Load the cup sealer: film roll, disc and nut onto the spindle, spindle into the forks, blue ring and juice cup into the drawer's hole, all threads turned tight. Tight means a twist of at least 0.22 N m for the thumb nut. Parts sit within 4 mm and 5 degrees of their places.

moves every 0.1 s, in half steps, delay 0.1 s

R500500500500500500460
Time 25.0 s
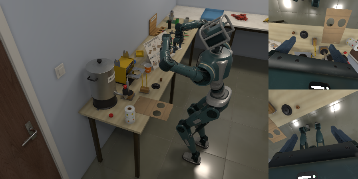C538 R590744701500600501555499583110e652702743 L555738641500600501446500416110e548697567

R499502514500504500460
R496504536500512500460
R493508566500522500460
R490512591500532500500
R488514607498536500500
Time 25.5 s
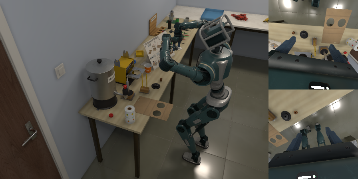C538 R589745712500600501565500576073e655704745 L555738641500600501446500416110e548697567

R488514615500538500500
R488514609500538500500e515510508
R488510595500534500500
R490506575500526500500
R494506552502518500500
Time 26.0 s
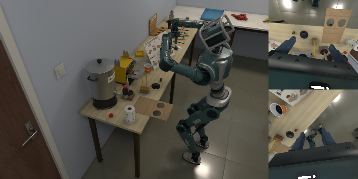C538 R585749742500600499587500549056e660709748 L555738641500600501446500416110e548697567

R497504530502510500500
hold
hold
hold
hold
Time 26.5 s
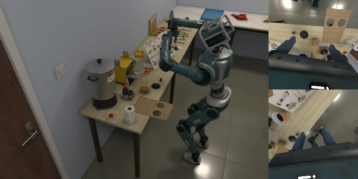C538 R585749746500600500589500545056e660709749 L555738641500600501446500416110e548697567

hold
B500502500
B499505500
R498500500 B498508500
B498512500
B498515500
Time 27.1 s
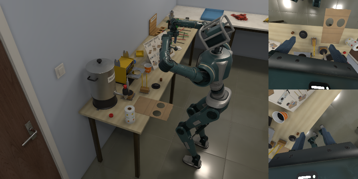C538 R584749743500600500589500545056e658709745 L554738638500600501446500416110e547697564

B497518500
B496521499
B495524499
B495526500
B495528500
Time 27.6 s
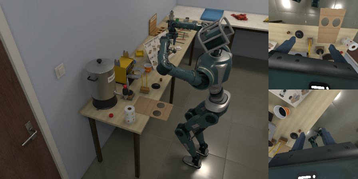C538 R580749733500600500589500545056e655709737 L550738628500600501446500416110e543697556

B495530500
B494533499
B494535499
B494536499
B493537500
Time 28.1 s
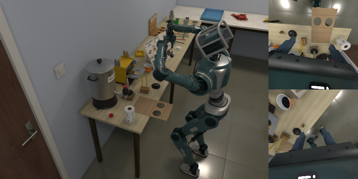C538 R573749716500600500590500545056e648709721 L543738612500600501445500416110e536697540

B493537500
B493538500
B493539499
B493539499
B493539499
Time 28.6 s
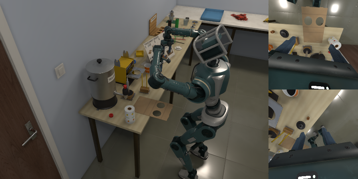C538 R564749697500600500590500544056e640709702 L534738593500600501445500416110e528697521

B493538500
B494537500
B494536500
B494535499
B494533499
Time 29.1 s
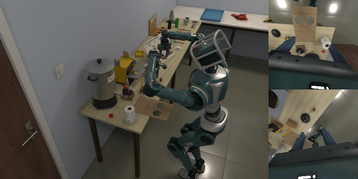C538 R555749676500600500590500544056e630709679 L525738572500600501445500416110e518697498

B494532499
B494529500
B495527500
B496524500
B496522500
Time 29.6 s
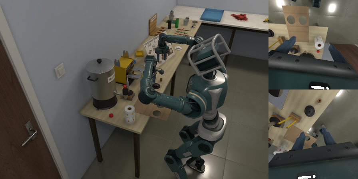C538 R549749662500600500590500544056e624709664 L519738558500600501445500417110e511697484

B497519500
B497516499
B498513499
B498510500
B499506500
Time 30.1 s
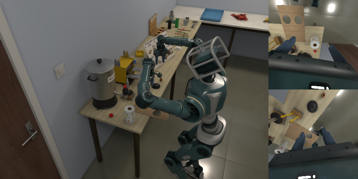C538 R546749655500600500590500544056e621709657 L515738550500600501445500417110e508697477

hold
B500501500
B501503500
B502507500
B502510500
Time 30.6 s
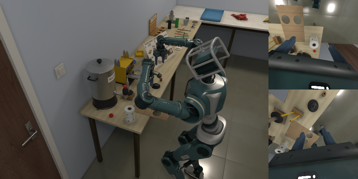C538 R545749653500600500590500544056e620709656 L515738549500600501445500417110e507697475

B503513500
B504516500
B504519500
B505521500
B506524500
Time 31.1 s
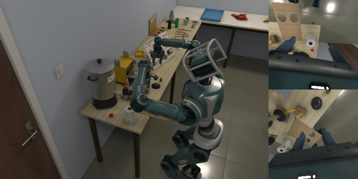C538 R538749646500600500590500544056e613709649 L507738542500600501445500417110e500697468

B507526500
B507528499
B507530499
B507532500
B508534500
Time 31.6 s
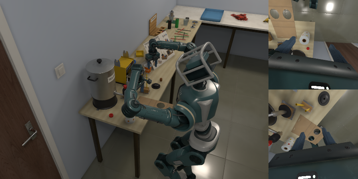C538 R526749636500600500590500544056e601709638 L495738531500600501445500417110e488697457

B509535500
B509537500
B509538500
B509539499
B509538499
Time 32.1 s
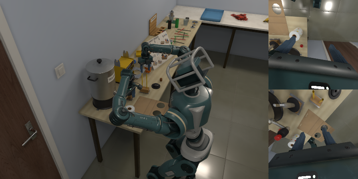C538 R512749623500600500590500544056e589709626 L481738519500600501445500417110e475697446

B510538500
B510539500
B510539499
B509539499
B509538500
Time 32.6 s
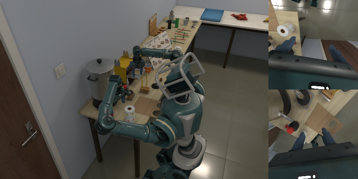C538 R495749607500600500590500543056e569709609 L463738503500600501444500417110e455697429

B509537500
B509535500
B508534500
B508532500
B507531499
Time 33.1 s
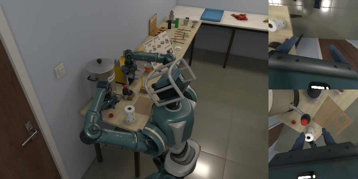C538 R480749594500600500590500544056e555709595 L449738490500600501444500417110e441697416

B507529499
B506527500
B506524500
B505521500
B505518500
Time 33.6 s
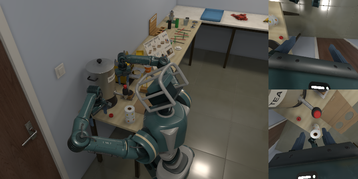C538 R470749585500600500590500543056e546709587 L439738481500600501444501417110e432697408

B504516500
B503513500
B502510500
R502500500 B502507500
B501504499
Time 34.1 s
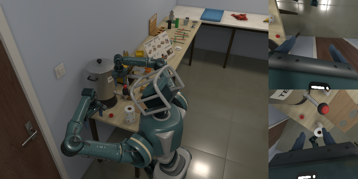C538 R464749579500600500590500543056e539709581 L433738475500600501444500417110e425697401

hold
hold
hold
hold
L510510517502492496494
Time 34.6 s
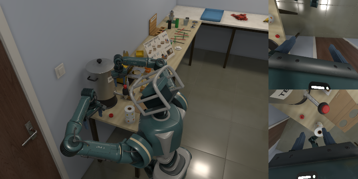C538 R465749579500600500590500543056e539709581 L433738475500600501444500417110e425697401

L522522541507480493500
L533536566509468489500
L543544583512460485500e494502556
L550552596512454481500e495504566
L553554602513450477500e494510572
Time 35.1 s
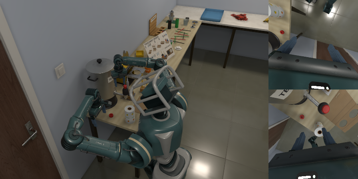C538 R465749579500600500590500543056e539709581 L443748494510599511473513405104e423698414

L553556604511450475500e496516574
L553554604509452475500e500520576
L553554602509452473500e502526577
L555556605507452471500e504530575
L553556602505452470500
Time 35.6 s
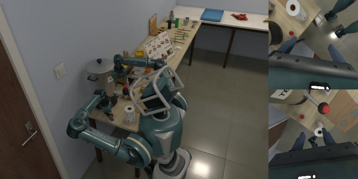C538 R464749579500600500590500543056e539709581 L456762519524594524517521404104e423702431

L553556602503454470500
L554558600503454468500
L552558594502456466500
L546554581499462470500
L539548567499470474500
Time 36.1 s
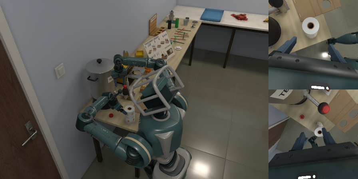C538 R464749579500600500590500543056e539709581 L471777546538584538560509420104e427714453

L529538545500478480500
L519530528501484486500e510520519
L509516513
hold
L500500500500500500500
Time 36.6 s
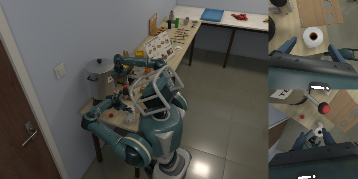C538 R464749579500600500590500543056e539709581 L477785555543579544572500430104e431722461

hold
L500502500
L505516507
L512534515
L518544520
L522544522
L523544525
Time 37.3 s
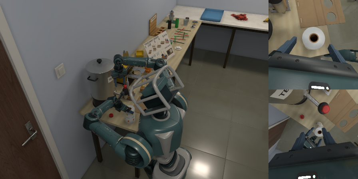C538 R464749579500600500590500543056e539709581 L479791558543579544571500430104e433727465

L522542524
L520536520
L516528516
L509516509
hold
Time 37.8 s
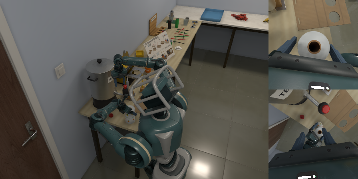C538 R465749579500600500590500543056e539709581 L485802564543579544572500430104e440735472

hold
L498500500500500500467
hold
hold
hold
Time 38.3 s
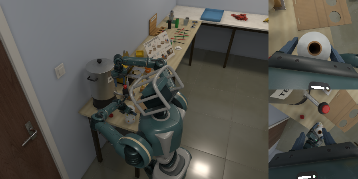C538 R464749579500600500590500543056e539709581 L485803564543579544572500430086e440735472

hold
hold
hold
hold
L498476498498496500500
L491450491494490501500
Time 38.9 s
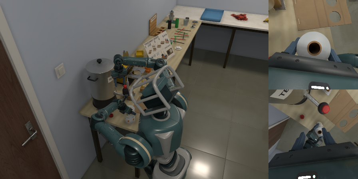C538 R464749579500600500590500543056e539709581 L485801563543579544572499431079e439734471

L471430469486480500500
L450426440476468499500
L430432420474462499500
L425444411474458499500e477404433
L422454407474456501500
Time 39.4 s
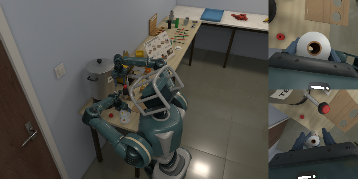C538 R464749579500600500590500543056e539709581 L471784547531587538589488456079e433710459

R498504500 L420456405474456503500
R490524497 L418460403477456504500
R479552492 L416462400477454504500
R465582488 L418462403479454504500e504438422
R455604487 L418462403481454506500
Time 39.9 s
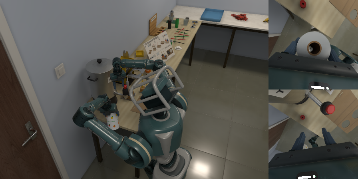C538 R461757578500600500590500543056e537711581 L451775524515594530599486495079e431694442

R451616485 L418462401483452508500e503464418
R451618485 L418462401483452508500e486494408
R453618487 L418462403485452508500e480512405
R455618487 L418462403489452509500e484518408
R463612490 L418462403491452511500e490522410
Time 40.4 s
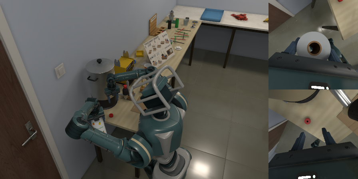C538 R448789574500600500590500543056e525724579 L428765498497598519591495540079e430687418

R469600491 L418460403491452513500e491528415
R481578494 L418460403493452513500e499526419
R492554497 L420462401493452513500e502530422
R498526500 L427460398494452515500e508528424
R500508500500500500500 L431458394496452516500e510532425
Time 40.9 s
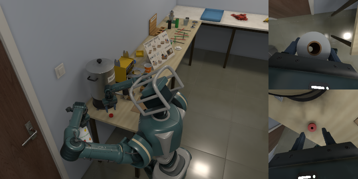C538 R442811573500600500590500543056e515737574 L405754468477597506561509579079e429696390

L436458388498452518500
L442460385500452518500
L450458384502452520500e522548428
L457458381504454521500e526554430
L463460379504454523500
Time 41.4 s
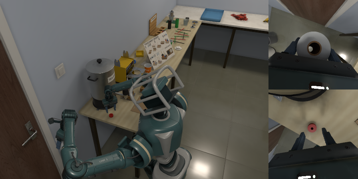C538 R442811573500600500590500543056e515737574 L391744441462593496523514596079e433704374

L471458376506454523500
L479458377508456523500
L485460378508458523500
L492464390508462523500
L494468407508468521500
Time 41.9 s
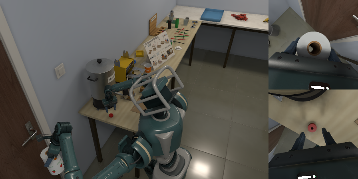C538 R442811573500600500590500543056e515737574 L384733405447583483477505597079e443725355

L496476429504476515500
L497484451503484510500
L499490476501492506500
L501494492
hold
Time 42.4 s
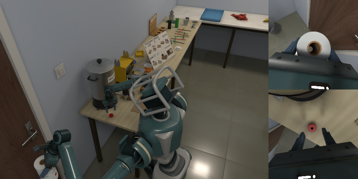C538 R442811573500600500590500543056e515737574 L383730394442579479465499594079e446731353

L502496500
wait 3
L502496502
hold
L502496500
hold
hold
R496516498
R495532493
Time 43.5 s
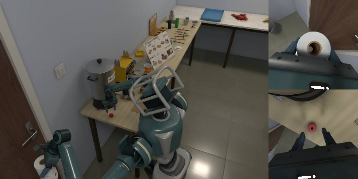C538 R442811573500600500590500543056e515738574 L384730394442579479465500594079e446731353

R497542494
R498544498
R500540500
R502532500
R500516500
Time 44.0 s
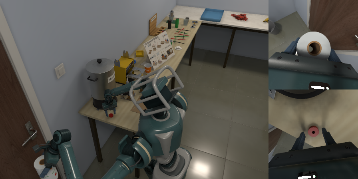C538 R441822572500600500590500543056e513743572 L384730394442579479465500594079e446731353

R500506500
hold
R500500500500500500471
hold
hold
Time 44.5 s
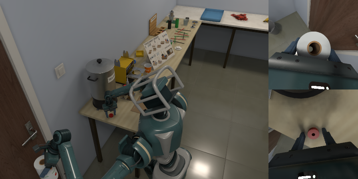C538 R441824572500600500590500543053e513744572 L384730394442579479465500594079e446731353

hold
hold
hold
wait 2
R502474498500496500500
R507446493500488500500
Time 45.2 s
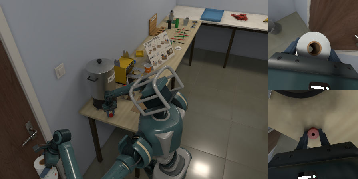C538 R441823571500600500590500544035e513743572 L384730394442579479465500594079e446731353

R521424470500472500500
R538414448500456500500
R550414429500448500500e542442525 Le500498500
R559422418498446500500e538448520
R564428412498444498500e536456516
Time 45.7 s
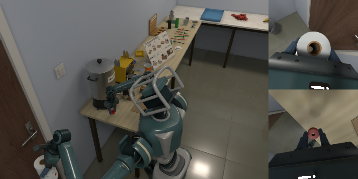C538 R448804561499600501573500568035e521732578 L384730394442579479465500594079e446731353

R562434412498446498500e525462509
R557442420498452500500
R549452433498458500500
R538464450498468498500
R526476465500478498500
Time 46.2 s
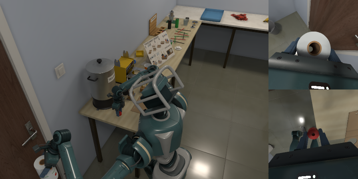C538 R464788540499600500534500594035e528722580 L384730394442579479465500594079e446731353

R512488481
hold
hold
hold
hold
B499498500
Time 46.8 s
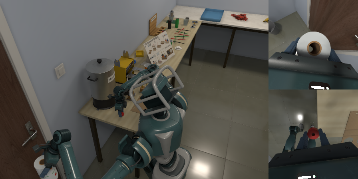C538 R467784535500600500525500597035e528720580 L384730394442579479465500594079e446731353

B498495500
R502500500 B497491500
B496487499
B495484499
B494481499
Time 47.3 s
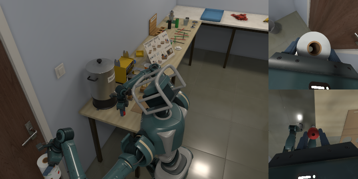C538 R472784538500600500525500597035e532720583 L388730397442579479465500594079e450731356

B492478499
B491475499
B490472499
B490470499
B489468499
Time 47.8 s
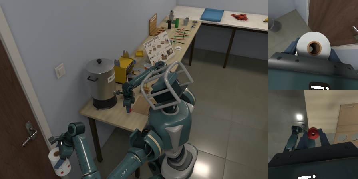C538 R484784547500600500525500597035e545720592 L400730407442579479466500594079e462731365

B489466499
B488464499
R502500500500500500504 B487463498
B487463498
R500500500 B487462499
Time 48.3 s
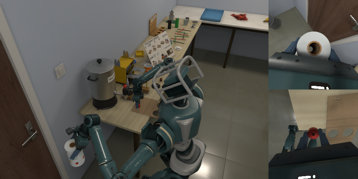C538 R500784559500600500526500597034e559720602 L415730419442579479466500594079e475731376

B487461499
B487462498
B487463498
B487463499
B488464499
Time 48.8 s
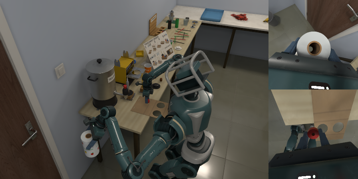C538 R518784572500600500527500596034e577720615 L432730432442579480466500594079e492731389

B488465499
B489467498
B490470498
B490472499
B491474500
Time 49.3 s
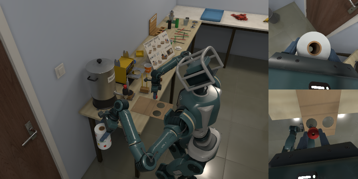C538 R534784584500600500527500596034e594720627 L447730445442579480467500594079e507731401

B492477499
B493481499
B494484499
B496487500
B497490500
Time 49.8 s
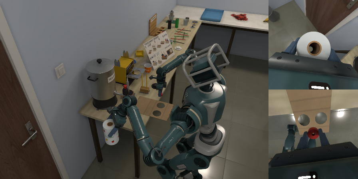C538 R544784591500600500527500596034e605720634 L457730451442579480467500594079e518731408

B498494500
B499497500
B500498500
B502495499
B503491499
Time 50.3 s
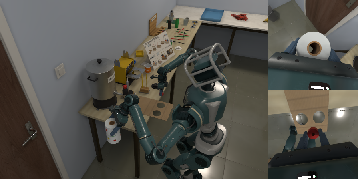C538 R546784592500600500527499596034e607720636 L459730453442579480467500594079e520731411

B503487500
B504484500
B505481499
B506478499
B507474499
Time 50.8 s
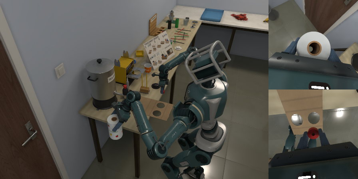C538 R549784602500600500528499596034e611720645 L462730463442579480468500595079e523731420

B507472499
B508469499
B509467499
B509465499
B509464499
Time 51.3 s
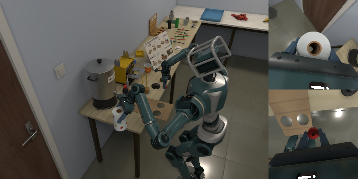C538 R556784619500600500528500596034e618720662 L469730480442579481468500595079e530731437

B510464499
B510463499
B510462499
B510461499
B510462499
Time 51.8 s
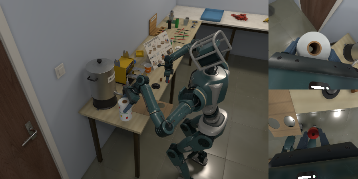C538 R564784637500600500528500596034e625720678 L475730499442579481468500595079e536731454

B510463498
B509464498
B509465499
B509467499
B508470499
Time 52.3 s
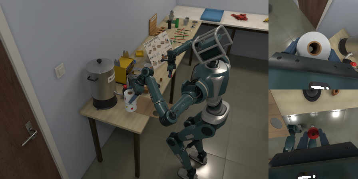C538 R573784659500600500529500596034e635720701 L484730521441579481469500595079e544731477

B507472499
B507474499
B506477499
B505480500
B504484500
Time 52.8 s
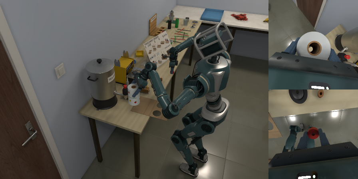C538 R578785671500600500529500596034e640720712 L488730533441579481469500595079e548731488

B504487500
B503491499
B502494500
hold
B503497500
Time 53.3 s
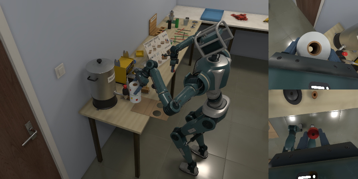C538 R580784676500600500529500596034e642720718 L490730539441579481469500595079e551731495

B508494499
B513488499
B518483498
B523479498
B528476498
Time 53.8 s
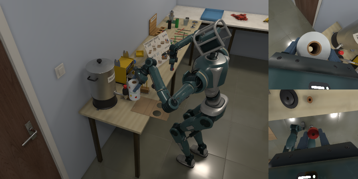C538 R578784686500600501530499596034e641720729 L488730549441579482470499595079e548731506

B532473498
B535470497
B537467497
B540465497
B542464497
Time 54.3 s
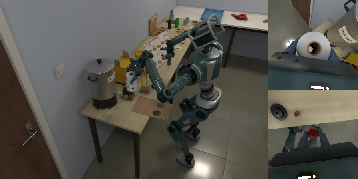C538 R574784712500600500531499595034e637720754 L482730576441579482471500596079e542731532

B542463497
B543462497
B542463497
B541464497
B539466497
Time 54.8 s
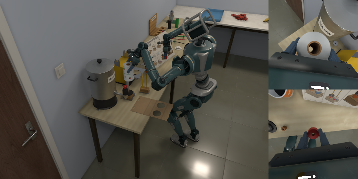C538 R569785744500600500532500595034e632720784 L476730609441579483472500596079e535731563

B537468497
B534470498
B531473498
B527477498
B522481498
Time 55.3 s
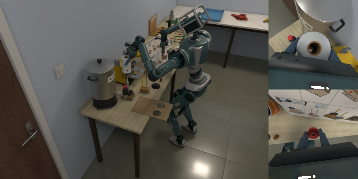C538 R565785768500600500533500595034e629720808 L471730634441579483473500596079e530731588

B517485499
B513489499
B508493499
hold
hold
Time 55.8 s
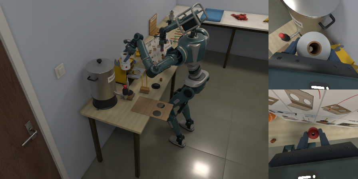C538 R564785776500600500533500594034e628720816 L469730643441579483473500596079e528731596

hold
hold
hold
hold
hold
R493480507 L505506488500494500500
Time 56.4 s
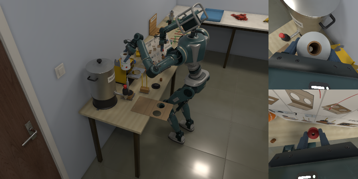C538 R564784776500600500533500594034e628720816 L469730642441579484473500596079e528731596

R485462512 L510516479500488500500
R482454514e496490496 L511518475500486500500e513512487
R482454516e497480494 L509516475500488500500e518502486
R482454518 L511516477500488498500e518502486
R480450516 L511514475500486500500e515504488
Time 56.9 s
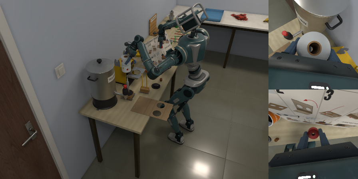C538 R560774779500600500533500594034e627715814 L471735637443579478464500593079e531734593

R476442520 L509512477500488500500e513504487
R476438522 L508510483500490500500e511502489
R480448518 L505504490
R487464513
R493484507 L502496500
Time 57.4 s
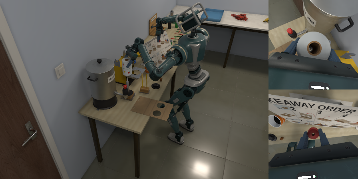C538 R554759784501600500533500594034e625710812 L473738632445579473456500590079e534735591

hold
hold
L500500502
L497518506
L495538510500500502500
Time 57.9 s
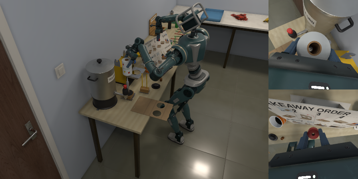C538 R554758785501600500533499594034e624710812 L473739632445579473456500590079e535735591

L497560508
R500498500 L502572504502500500500
L504566502
L502552502
L502542502
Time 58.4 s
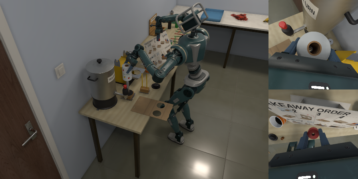C538 R554758785501600500533499594034e624710812 L472756634444579474456499590079e540737587

L502540500
L504544500
L504554500
L502570502
L502582500e508506497
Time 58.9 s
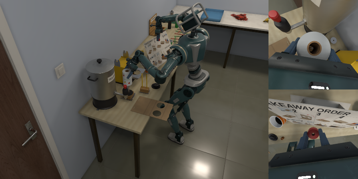C538 R554758785500600500533499594034e624710812 L472768634444578473456499590079e543738586

L504580500
L502568500
L504548500
L504528502
L502520502
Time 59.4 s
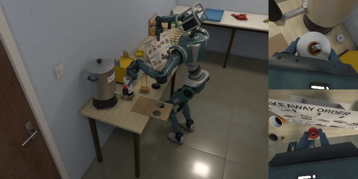C538 R554758785501600500533499594034e624710812 L472788634444578473456499590079e543737585

L502516500
L502508500
hold
hold
L500498502500500500514
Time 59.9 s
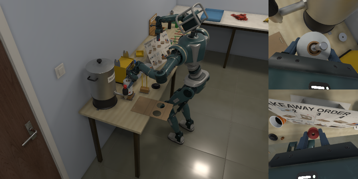C538 R554758785501600500533499594034e624710812 L472792634444578473456499590079e543737586

hold
L502498500
hold
L502498500
L513482505
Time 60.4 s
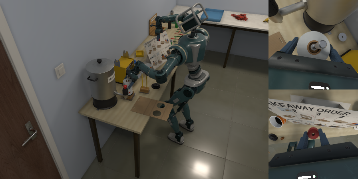C538 R554758785500600500533499594034e624710812 L472791634444578473456499590093e543737586

L527464513
L535450516
L536442518500500496500
L528434519496502485500
L518428522489508473484
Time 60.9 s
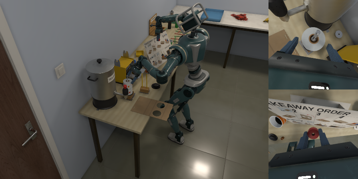C538 R554758785500600500533499594034e624710812 L480777638448581473456502590093e543737586

L511422527482530466500
L509420531476554465500
L498438534473570471500
L486466533476578477500
L474492531480582482500
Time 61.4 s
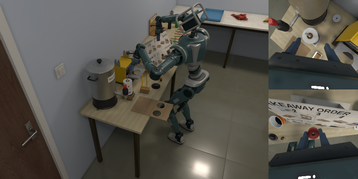C538 R554758785500600500533499594034e624710812 L481760647459588478509528595077e532733592

L467510531481586486500
L456532532485586492500e506508499
L448554531490584495500e511510493
R500500500 L439576528496574500500e511508493
L433588525504556502500e502502500
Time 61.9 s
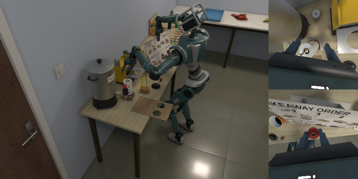C538 R554758785500600500533499594034e624710812 L470768655456590498570535562077e532734592

L432594519510526499500
L430596517515498494500
L430592515517470490500
L432584515518452486500e442492554
Re500496500 L438574515518442484500e438490568
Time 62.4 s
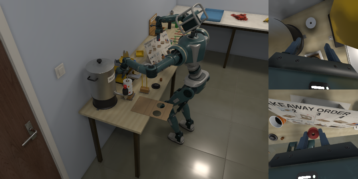C538 R554758785500600500533499594034e624710812 L449795660462592509571523567077e522733602

L442562518516434484500
L442552518514432483500
L446548516512432483500
L450540515510436485500
L458532514507442487500
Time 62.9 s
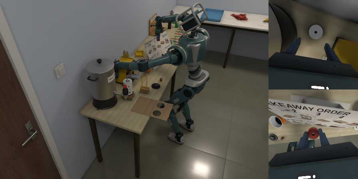C538 R554758785500600500533499594034e624710812 L434810665474597502521504598077e508734624

L469524511505456490500
L479516508505470494500
L490506503502484498500
hold
hold
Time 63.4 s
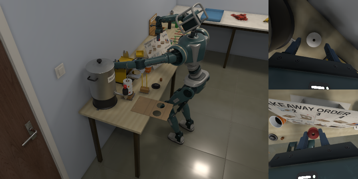C538 R554758785500600500533499594034e624710812 L430813667479598499496500600077e505738634

hold
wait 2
L498500498
L498502498
hold
hold
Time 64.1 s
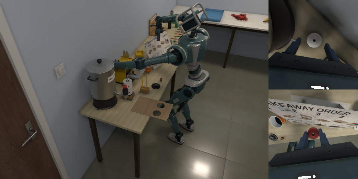C538 R554758785500600500533499594034e624710812 L429813667479598499496500600077e505738634

hold
L498520504
L495540510
L493546507
L494540503
L496524500
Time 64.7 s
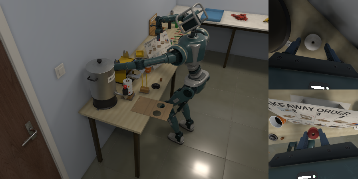C538 R554758785500600500533499594034e624710812 L428820668479598499496500600077e504741638

hold
hold
L500498500500500500472
hold
hold
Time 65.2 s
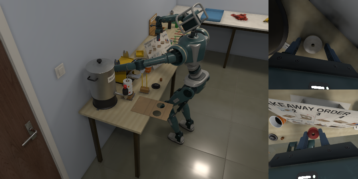C538 R554758785500600500533499594034e624710812 L428823668479598499496500600074e504743640

hold
hold
hold
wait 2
L504482498500506502500
L511462495498514504500
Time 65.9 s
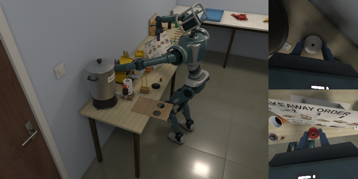C538 R554758785501600500533499594034e624710812 L428823668479598499497500600055e504742638

L523448488493532507500
L538446486491548513500
L544448483490552515500
L548448483491552513500
L550446483489550513500
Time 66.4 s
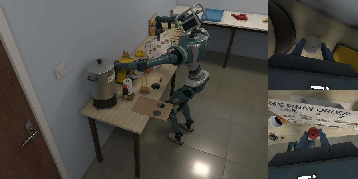C538 R554758785501600500533500594034e624710812 L435810665470595501528508596053e509735621

L548444483488550515500
L550438481488548515500
L554430482486546515500
L560418484486544515500
L562406487487538513500
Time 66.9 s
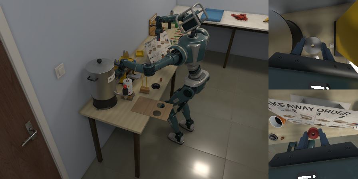C538 R554758785501600500533500594034e624710812 L451791659457590507568527568053e526733598

L562400489491522507500
L563398491496502502500
L564406485505472490500e517508490
L567416477516446482500e506508499
L560438470520428480500e500504502
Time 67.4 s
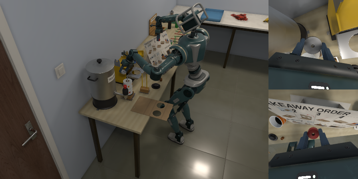C538 R554758785501600500533499594034e624710812 L468765655456589506567529568053e534735591

L552458463522420478500
L545482459522416478500
L539496456518416480500
L533506459514424483500
L526512465511436487500
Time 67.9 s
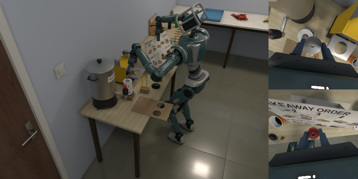C538 R554758785500600500533499594034e624710812 L480758645470595498512506599053e536736590

L517512472509452491500
L510510481505468492500
L505506490502484496500
hold
L500500500500500500500
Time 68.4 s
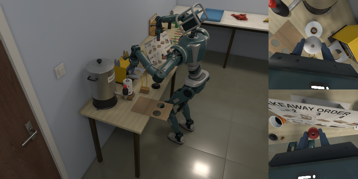C538 R554758785500600500533499594034e624710812 L485761638480598495473500596053e539737588

hold
L498500500
L488502497
L475506493e491506507
L465510488e489502507
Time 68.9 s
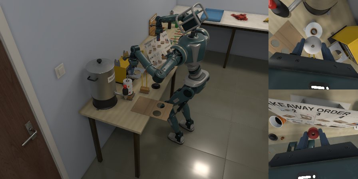C538 R554758785500600500533499594034e624710812 L483761638480598495473500596053e539737588

L461510488
L469508491
L477506493
L486510497
L496512498
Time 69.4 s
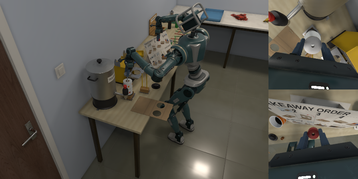C538 R554758785500600500533499594034e624710812 L474764635480598495473500596053e537736589

L502512500
L502512500
L500508500
hold
hold
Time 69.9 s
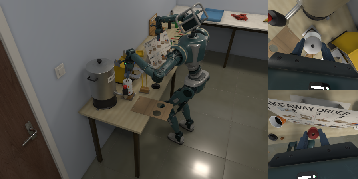C538 R554758785500600500533499594034e624710812 L474767635480598495473500596053e537737589

hold
L500520500
L500542500
L502552500
L502548500
L502536500
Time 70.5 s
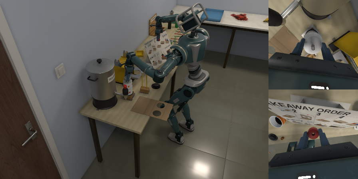C538 R554758785500600500533499594034e624710812 L474776635480598494473500596053e539737588

L500522500
L500510500
hold
hold
L500502500500500500516
hold
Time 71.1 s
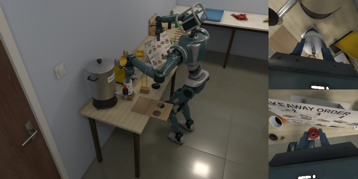C538 R554758785500600500533499594034e624710812 L474780635480598494473500596053e540737587

hold
hold
L500486500
L500462502500504500500
L517442512500510498500
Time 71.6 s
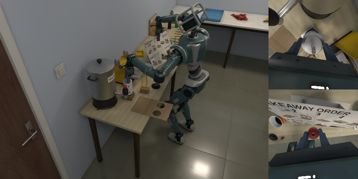C538 R554758785500600500533499594034e624710812 L474776635480598495474500597069e540737588

L543432531500518498500e493506505
L567444551500524498534
L581466569500528498500
L577484585500528498500
L564492599500528498500
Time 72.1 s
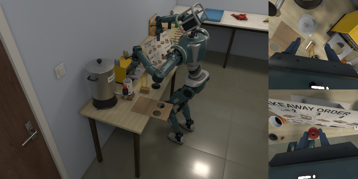C538 R554758785501600500533499594034e624710812 L490764648480598499493500600083e538737588

L548494612500528498500
L536492618500528498500
L527492622500528498500
L521492621502528498500e428454587
L517492621502528498500e438450590
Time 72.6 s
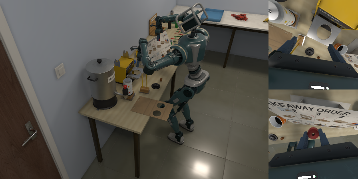C538 R554758785500600500533499594034e624710812 L501762682481598504522501597103e518725607

L513492620502528500500
L511492622502528500500
L511492622502528500500
L512492616502526500500
L509492604502524502500
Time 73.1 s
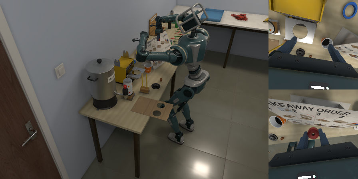C538 R554758785500600500533499594034e624710812 L505759712483598508545500589103e508716630

L507494583502518502500
L504496561502514502500
L502498536502508500500
hold
hold
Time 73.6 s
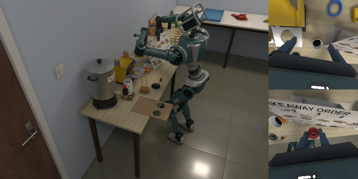C538 R554758785500600500533499594034e624710812 L507758729483598511556500583103e505713649

hold
L500500500 B500501502
B499504509
B498507519
B497511530
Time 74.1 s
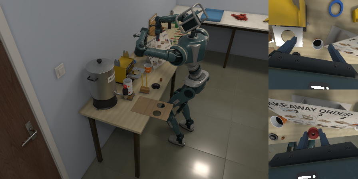C538 R551758781500600500530500595034e620710810 L505758725483598511554500584103e505713644

B497515540
B496518549
B495521556
B494523563
B493525569
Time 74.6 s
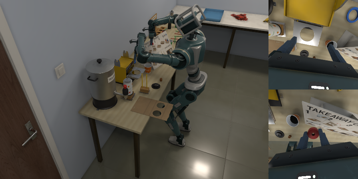C538 R530758755500600500511500599034e593710797 L496758691481598508536500593103e512713612

B493527573
B493528576
B492529578
B492529580
B492529578
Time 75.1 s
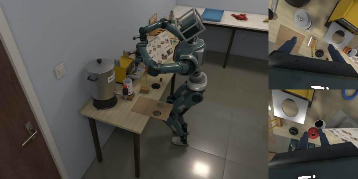C538 R510758710500600501482499598034e558710768 L496758638480598502508500600103e534713567

B493528577
B493527572
B493525568
B494523563
B495520556
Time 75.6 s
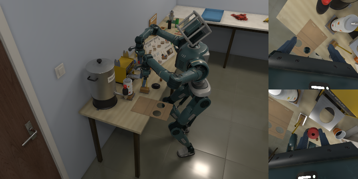C538 R504758664500600501456499590034e535710733 L510758592480598496481500598103e566713534

B496517547
B497514538
B498511529
B499507519
hold
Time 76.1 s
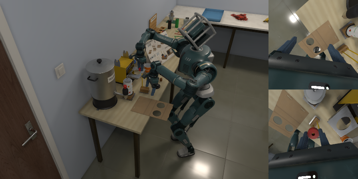C538 R506758642500600501445499584034e527710716 L521758571480598494468500595103e582713521

hold
hold
hold
hold
R475500493500502500500
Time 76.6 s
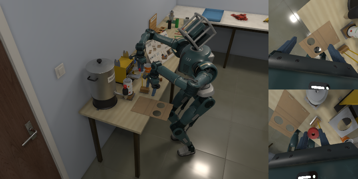C538 R505758642500600501445499583034e527710714 L521758570481598494468500595103e584713520

R445502484500506500500
R414504473500510500500
R393506468500512502500
R391510468500512502500
R401514471500510502500
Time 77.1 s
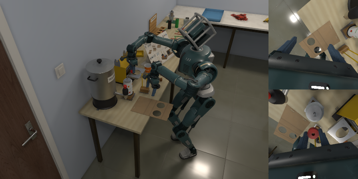C538 R485759636501600500451500587034e524712703 L521758570481598493468500595103e584713520

R424516478500508502500
R449514484500506502500
R473508493
R492502497
hold
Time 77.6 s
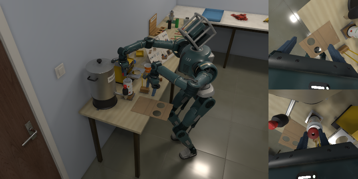C538 R471762631500600500456500590034e523716685 L521758570481598493468500595103e584713520

hold
R513504507
R525508513
R527508515
R525506513
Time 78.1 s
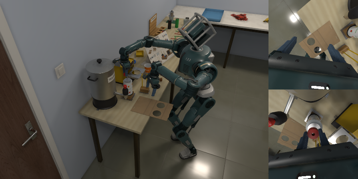C538 R474763633500600500456500590034e522716690 L521758570481598493468500595103e584713520

R515510506
R504514500
R500516500
R500514500
hold
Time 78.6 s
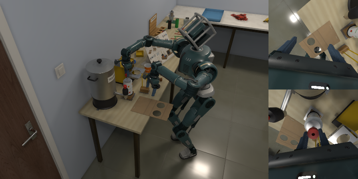C538 R477766634500600500456500590034e522717694 L521758570481598494468500595103e584713520

hold
R500500500
hold
R500502500
R500516500e500498500
R500530500e500506504
R500532500
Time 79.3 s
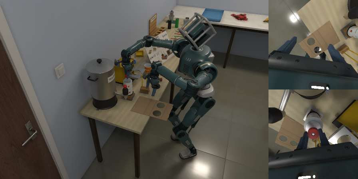C538 R477770634500600500456500590034e522718695 L521758570481598493468500595103e584713520

R500528500
R500522500
R500516500500508500500
R500508500500546500500
R500504500500586500500
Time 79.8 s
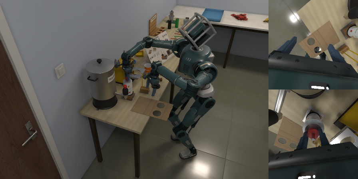C538 R476775634500600500462500593034e521720695 L521758570481598493468500595103e584713520

R500504500500604500500
R500504500500608500500
R500504498502608500500
R500504498502610500500
R500504500502610500500e502488496
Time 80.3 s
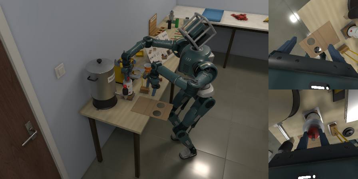C538 R476775634500600500564500577034e522719695 L521758570481598493468500595103e584713520

R500504500500608498500
R500504498502608498500
R500504498502610498500
R500504500502610498500
R500504500500604498500
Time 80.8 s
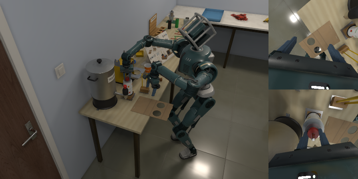C538 R476775634500600500599500487034e522717695 L521758570480598493468500595103e584713520

R500504498500574498500
R500504498500540498512
R500504498500518498500
hold
hold
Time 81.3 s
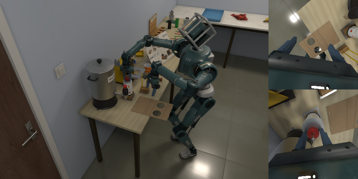C538 R476776634500600500587500451046e522716695 L521758570481598493468500595103e584714520

R502498500500492500500 L500502504500502502500
R500498500500456500500 L492512517505508507500
R500500500500420500500 L480524534511518513500
R500502500498402500500e498502500 L468538555514532524500
R500500502498398500500 L459552578517542532500
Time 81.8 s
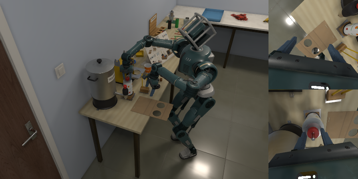C538 R477776634500600500600500500046e522717695 L517763578470595503482491598103e583717520

R500498502500398500500 L452560591520548540500
R500502500500396500500 L445564599519552548500
R500502498498396500500 L443564600516550554500e479564510
R498500500498398500500 L445562601514546556500
R500500502500398500500e500504502 L447558599512544558500
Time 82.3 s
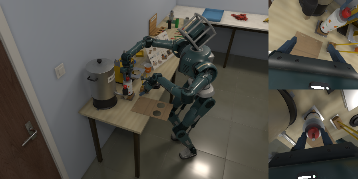C538 R476776634500600500556500583046e522720695 L502780604441572536533481592103e577734522

R500500500500398500500 L448552591510538557500
R500500500498398500500 L451544577507530551500
R500500500498398500500 L457534562505524543500
R500500500500398502500 L467522543503516532500e501582532
R500500498500404502500 L475514527501510524500e507568525
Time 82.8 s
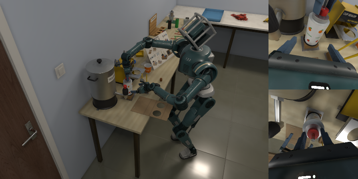C538 R476776634500600500464500593046e521721696 L490791623429542557562497579103e573757531

R500500500500440500500 L485508512
R500500500 L496502504502500504500
hold
R500500500500500500500
R500500500
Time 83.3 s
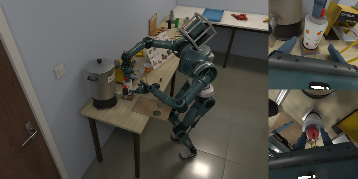C538 R476776634500600500441500581046e521721696 L489792624428537558563500578103e574762533

hold
hold
L498500500
L498500502
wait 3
R500500500500500500481
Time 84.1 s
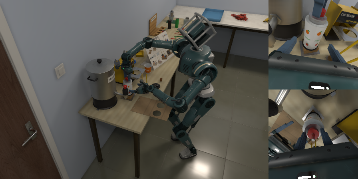C538 R476776634500600500441500581046e521721696 L488792625428537558563500578103e574762533

hold
hold
hold
hold
hold
R500500500500526500504
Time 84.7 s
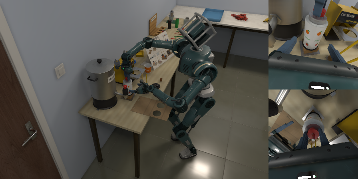C538 R476776634500600500441500581034e521721696 L488792625428537558563500578103e574762533

R500500500500572500500
R500500500500604500500
R500500500500614500500e502490500
R500500500502616498500
R500500500502616498500
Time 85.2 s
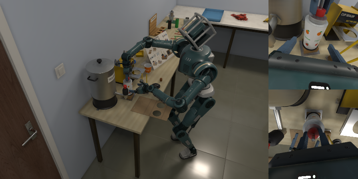C538 R476776634500600500516500599034e521720696 L488792625428537558563500578103e574762533

R500500500502616500500
R500500500502616500500
R500500500502616500500e502486496
R500500500502616500500
R500500500502616498500
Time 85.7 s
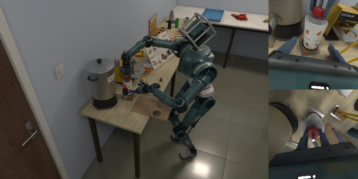C538 R476776634500600500598500521034e522717695 L488792625428537558563500578103e574762533

R500500500500616498500
R500500500500594500500
R500500498500558500500
R500500498500528498512
hold
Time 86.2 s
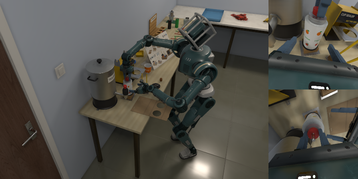C538 R476776634500600500589500454034e522716695 L488792625428537558563500578103e574762533

hold
R500500500500500500500
R500500502500478500500 L491504507
R500500502500436500500 L474512517e485514525
R500502500500406500500 L461518526e480526540
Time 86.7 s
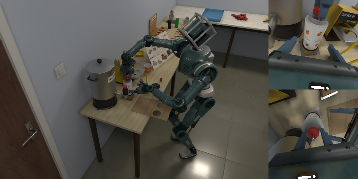C538 R477776634500600500596500472046e522717695 L486793626428538558563500578103e572763536

R500502500500398500500 L458520532e479530546
R500500500498396500500 L456520533e481530550
R500500500498398500500 L456520533e479520550
R500500502500396500500 L461520530
R500500500500396500500 L467516527500500502500
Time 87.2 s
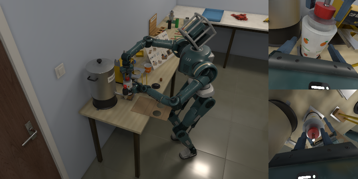C538 R476776634500600500583500556046e522719695 L475798635428538559563499578103e567769547

R500500500498398500500 L478512518500500502467
R500500500498398500500e500502502
R500500500500396500500
R500500498500396500500
R500500500498396500500
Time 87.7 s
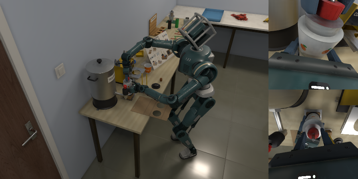C538 R476776634500600500500500600046e521720695 L472800638428537559563500578080e564769553

R500500500498398500500
R500500500500422500500
R500500500500462500500
R500500500500490500500
hold
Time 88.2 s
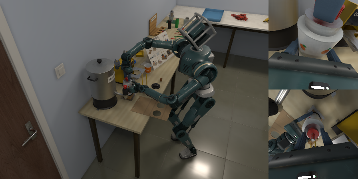C538 R476776634500600500439500580046e521722696 L472800638428537559563500578080e564769553

hold
R502498498
R502498498500500500481
R502498498
hold
hold
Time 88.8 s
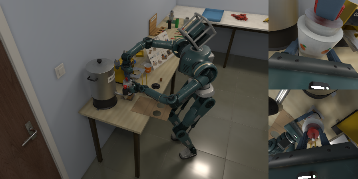C538 R477776634500600500439500579035e521722696 L472800638428537559563500578080e564769553

R502500500500508500500
R502500500500548500500
R502500500500592500500e502490502
R500500500502614500500
R500500500502618500500
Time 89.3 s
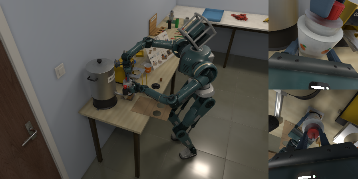C538 R477776634500600500480500598035e521721696 L472800638428537559563500578080e564770553

R502500500502616500500
R502500500502614498500
R502500500502616498500
R502500500502616498500e503484494
R502500500502616498500
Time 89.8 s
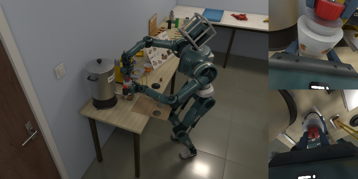C538 R477776634500600499585501553035e522718696 L472800638428537559563500578080e564769552

R502500500502616498500
R502500500502616498500
R502500500502610498500
R502500500502578498500
R502500500500542498511
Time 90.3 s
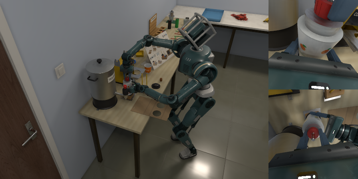C538 R477776634499600500593501464035e522716695 L472800638428537559563500578080e564769552

R502500500500516498500
R502500500500504498500
hold
R500500500500492500500
R500500500500456500500
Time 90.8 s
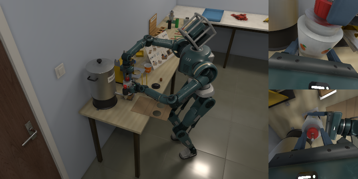C538 R477776634500600500590500455046e522716695 L472800638428537559563500578080e564769553

R500500500500420500500
R498500500498402500500
R498500500498398500500
R500500502500398500500
R500500500500398500500
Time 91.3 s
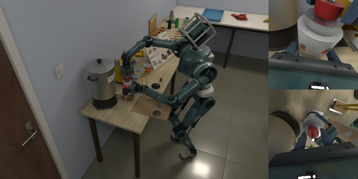C538 R477776634500600500595500531046e522718695 L472800638428537559563500578080e564769553

R500500500498398500500e500498500
R500500500498398500500
R500500500500398502500
R500500500500398500500
R500500500500398500500
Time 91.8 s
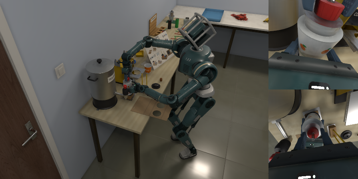C538 R477776634500600500529500596046e522719695 L472800638428537559563500578080e564769553

R500500500498398500500
R500500500498398500500
R500500500500406500500
R500500500500440500500
hold
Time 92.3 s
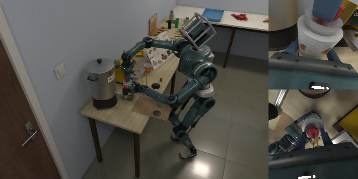C538 R477776634500600500441500581046e521721696 L472800638428537559563500578080e564769553

hold
hold
R500500500500500500481
hold
hold
hold
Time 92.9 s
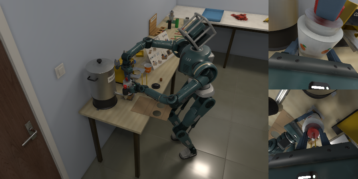C538 R477776634500600500440500580035e521721696 L472800638428537559563500578080e564769553

hold
hold
R500500498500526500500
R500500498500572500500
R500500498502604500500
R500500500502614500500e502488498
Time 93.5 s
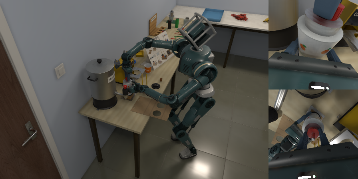C538 R477776634500600500471500596035e521721696 L472800638428537559563500578080e564769553

R500500500502616500500
R500500500502616500500
R500500500502616498500
R502500500502616498500
R502500500502616498500
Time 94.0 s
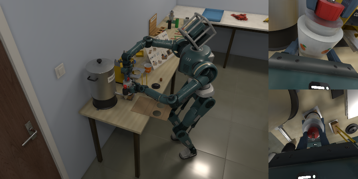C538 R477776634500600499564501577035e522719696 L472800638428537559563500578080e564769553

R502500500502616498500e503486494
R502500500502616498500
R502500500502616496500
R502500500502594496500
R502500500500558498500
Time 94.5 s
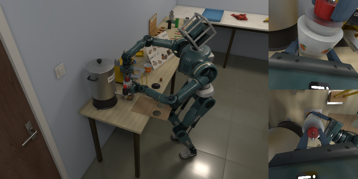C538 R476776634499600500596501471035e522716695 L472800638428537559563500578080e564769553

R504500500500528498511
hold
R500500500
hold
R500500500500478500500
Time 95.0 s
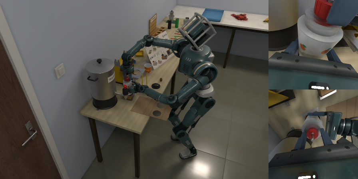C538 R477776634500600500588500453046e522716695 L472800638428537559563500578080e564769553

R500500500498436500500
R500500500498406500500
R500500502500398500500
R500500500500398500500
R500500500498398500500
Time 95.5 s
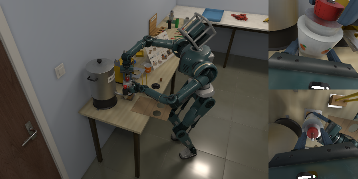C538 R477776634500600500598500521046e522718695 L472800638428537559563500578080e564769553

R498500500498398500500e500502500
R500500500500396500500
R500500498500396502500
R500502500498398500500
R500500502498398500500
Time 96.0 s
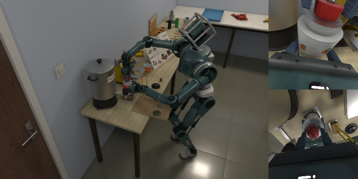C538 R477776634500600500547500588046e522719695 L472800638428537559563500578080e564769553

R500500500500396500500
R500500500500396500500
R500500500500398500500
R500500500500420500500
R500500500500462500500
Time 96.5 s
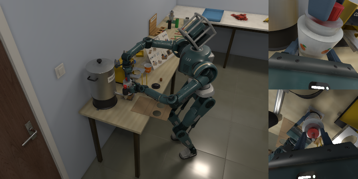C538 R477776634500600500447500585046e521722696 L472800638428537559563500578080e564769553

R500500500
hold
hold
R500500500500500500481
hold
hold
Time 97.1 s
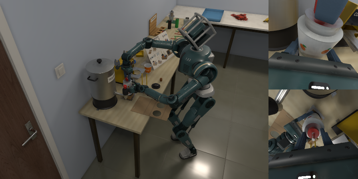C538 R477776634500600500439500579045e521722696 L472800638428537559563500578080e564769553

hold
hold
hold
R500500498500524500500
R500500498500564500500e504490502
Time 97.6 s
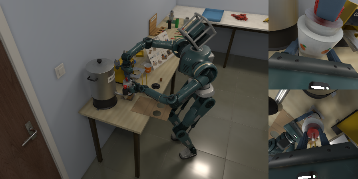C538 R477776634500600500445500583035e521722696 L472800638428537559563500578080e564769553

R500500498500592500500
R500500498500602500500
R500500500500604500500
R500500500502602500500
R500500500502602500500
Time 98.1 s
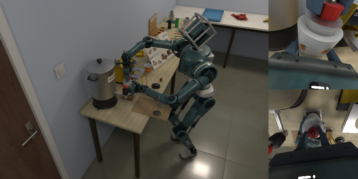C538 R477776634500600500533500594035e521720696 L472800638428537559563500578080e564769553

R500500500502602498500
R500500500502602498500e503488494
R502500500502604498500
R502500500502604498500
R502500502502602498500
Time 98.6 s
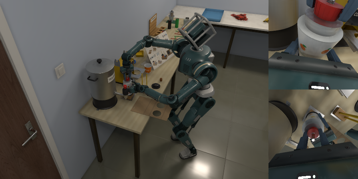C538 R477776634499600499596501526035e522718695 L472800638428537559563500578080e564769553

R502500500502602498500
R502500500502602498500
R502500500502586496500
R504500500500554498500
R504500500500526498511
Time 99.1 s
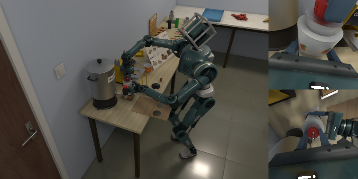C538 R477776634499600500586501449035e522716695 L472800638428537559563500578080e564769553

hold
hold
hold
R498500500498476500500
R498500500498434500500
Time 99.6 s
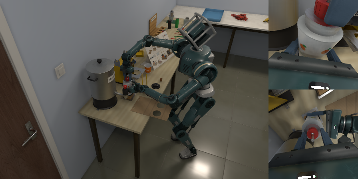C538 R477776634500600500585500448046e522716695 L472800638428537559563500578080e564769553

R500500502500404500500e500502500
R500500502500396500500
R500500500498394500500
R500502500498394500500
R500500500500394500500
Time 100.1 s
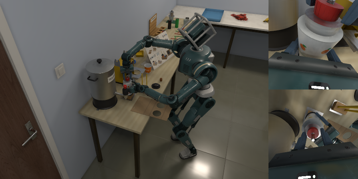C538 R477776634500600500590500543046e522719695 L472800638428537559563500578080e564769552

R500498500500394502500
R500500498498394500500
R500502500498394500500
R500500500500394500500e502500502
R500498500500394500500
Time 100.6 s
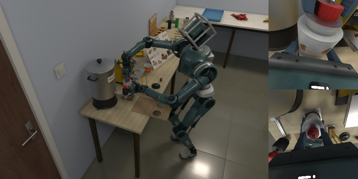C538 R477776634500600500512500599046e521720696 L472800638428537559563500578080e564769553

R500498498498394500500
R500502500498394500500
R500502500500418502500
R500500500500460500500
R500500500500490500500
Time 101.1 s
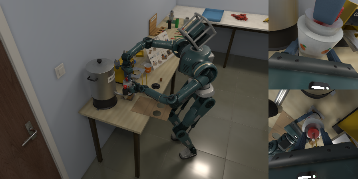C538 R477776634500600500439500579046e521722696 L472800638428537559563500578080e564769553

R500500500
hold
R500500500500500500481
R500500500
hold
hold
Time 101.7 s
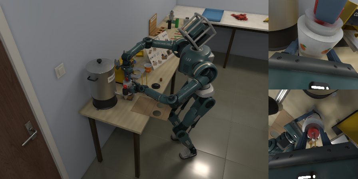C538 R477776634500600500439500579035e521722696 L472800638428537559563500578080e564769553

hold
hold
R500500498500524500500
R500500498500564500500
R500500500500592500500
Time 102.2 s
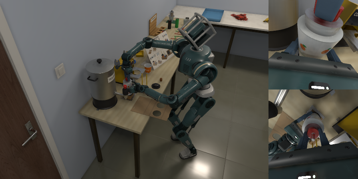C538 R477776634500600500458500591034e521722696 L472800638428537559563500578080e564769553

R500500500500602500500
R500500500502604498500e503486494
R500500500502602498500
R500500500502602500500
R502500500502604500504
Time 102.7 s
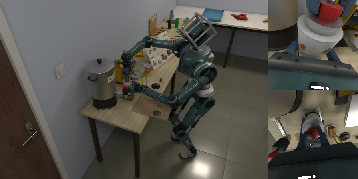C538 R477776634500600500550500586034e522719696 L472800638428537559563500578080e564769553

R502500500502602498500
R502500500502602498500
R502500500502602498500
R502500500500602498500
R502500500500604498500
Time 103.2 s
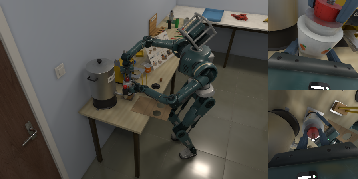C538 R477776634499600500600501508034e522718695 L472800638428537559563500578080e564769553

R502500500500602498500
R502500500500584498500e502488496
R502500500500554498500
R504500500500526498512
R504500500500510498500
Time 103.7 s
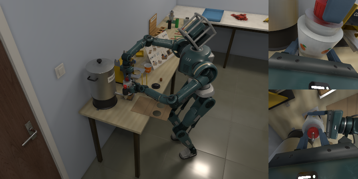C538 R477776634499600500585501447035e522716695 L472800638428537559563500578080e564769552

hold
hold
R498500500500476500500
R498500500500432500500
R500500500500404500500
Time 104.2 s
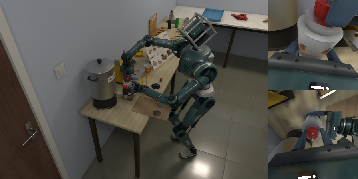C538 R477776634500600500591500458046e522716695 L472800638428537559563500578080e564769553

R500500500498396500500
R500500502498396500500
R500500500500394500500
R500500500500394500500
R500500500498394500500
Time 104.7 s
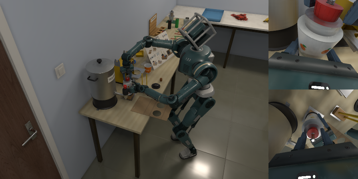C538 R477776634500600500580500560046e522719695 L472800638428537559563500578080e564769553

R500500500498394500500
R500500500500394500500e500500498
R500500500500394500500
R500500500498394500500
R500500500498394500500
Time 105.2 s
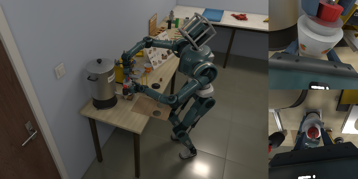C538 R477776634500600500492500600046e521721696 L472800638428537559563500578080e564769553

R500500500500396502500
R500500500500418502500
R500500500500460500500
hold
hold
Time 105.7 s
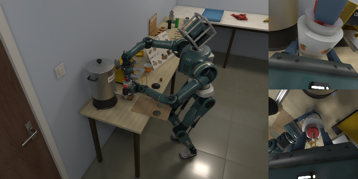C538 R477776634500600500439500579046e521722696 L472800638428537559563500578080e564769553

R500500500500500500481
hold
hold
hold
R500500498500508500500
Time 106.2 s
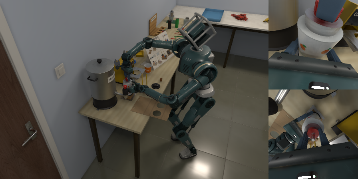C538 R477776634500600500439500579034e521722696 L472800638428537559563500578080e564769553

R500500498500544500500
R500500498500580500500
R500500500500596500500e502488500
R500500500500600500500
R500500500502600500500
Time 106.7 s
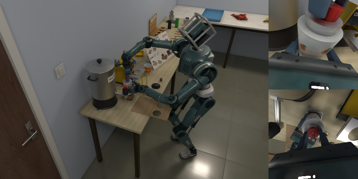C538 R477776634500600500494500600034e521721696 L472800638428537559563500578080e564769553

R500500500502600498500
R500500500502602498500
R500500500502602500500
R502500500502600500500
R502500500502596498500
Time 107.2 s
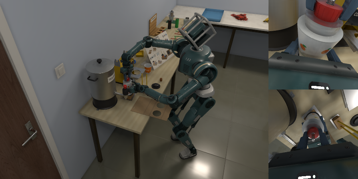C538 R477776634500600500583500555034e522719696 L472800638428537559563500578080e564769553

R502500500502570498500
R502500500502538498512
R502500500500516498500
hold
hold
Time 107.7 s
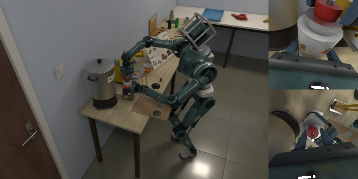C538 R477776634500600500597500522046e522719695 L472800638428537559563500578080e564769553

R500500500500492500500
R500500500500456500500
R500500502500416500500e500500500
R500502500500398502500
R500500500498394502500
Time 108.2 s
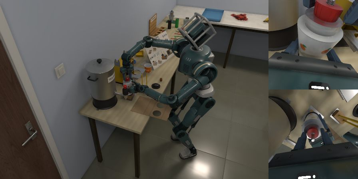C538 R477776634500600500579500561046e522719695 L472800638428537559563500578080e564769553

R500500500498396500500
R498500500500396500500
R500500500500394500500
R500500500500402500500
R500500500500438500500
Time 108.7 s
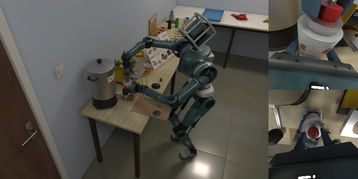C538 R477776634500600500485500599046e521721696 L472800638428537559563500578080e564769553

R500500500500478500500
R500500500
hold
R500500500500500500481
hold
hold
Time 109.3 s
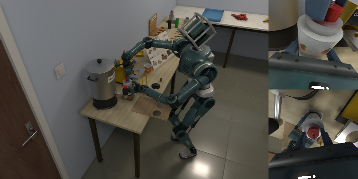C538 R477777634500600500475500597039e521722696 L472800638428537559563500578080e564769553

hold
R500500500500508500500
R500500500500538500500
R500500500500570500500e502490500
R500500500500586500500
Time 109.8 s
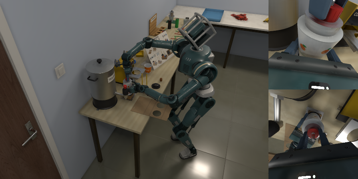C538 R477777634500600500487500599034e521721696 L472800638428537559563500578080e564769553

R500500500500590500500
R500500500502590500500
R500500500502588498500
R500500500500576498500
R500500500500560500504
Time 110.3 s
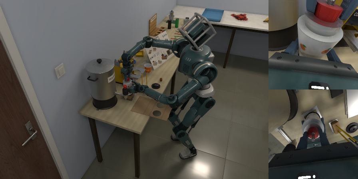C538 R477777634500600500564500577034e521720695 L472800638428537559563500578080e564769553

R500500500502536500500
hold
hold
R500500502
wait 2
R500500502500504500512
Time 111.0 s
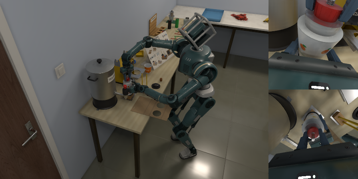C538 R477777634500600500582500557034e522719695 L472800638429537560564500577080e564768552

hold
hold
R500500498500500500500
R500486498500502500500
R500464500500504500500
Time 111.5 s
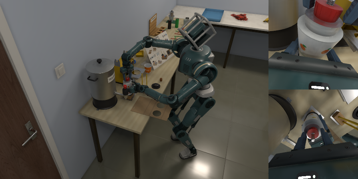C538 R477776634500600500583500556046e522719695 L472800638428537559563500577080e564769553

R499438514500514500500
R496416534500528500500
R494408556500540500540e514450536
R492410572500544500540
R492418576500540500540
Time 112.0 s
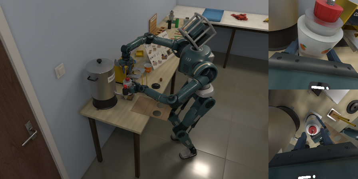C538 R476756643500600500594500535054e525708703 L472800638428537559563500578080e564769553

R493430570500536498539
R494446556502528498500 L500488500
R496464540502520500500 L500468500
R497478526500512500500 L500446500498500500500
L500434500498500500500
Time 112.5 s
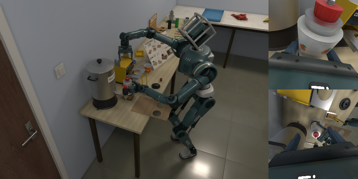C538 R474742658500600500600500509095e528703709 L472799637428538558563500578080e564768552

L513432487490498497500e489448475
L534430463479496490500
L556436444469496485500
L574454430466496482500
L581466420464496482500
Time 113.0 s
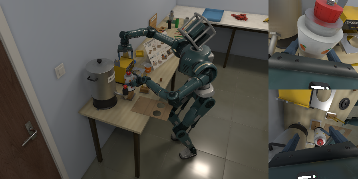C538 R474741659500600500600500507098e528703710 L481781629431554548561508579080e563749539

L583472416466496482500e530430445
L582474414466498480500
L576474410466498478500
L569470403466498478500
L559464398464498478500
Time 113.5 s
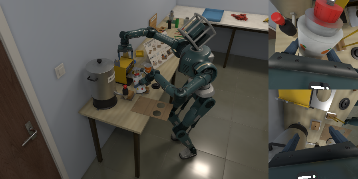C538 R474741659500600500600500507098e528703710 L502774606443578524562522575079e573732526

L550458395466498478500
L542454394466498476500e537452476
L532452391466500476500e534452482
L524448390468500476500e530456487
L518444389469498474500
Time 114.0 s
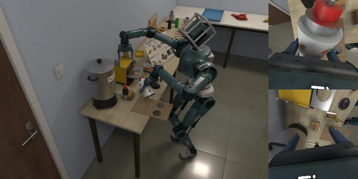C538 R474741659500600500600500507098e528703710 L514763577462592496568531567079e582720520

L512442389469498474500
L508440390469500472500
L504438390471500473500
L503440396473500473500e505452513
L505444400473500473500e508434519
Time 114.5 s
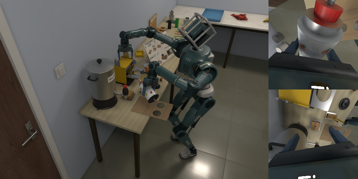C538 R474741659500600500600500507098e528703710 L517749548486594470576530558079e584710521

L505448414476498477500e508436523
L503460436484498482500e504452521
L502474462491500489500e502470514
L500486484e501486506
hold
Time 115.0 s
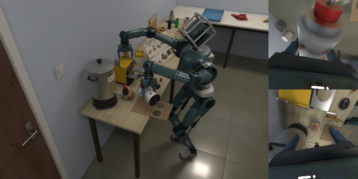C538 R474741659500600500600500507098e528703710 L518740531501590456581525554079e586700525

hold
L502494502
hold
hold
R502498502 L502492502
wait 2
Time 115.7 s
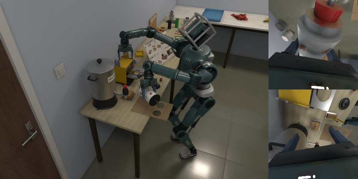C538 R474741659500600500600500507098e528703710 L518740530501590456581525554079e586700525

R502500502
hold
B500499499
B499496493
B498491482
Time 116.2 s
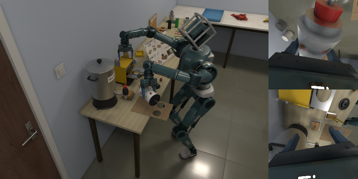C538 R474741661500600500600500507098e529703712 L517740531501590456581525553079e585700526

B496485470
B494478459
B492473449
B491470442
B491468437
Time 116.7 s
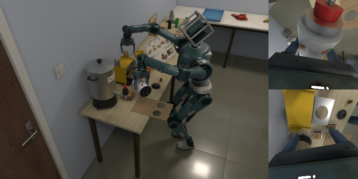C538 R480741698500600500599500490098e542703739 L501740564494590456589525539079e567700547

B490467435
L502494502500500502500 B490467435
R502498500 B491468438
B492471443
B493475451
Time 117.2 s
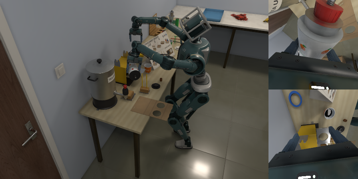C538 R498741745500600500595500469098e564703768 L489740609484590459595526519079e551700575

B494480461
B496486473
B498492484
B500497492
B502495489
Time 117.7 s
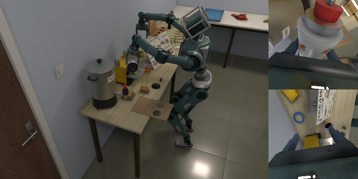C538 R511741767500600499591500458098e582703785 L486740634479590461596526508079e543700595

B503489477
R501500506500502500500 B504481463
R503502508 B506475451
B507471443
B507468437
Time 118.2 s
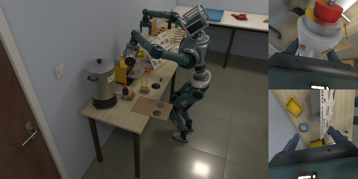C538 R526741795500600500583500444098e599703803 L481740667474590465596526493079e532700620

B507465432
B507465431
B507467433
B506469437
L502494498 B506472445
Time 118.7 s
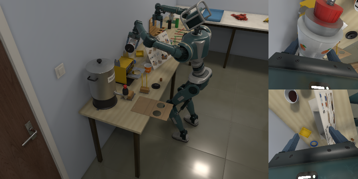C538 R561741837500600500566500425098e634703826 L486740724465590472592526469079e523700667

B505477455
B504483465
B503490478
B501496491
hold
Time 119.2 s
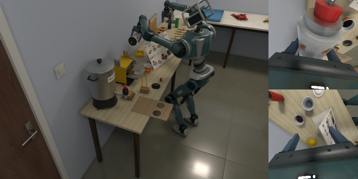C538 R580741853500600500557500418098e651703833 L493740749462590476587526459080e523700687

hold
hold
hold
R513526509 L486494480e504490480
R526556521 L469494454e504492460
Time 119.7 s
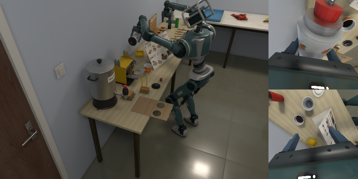C538 R580741853500600500558500418098e651703833 L492740748462590477587526459080e523700687

R541586533 L451496432e500504444
R548604539 L442496421500498500500e499514437
R550614540500498500500 L437498415e499520437
R548616537 L437498415e500522442
R543614535 L437502415e502522446
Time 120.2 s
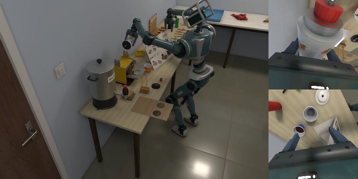C538 R592771863500600500558500419098e665716840 L475740726463590476588526460079e523703670

R535606530 L439504417e503522452
R522582518 L440508421
R513556507 L446512426
R506528503 L458514441500498500500
R502508500 L474512463
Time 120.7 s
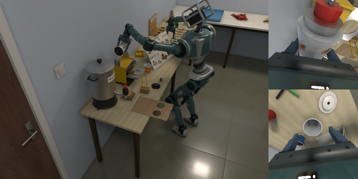C538 R598790868500600500558500419098e668724842 L460744706463590476588526460079e523709660

L490504485
L498496496500500502500
hold
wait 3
R500500500
hold
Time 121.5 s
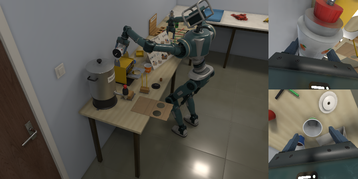C538 R597791868500600500558500419098e668725842 L457746702463590476588526461080e523711658

R500500500
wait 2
L504514502
L504534504
L502548500
L502550500
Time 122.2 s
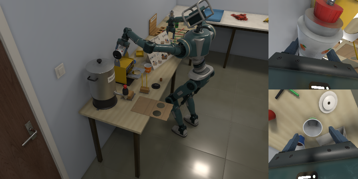C538 R597791868500600500558500419098e668725842 L457753703463589476588526461079e523713657

L504546500
L504534500
L502524500
L502518500
L504514500
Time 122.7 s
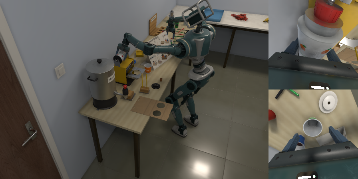C538 R597791868500600500558500419098e668725842 L457763703463589476588526461079e523717656

L504510500
L502504500
hold
hold
L502502500500502500514
hold
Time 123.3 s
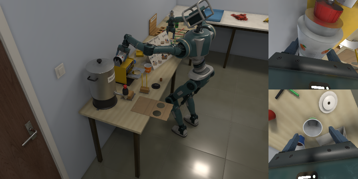C538 R597791868500600500558500419098e668725842 L457766703463589476588526461080e522718656

hold
hold
L502496500
L509476507
L519454514
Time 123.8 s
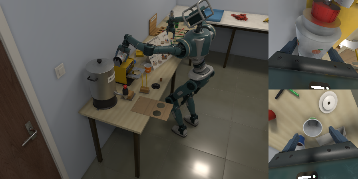C538 R598791868500600500558500419098e668725842 L458765703462589476588526460094e523717655

L527432527504496498500
L533422544510492497516
L537422570517488496500e498458540
L536432592521484494500e496454558
L533446608521482494500
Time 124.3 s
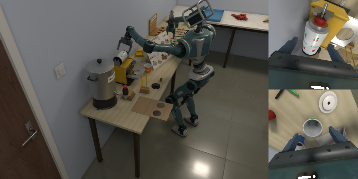C538 R598791868500600500558500419098e668725842 L466746716466592482591528469108e522708664

L530470616521484494500
L528510616521484492500
L527548607521484492500
L526576597521484492500
L523594585521484492500
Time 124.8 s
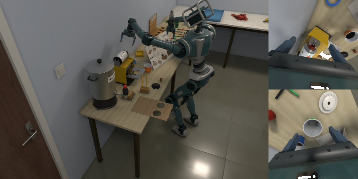C538 R598791868500600500558500419098e668725842 L475748746474597496596525489110e520708682

L520604573519482490500e489538531
L517610564519482490500e489540531
L516612560519484490500e491544527
L516614558519484488500
L514614558519484488500
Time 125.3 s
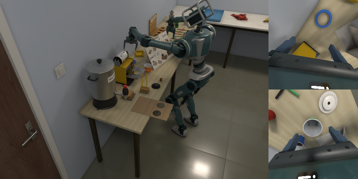C538 R598791868500600500558500419098e668725842 L480777766484598510598516509110e517720692

L512610556519484488500
L511604549517484490500
L507592543515486492500
L503570530511490493500
L500548518507494495500
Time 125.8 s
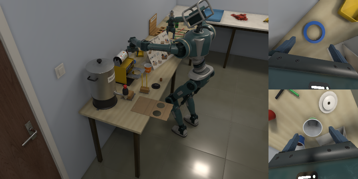C538 R598791868500600500558500419098e668725842 L483803779491597522597504524110e517732699

L499524508
hold
L500498500502500500500
hold
hold
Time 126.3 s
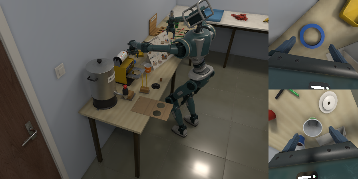C538 R598791868500600500558500419098e668725842 L483809781493597525596500527110e518736702

hold
hold
L498500498
L496500498
hold
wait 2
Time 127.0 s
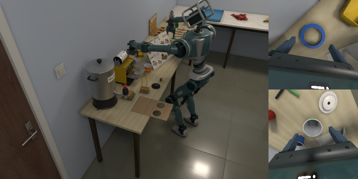C538 R598791868500600500558500419098e668725842 L482809781493597525596500527110e518736701

L497516508
L493530513
L492542515
L495544513
L497538512
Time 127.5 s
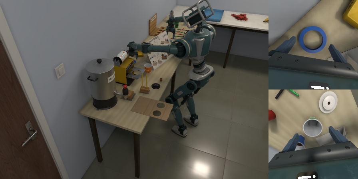C538 R598791868500600500558500419098e668725842 L481817784493597525596500527110e520742707

L497528508
L500516504
L500506502
hold
hold
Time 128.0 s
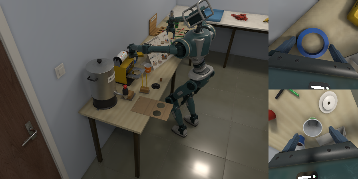C538 R598791868500600500558500419098e668725842 L481821785493597525596500527110e521745710

L500500500500500500486
hold
hold
hold
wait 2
R494516499500500500497
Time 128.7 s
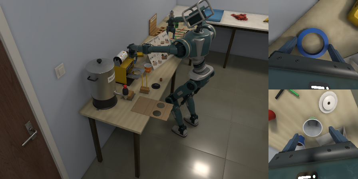C538 R598791868500600500558500419098e668725842 L481821785493597525596500527100e521745710

R490532499500500500496
R492542499
R496544500500500500497
R500540500
R500532500
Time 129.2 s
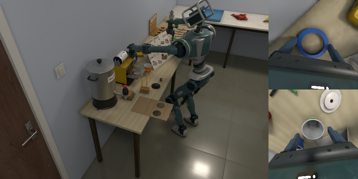C538 R596800868500600500558499419091e665729842 L481821785493597525596500527100e521745710

R500518500
hold
hold
R500498500500500500497
R500498500500500500496
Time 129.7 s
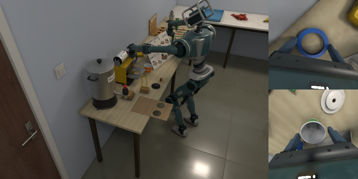C538 R596804868500600500558500419091e665731842 L481821785493597525596500527100e521745710

hold
R500500500500500500497
hold
R500500500500500500497
hold
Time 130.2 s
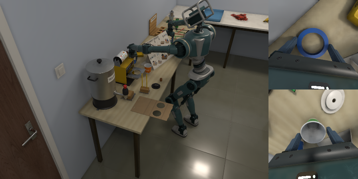C538 R596803868500600500558500419081e665730842 L481821785493597525596500527100e521745710

R500500500500500500497
hold
hold
R500500500500500500497
hold
hold
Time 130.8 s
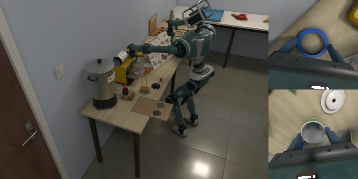C538 R596803868500600500558500419076e665730842 L481821785493597525596500527100e521745710

hold
R500488500500500500497 L500470500
R500472500500500500496 L502436500500502500500
R502452496 L502402500500506500500
R507434493 L504382498498508500500e490434481
R516410486 L504370498498510500500e496428483
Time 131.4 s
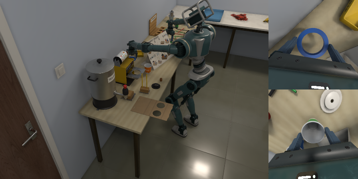C538 R596796867500600500558500419072e667726842 L481805785493596525597500524100e519734705

R525392475500500500497 L506368499498510500500
R534384467500500500496e547448493 L508370499500510498500
R536384462500494500509e547450491 L510368499500510500500
R535392455500474500497e541460490 L521372496500510500500
R532400447498448500500e535468490 L537376494500510500500
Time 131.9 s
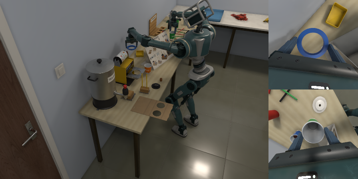C538 R603769860500600501559501420070e677716841 L483773784496597525599500516100e519720703

R522414426498426500500e523472490 L562390487500510500500
R509430402498412500496e511476491 L584406483498510500500
R494458391500410500509e494482495 L605434479498510498500
R484482392500414500497e480486498 L619460477500510498500
R480498405498426498500 L628482474500510498500
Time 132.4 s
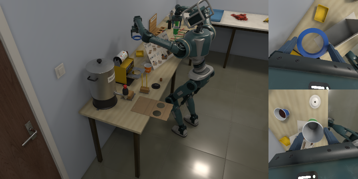C538 R608748838500600501597501474067e683709838 L502745780498597525600501506100e521707695

R480506425498442500509 L630498472500510498500
R484510446498458500500 L630512474500510498500
R488508464498472500500 L629524476500510498500
R494506483500486500500 L615542476500510498500
R499502494 L595556480500510498500e500502502
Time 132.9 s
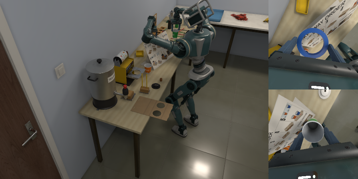C538 R603749820501600500597499524068e676707838 L537745773500597526600501497100e521704686

L564558489
L535548494500504498500
L512530497
hold
L500500500
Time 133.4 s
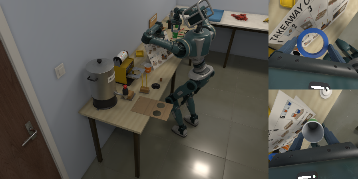C538 R603750819501600500597499526068e675707838 L551758770502597526600500491100e520706687

hold
B500501501
B499504510
B498509525
B497516541
B496521554
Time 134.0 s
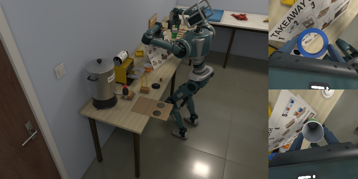C538 R599750817500600500596500529068e670707838 L549758765501597526600500495100e520706681

B495524562
B495525565
B495524563
B495521555
B496517543
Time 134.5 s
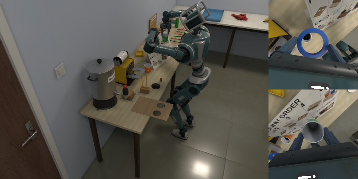C538 R568750790501600501586499552068e629707827 L532758728495597526598500520100e527706636

B498510527
B500504512
B501504511
B502509524
B503516542
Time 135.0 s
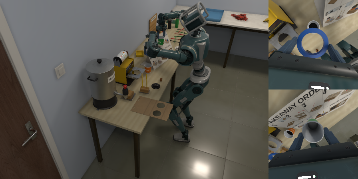C538 R559750780500600500581500559068e617707823 L529758715492597525596500528100e530706623

B503522556
B504525564
B504525566
B503524562
B503521554
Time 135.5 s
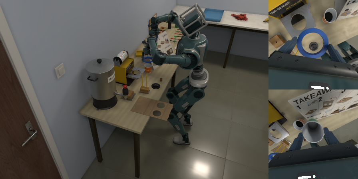C538 R536750750500600501566499575068e582707804 L521758680487597523587500549100e544706590

B503516541
R500500502 B502509525
hold
hold
hold
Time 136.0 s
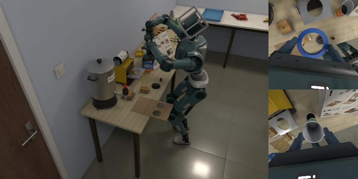C538 R528749734500600501557499582068e571707796 L521758663485597521582500558100e550706579

hold
hold
L484512518
L466526539
L447542559
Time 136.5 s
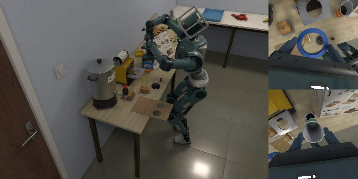C538 R528749734500600501557499582068e571707796 L519759665485597521582500558100e549706581

L434554571500498500500
L429562577
L429564577
L438568570
L448566557
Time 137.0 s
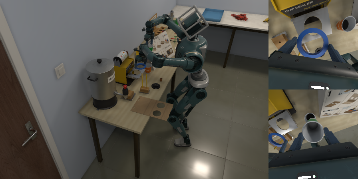C538 R528749734500600501557499582068e571707796 L501775686486597521581500558100e534715606

L466556537
L482544520e491518529
L493524507
hold
L500500500500498500500
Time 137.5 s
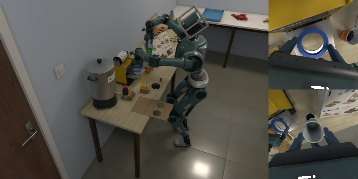C538 R528749734500600501557499582068e571707796 L494787693485597521581500559100e532720614

hold
hold
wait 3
L500500502
hold
hold
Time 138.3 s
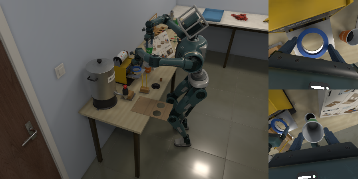C538 R528750734500600501557499582068e571707796 L494787693485597521581500559100e532720614

hold
L500514500
L498526500
L498526500
L498520500
L500516502
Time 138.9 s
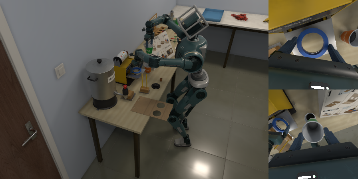C538 R528750734500600501557499582068e571707796 L494791693485597521581500559100e531722614

L500516502
L500514500
L500514498
hold
hold
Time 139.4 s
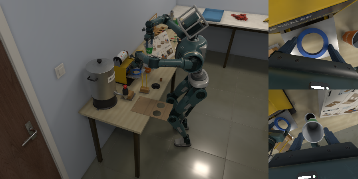C538 R528749734500600501557499582068e571707796 L494795693485597521581500559100e531724615

hold
L500500500500500500510
hold
hold
hold
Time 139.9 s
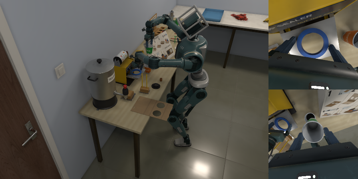C538 R528749734500600501557499582068e571707796 L494795693485597521581500559110e531724615

L500486500
L502462498
R493502491 L516446480
R479506474 L540444450
R459510449 L537458419
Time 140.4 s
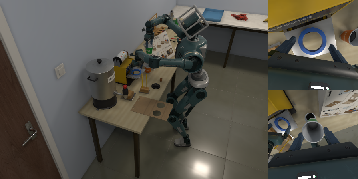C538 R527750733500600500557500582068e568707793 L496787690484597521581500559110e533718608

R441514427 L505482398
R431518414500498500500 L468500390
R427520412 L441508395
R427524412 L430506406e518512460
R429528412e450508400 L428504418
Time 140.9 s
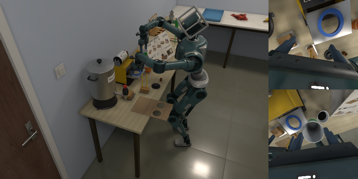C538 R510754712501600501557499582068e551708771 L491784663485597521581500559110e540720588

R434532418500498502500e460512403 L439502435
R441538427 L455502453
R455540447 L473502473
R473540469 L489500489
R487530487
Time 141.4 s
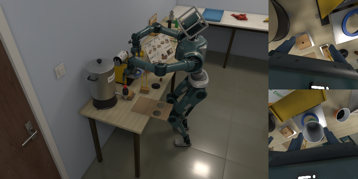C538 R496763694501600501556499583068e544712752 L478784650485597521581500559110e541722587

hold
R500502500
hold
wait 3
R500500502
hold
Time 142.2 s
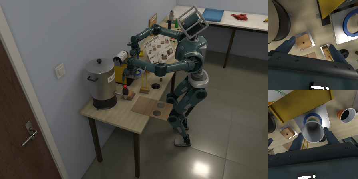C538 R494767692500600501556499583068e543714750 L478784649485597521581500559110e541722587

hold
hold
R502524496
R505550492
R503572492
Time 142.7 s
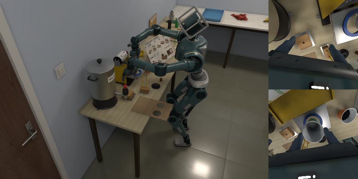C538 R495772692500600501556499583068e542716750 L478784649485597521581500559110e541722587

R502582496
R502580498
R500568500
R500550500
R500532500
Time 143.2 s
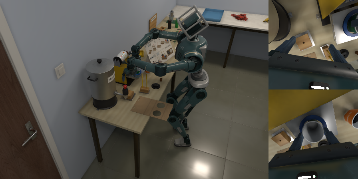C538 R495791691500600500556499583068e541726750 L478784649485597521581500559110e541722587

R500524500
R500520500
R500512500
hold
hold
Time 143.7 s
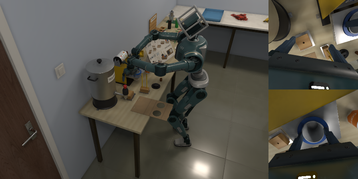C538 R495795691500600500556500583068e541728750 L478784649485597521581500559110e541722587

R502502500500500498521
hold
hold
hold
R498502498 L498502500
hold
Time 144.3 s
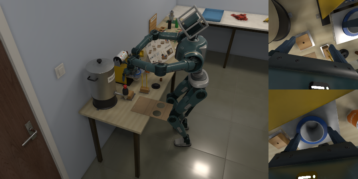C538 R495795691500600500556500583088e541728750 L478784650485597521581500559110e541722587

R498486502
R499458506
R502426520
R505402543e516444542
R509390563e524436557
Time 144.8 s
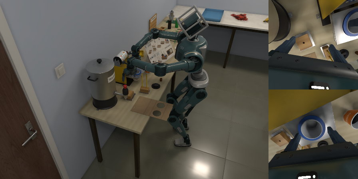C538 R495786693500600500556499583089e542724752 L478784649485597521581500559110e541722587

R510388576
R512398576500500500500
R510408574
R509424561
R507444547
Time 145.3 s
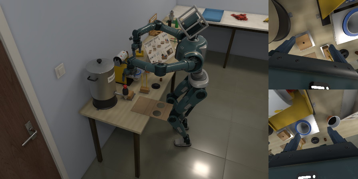C538 R498758712500600500556500583089e549709768 L478784649485597521581500559110e541722587

R505466529
hold
hold
hold
hold
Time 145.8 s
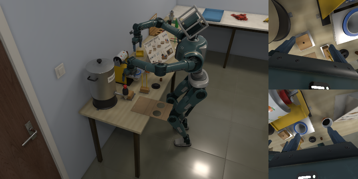C538 R499750719500600500556500583089e552706772 L478784649485597521581500559110e541722587

hold
hold
hold
hold
hold
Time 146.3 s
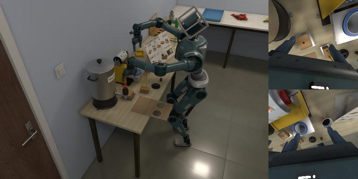C538 R499750719500600500556499583089e552706772 L478784649485597521581500559110e541722587

hold
hold
hold
hold
hold
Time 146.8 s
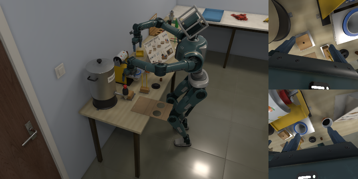C538 R499750719500600500556499583089e552706772 L478784649485597521581500559110e541722587

done
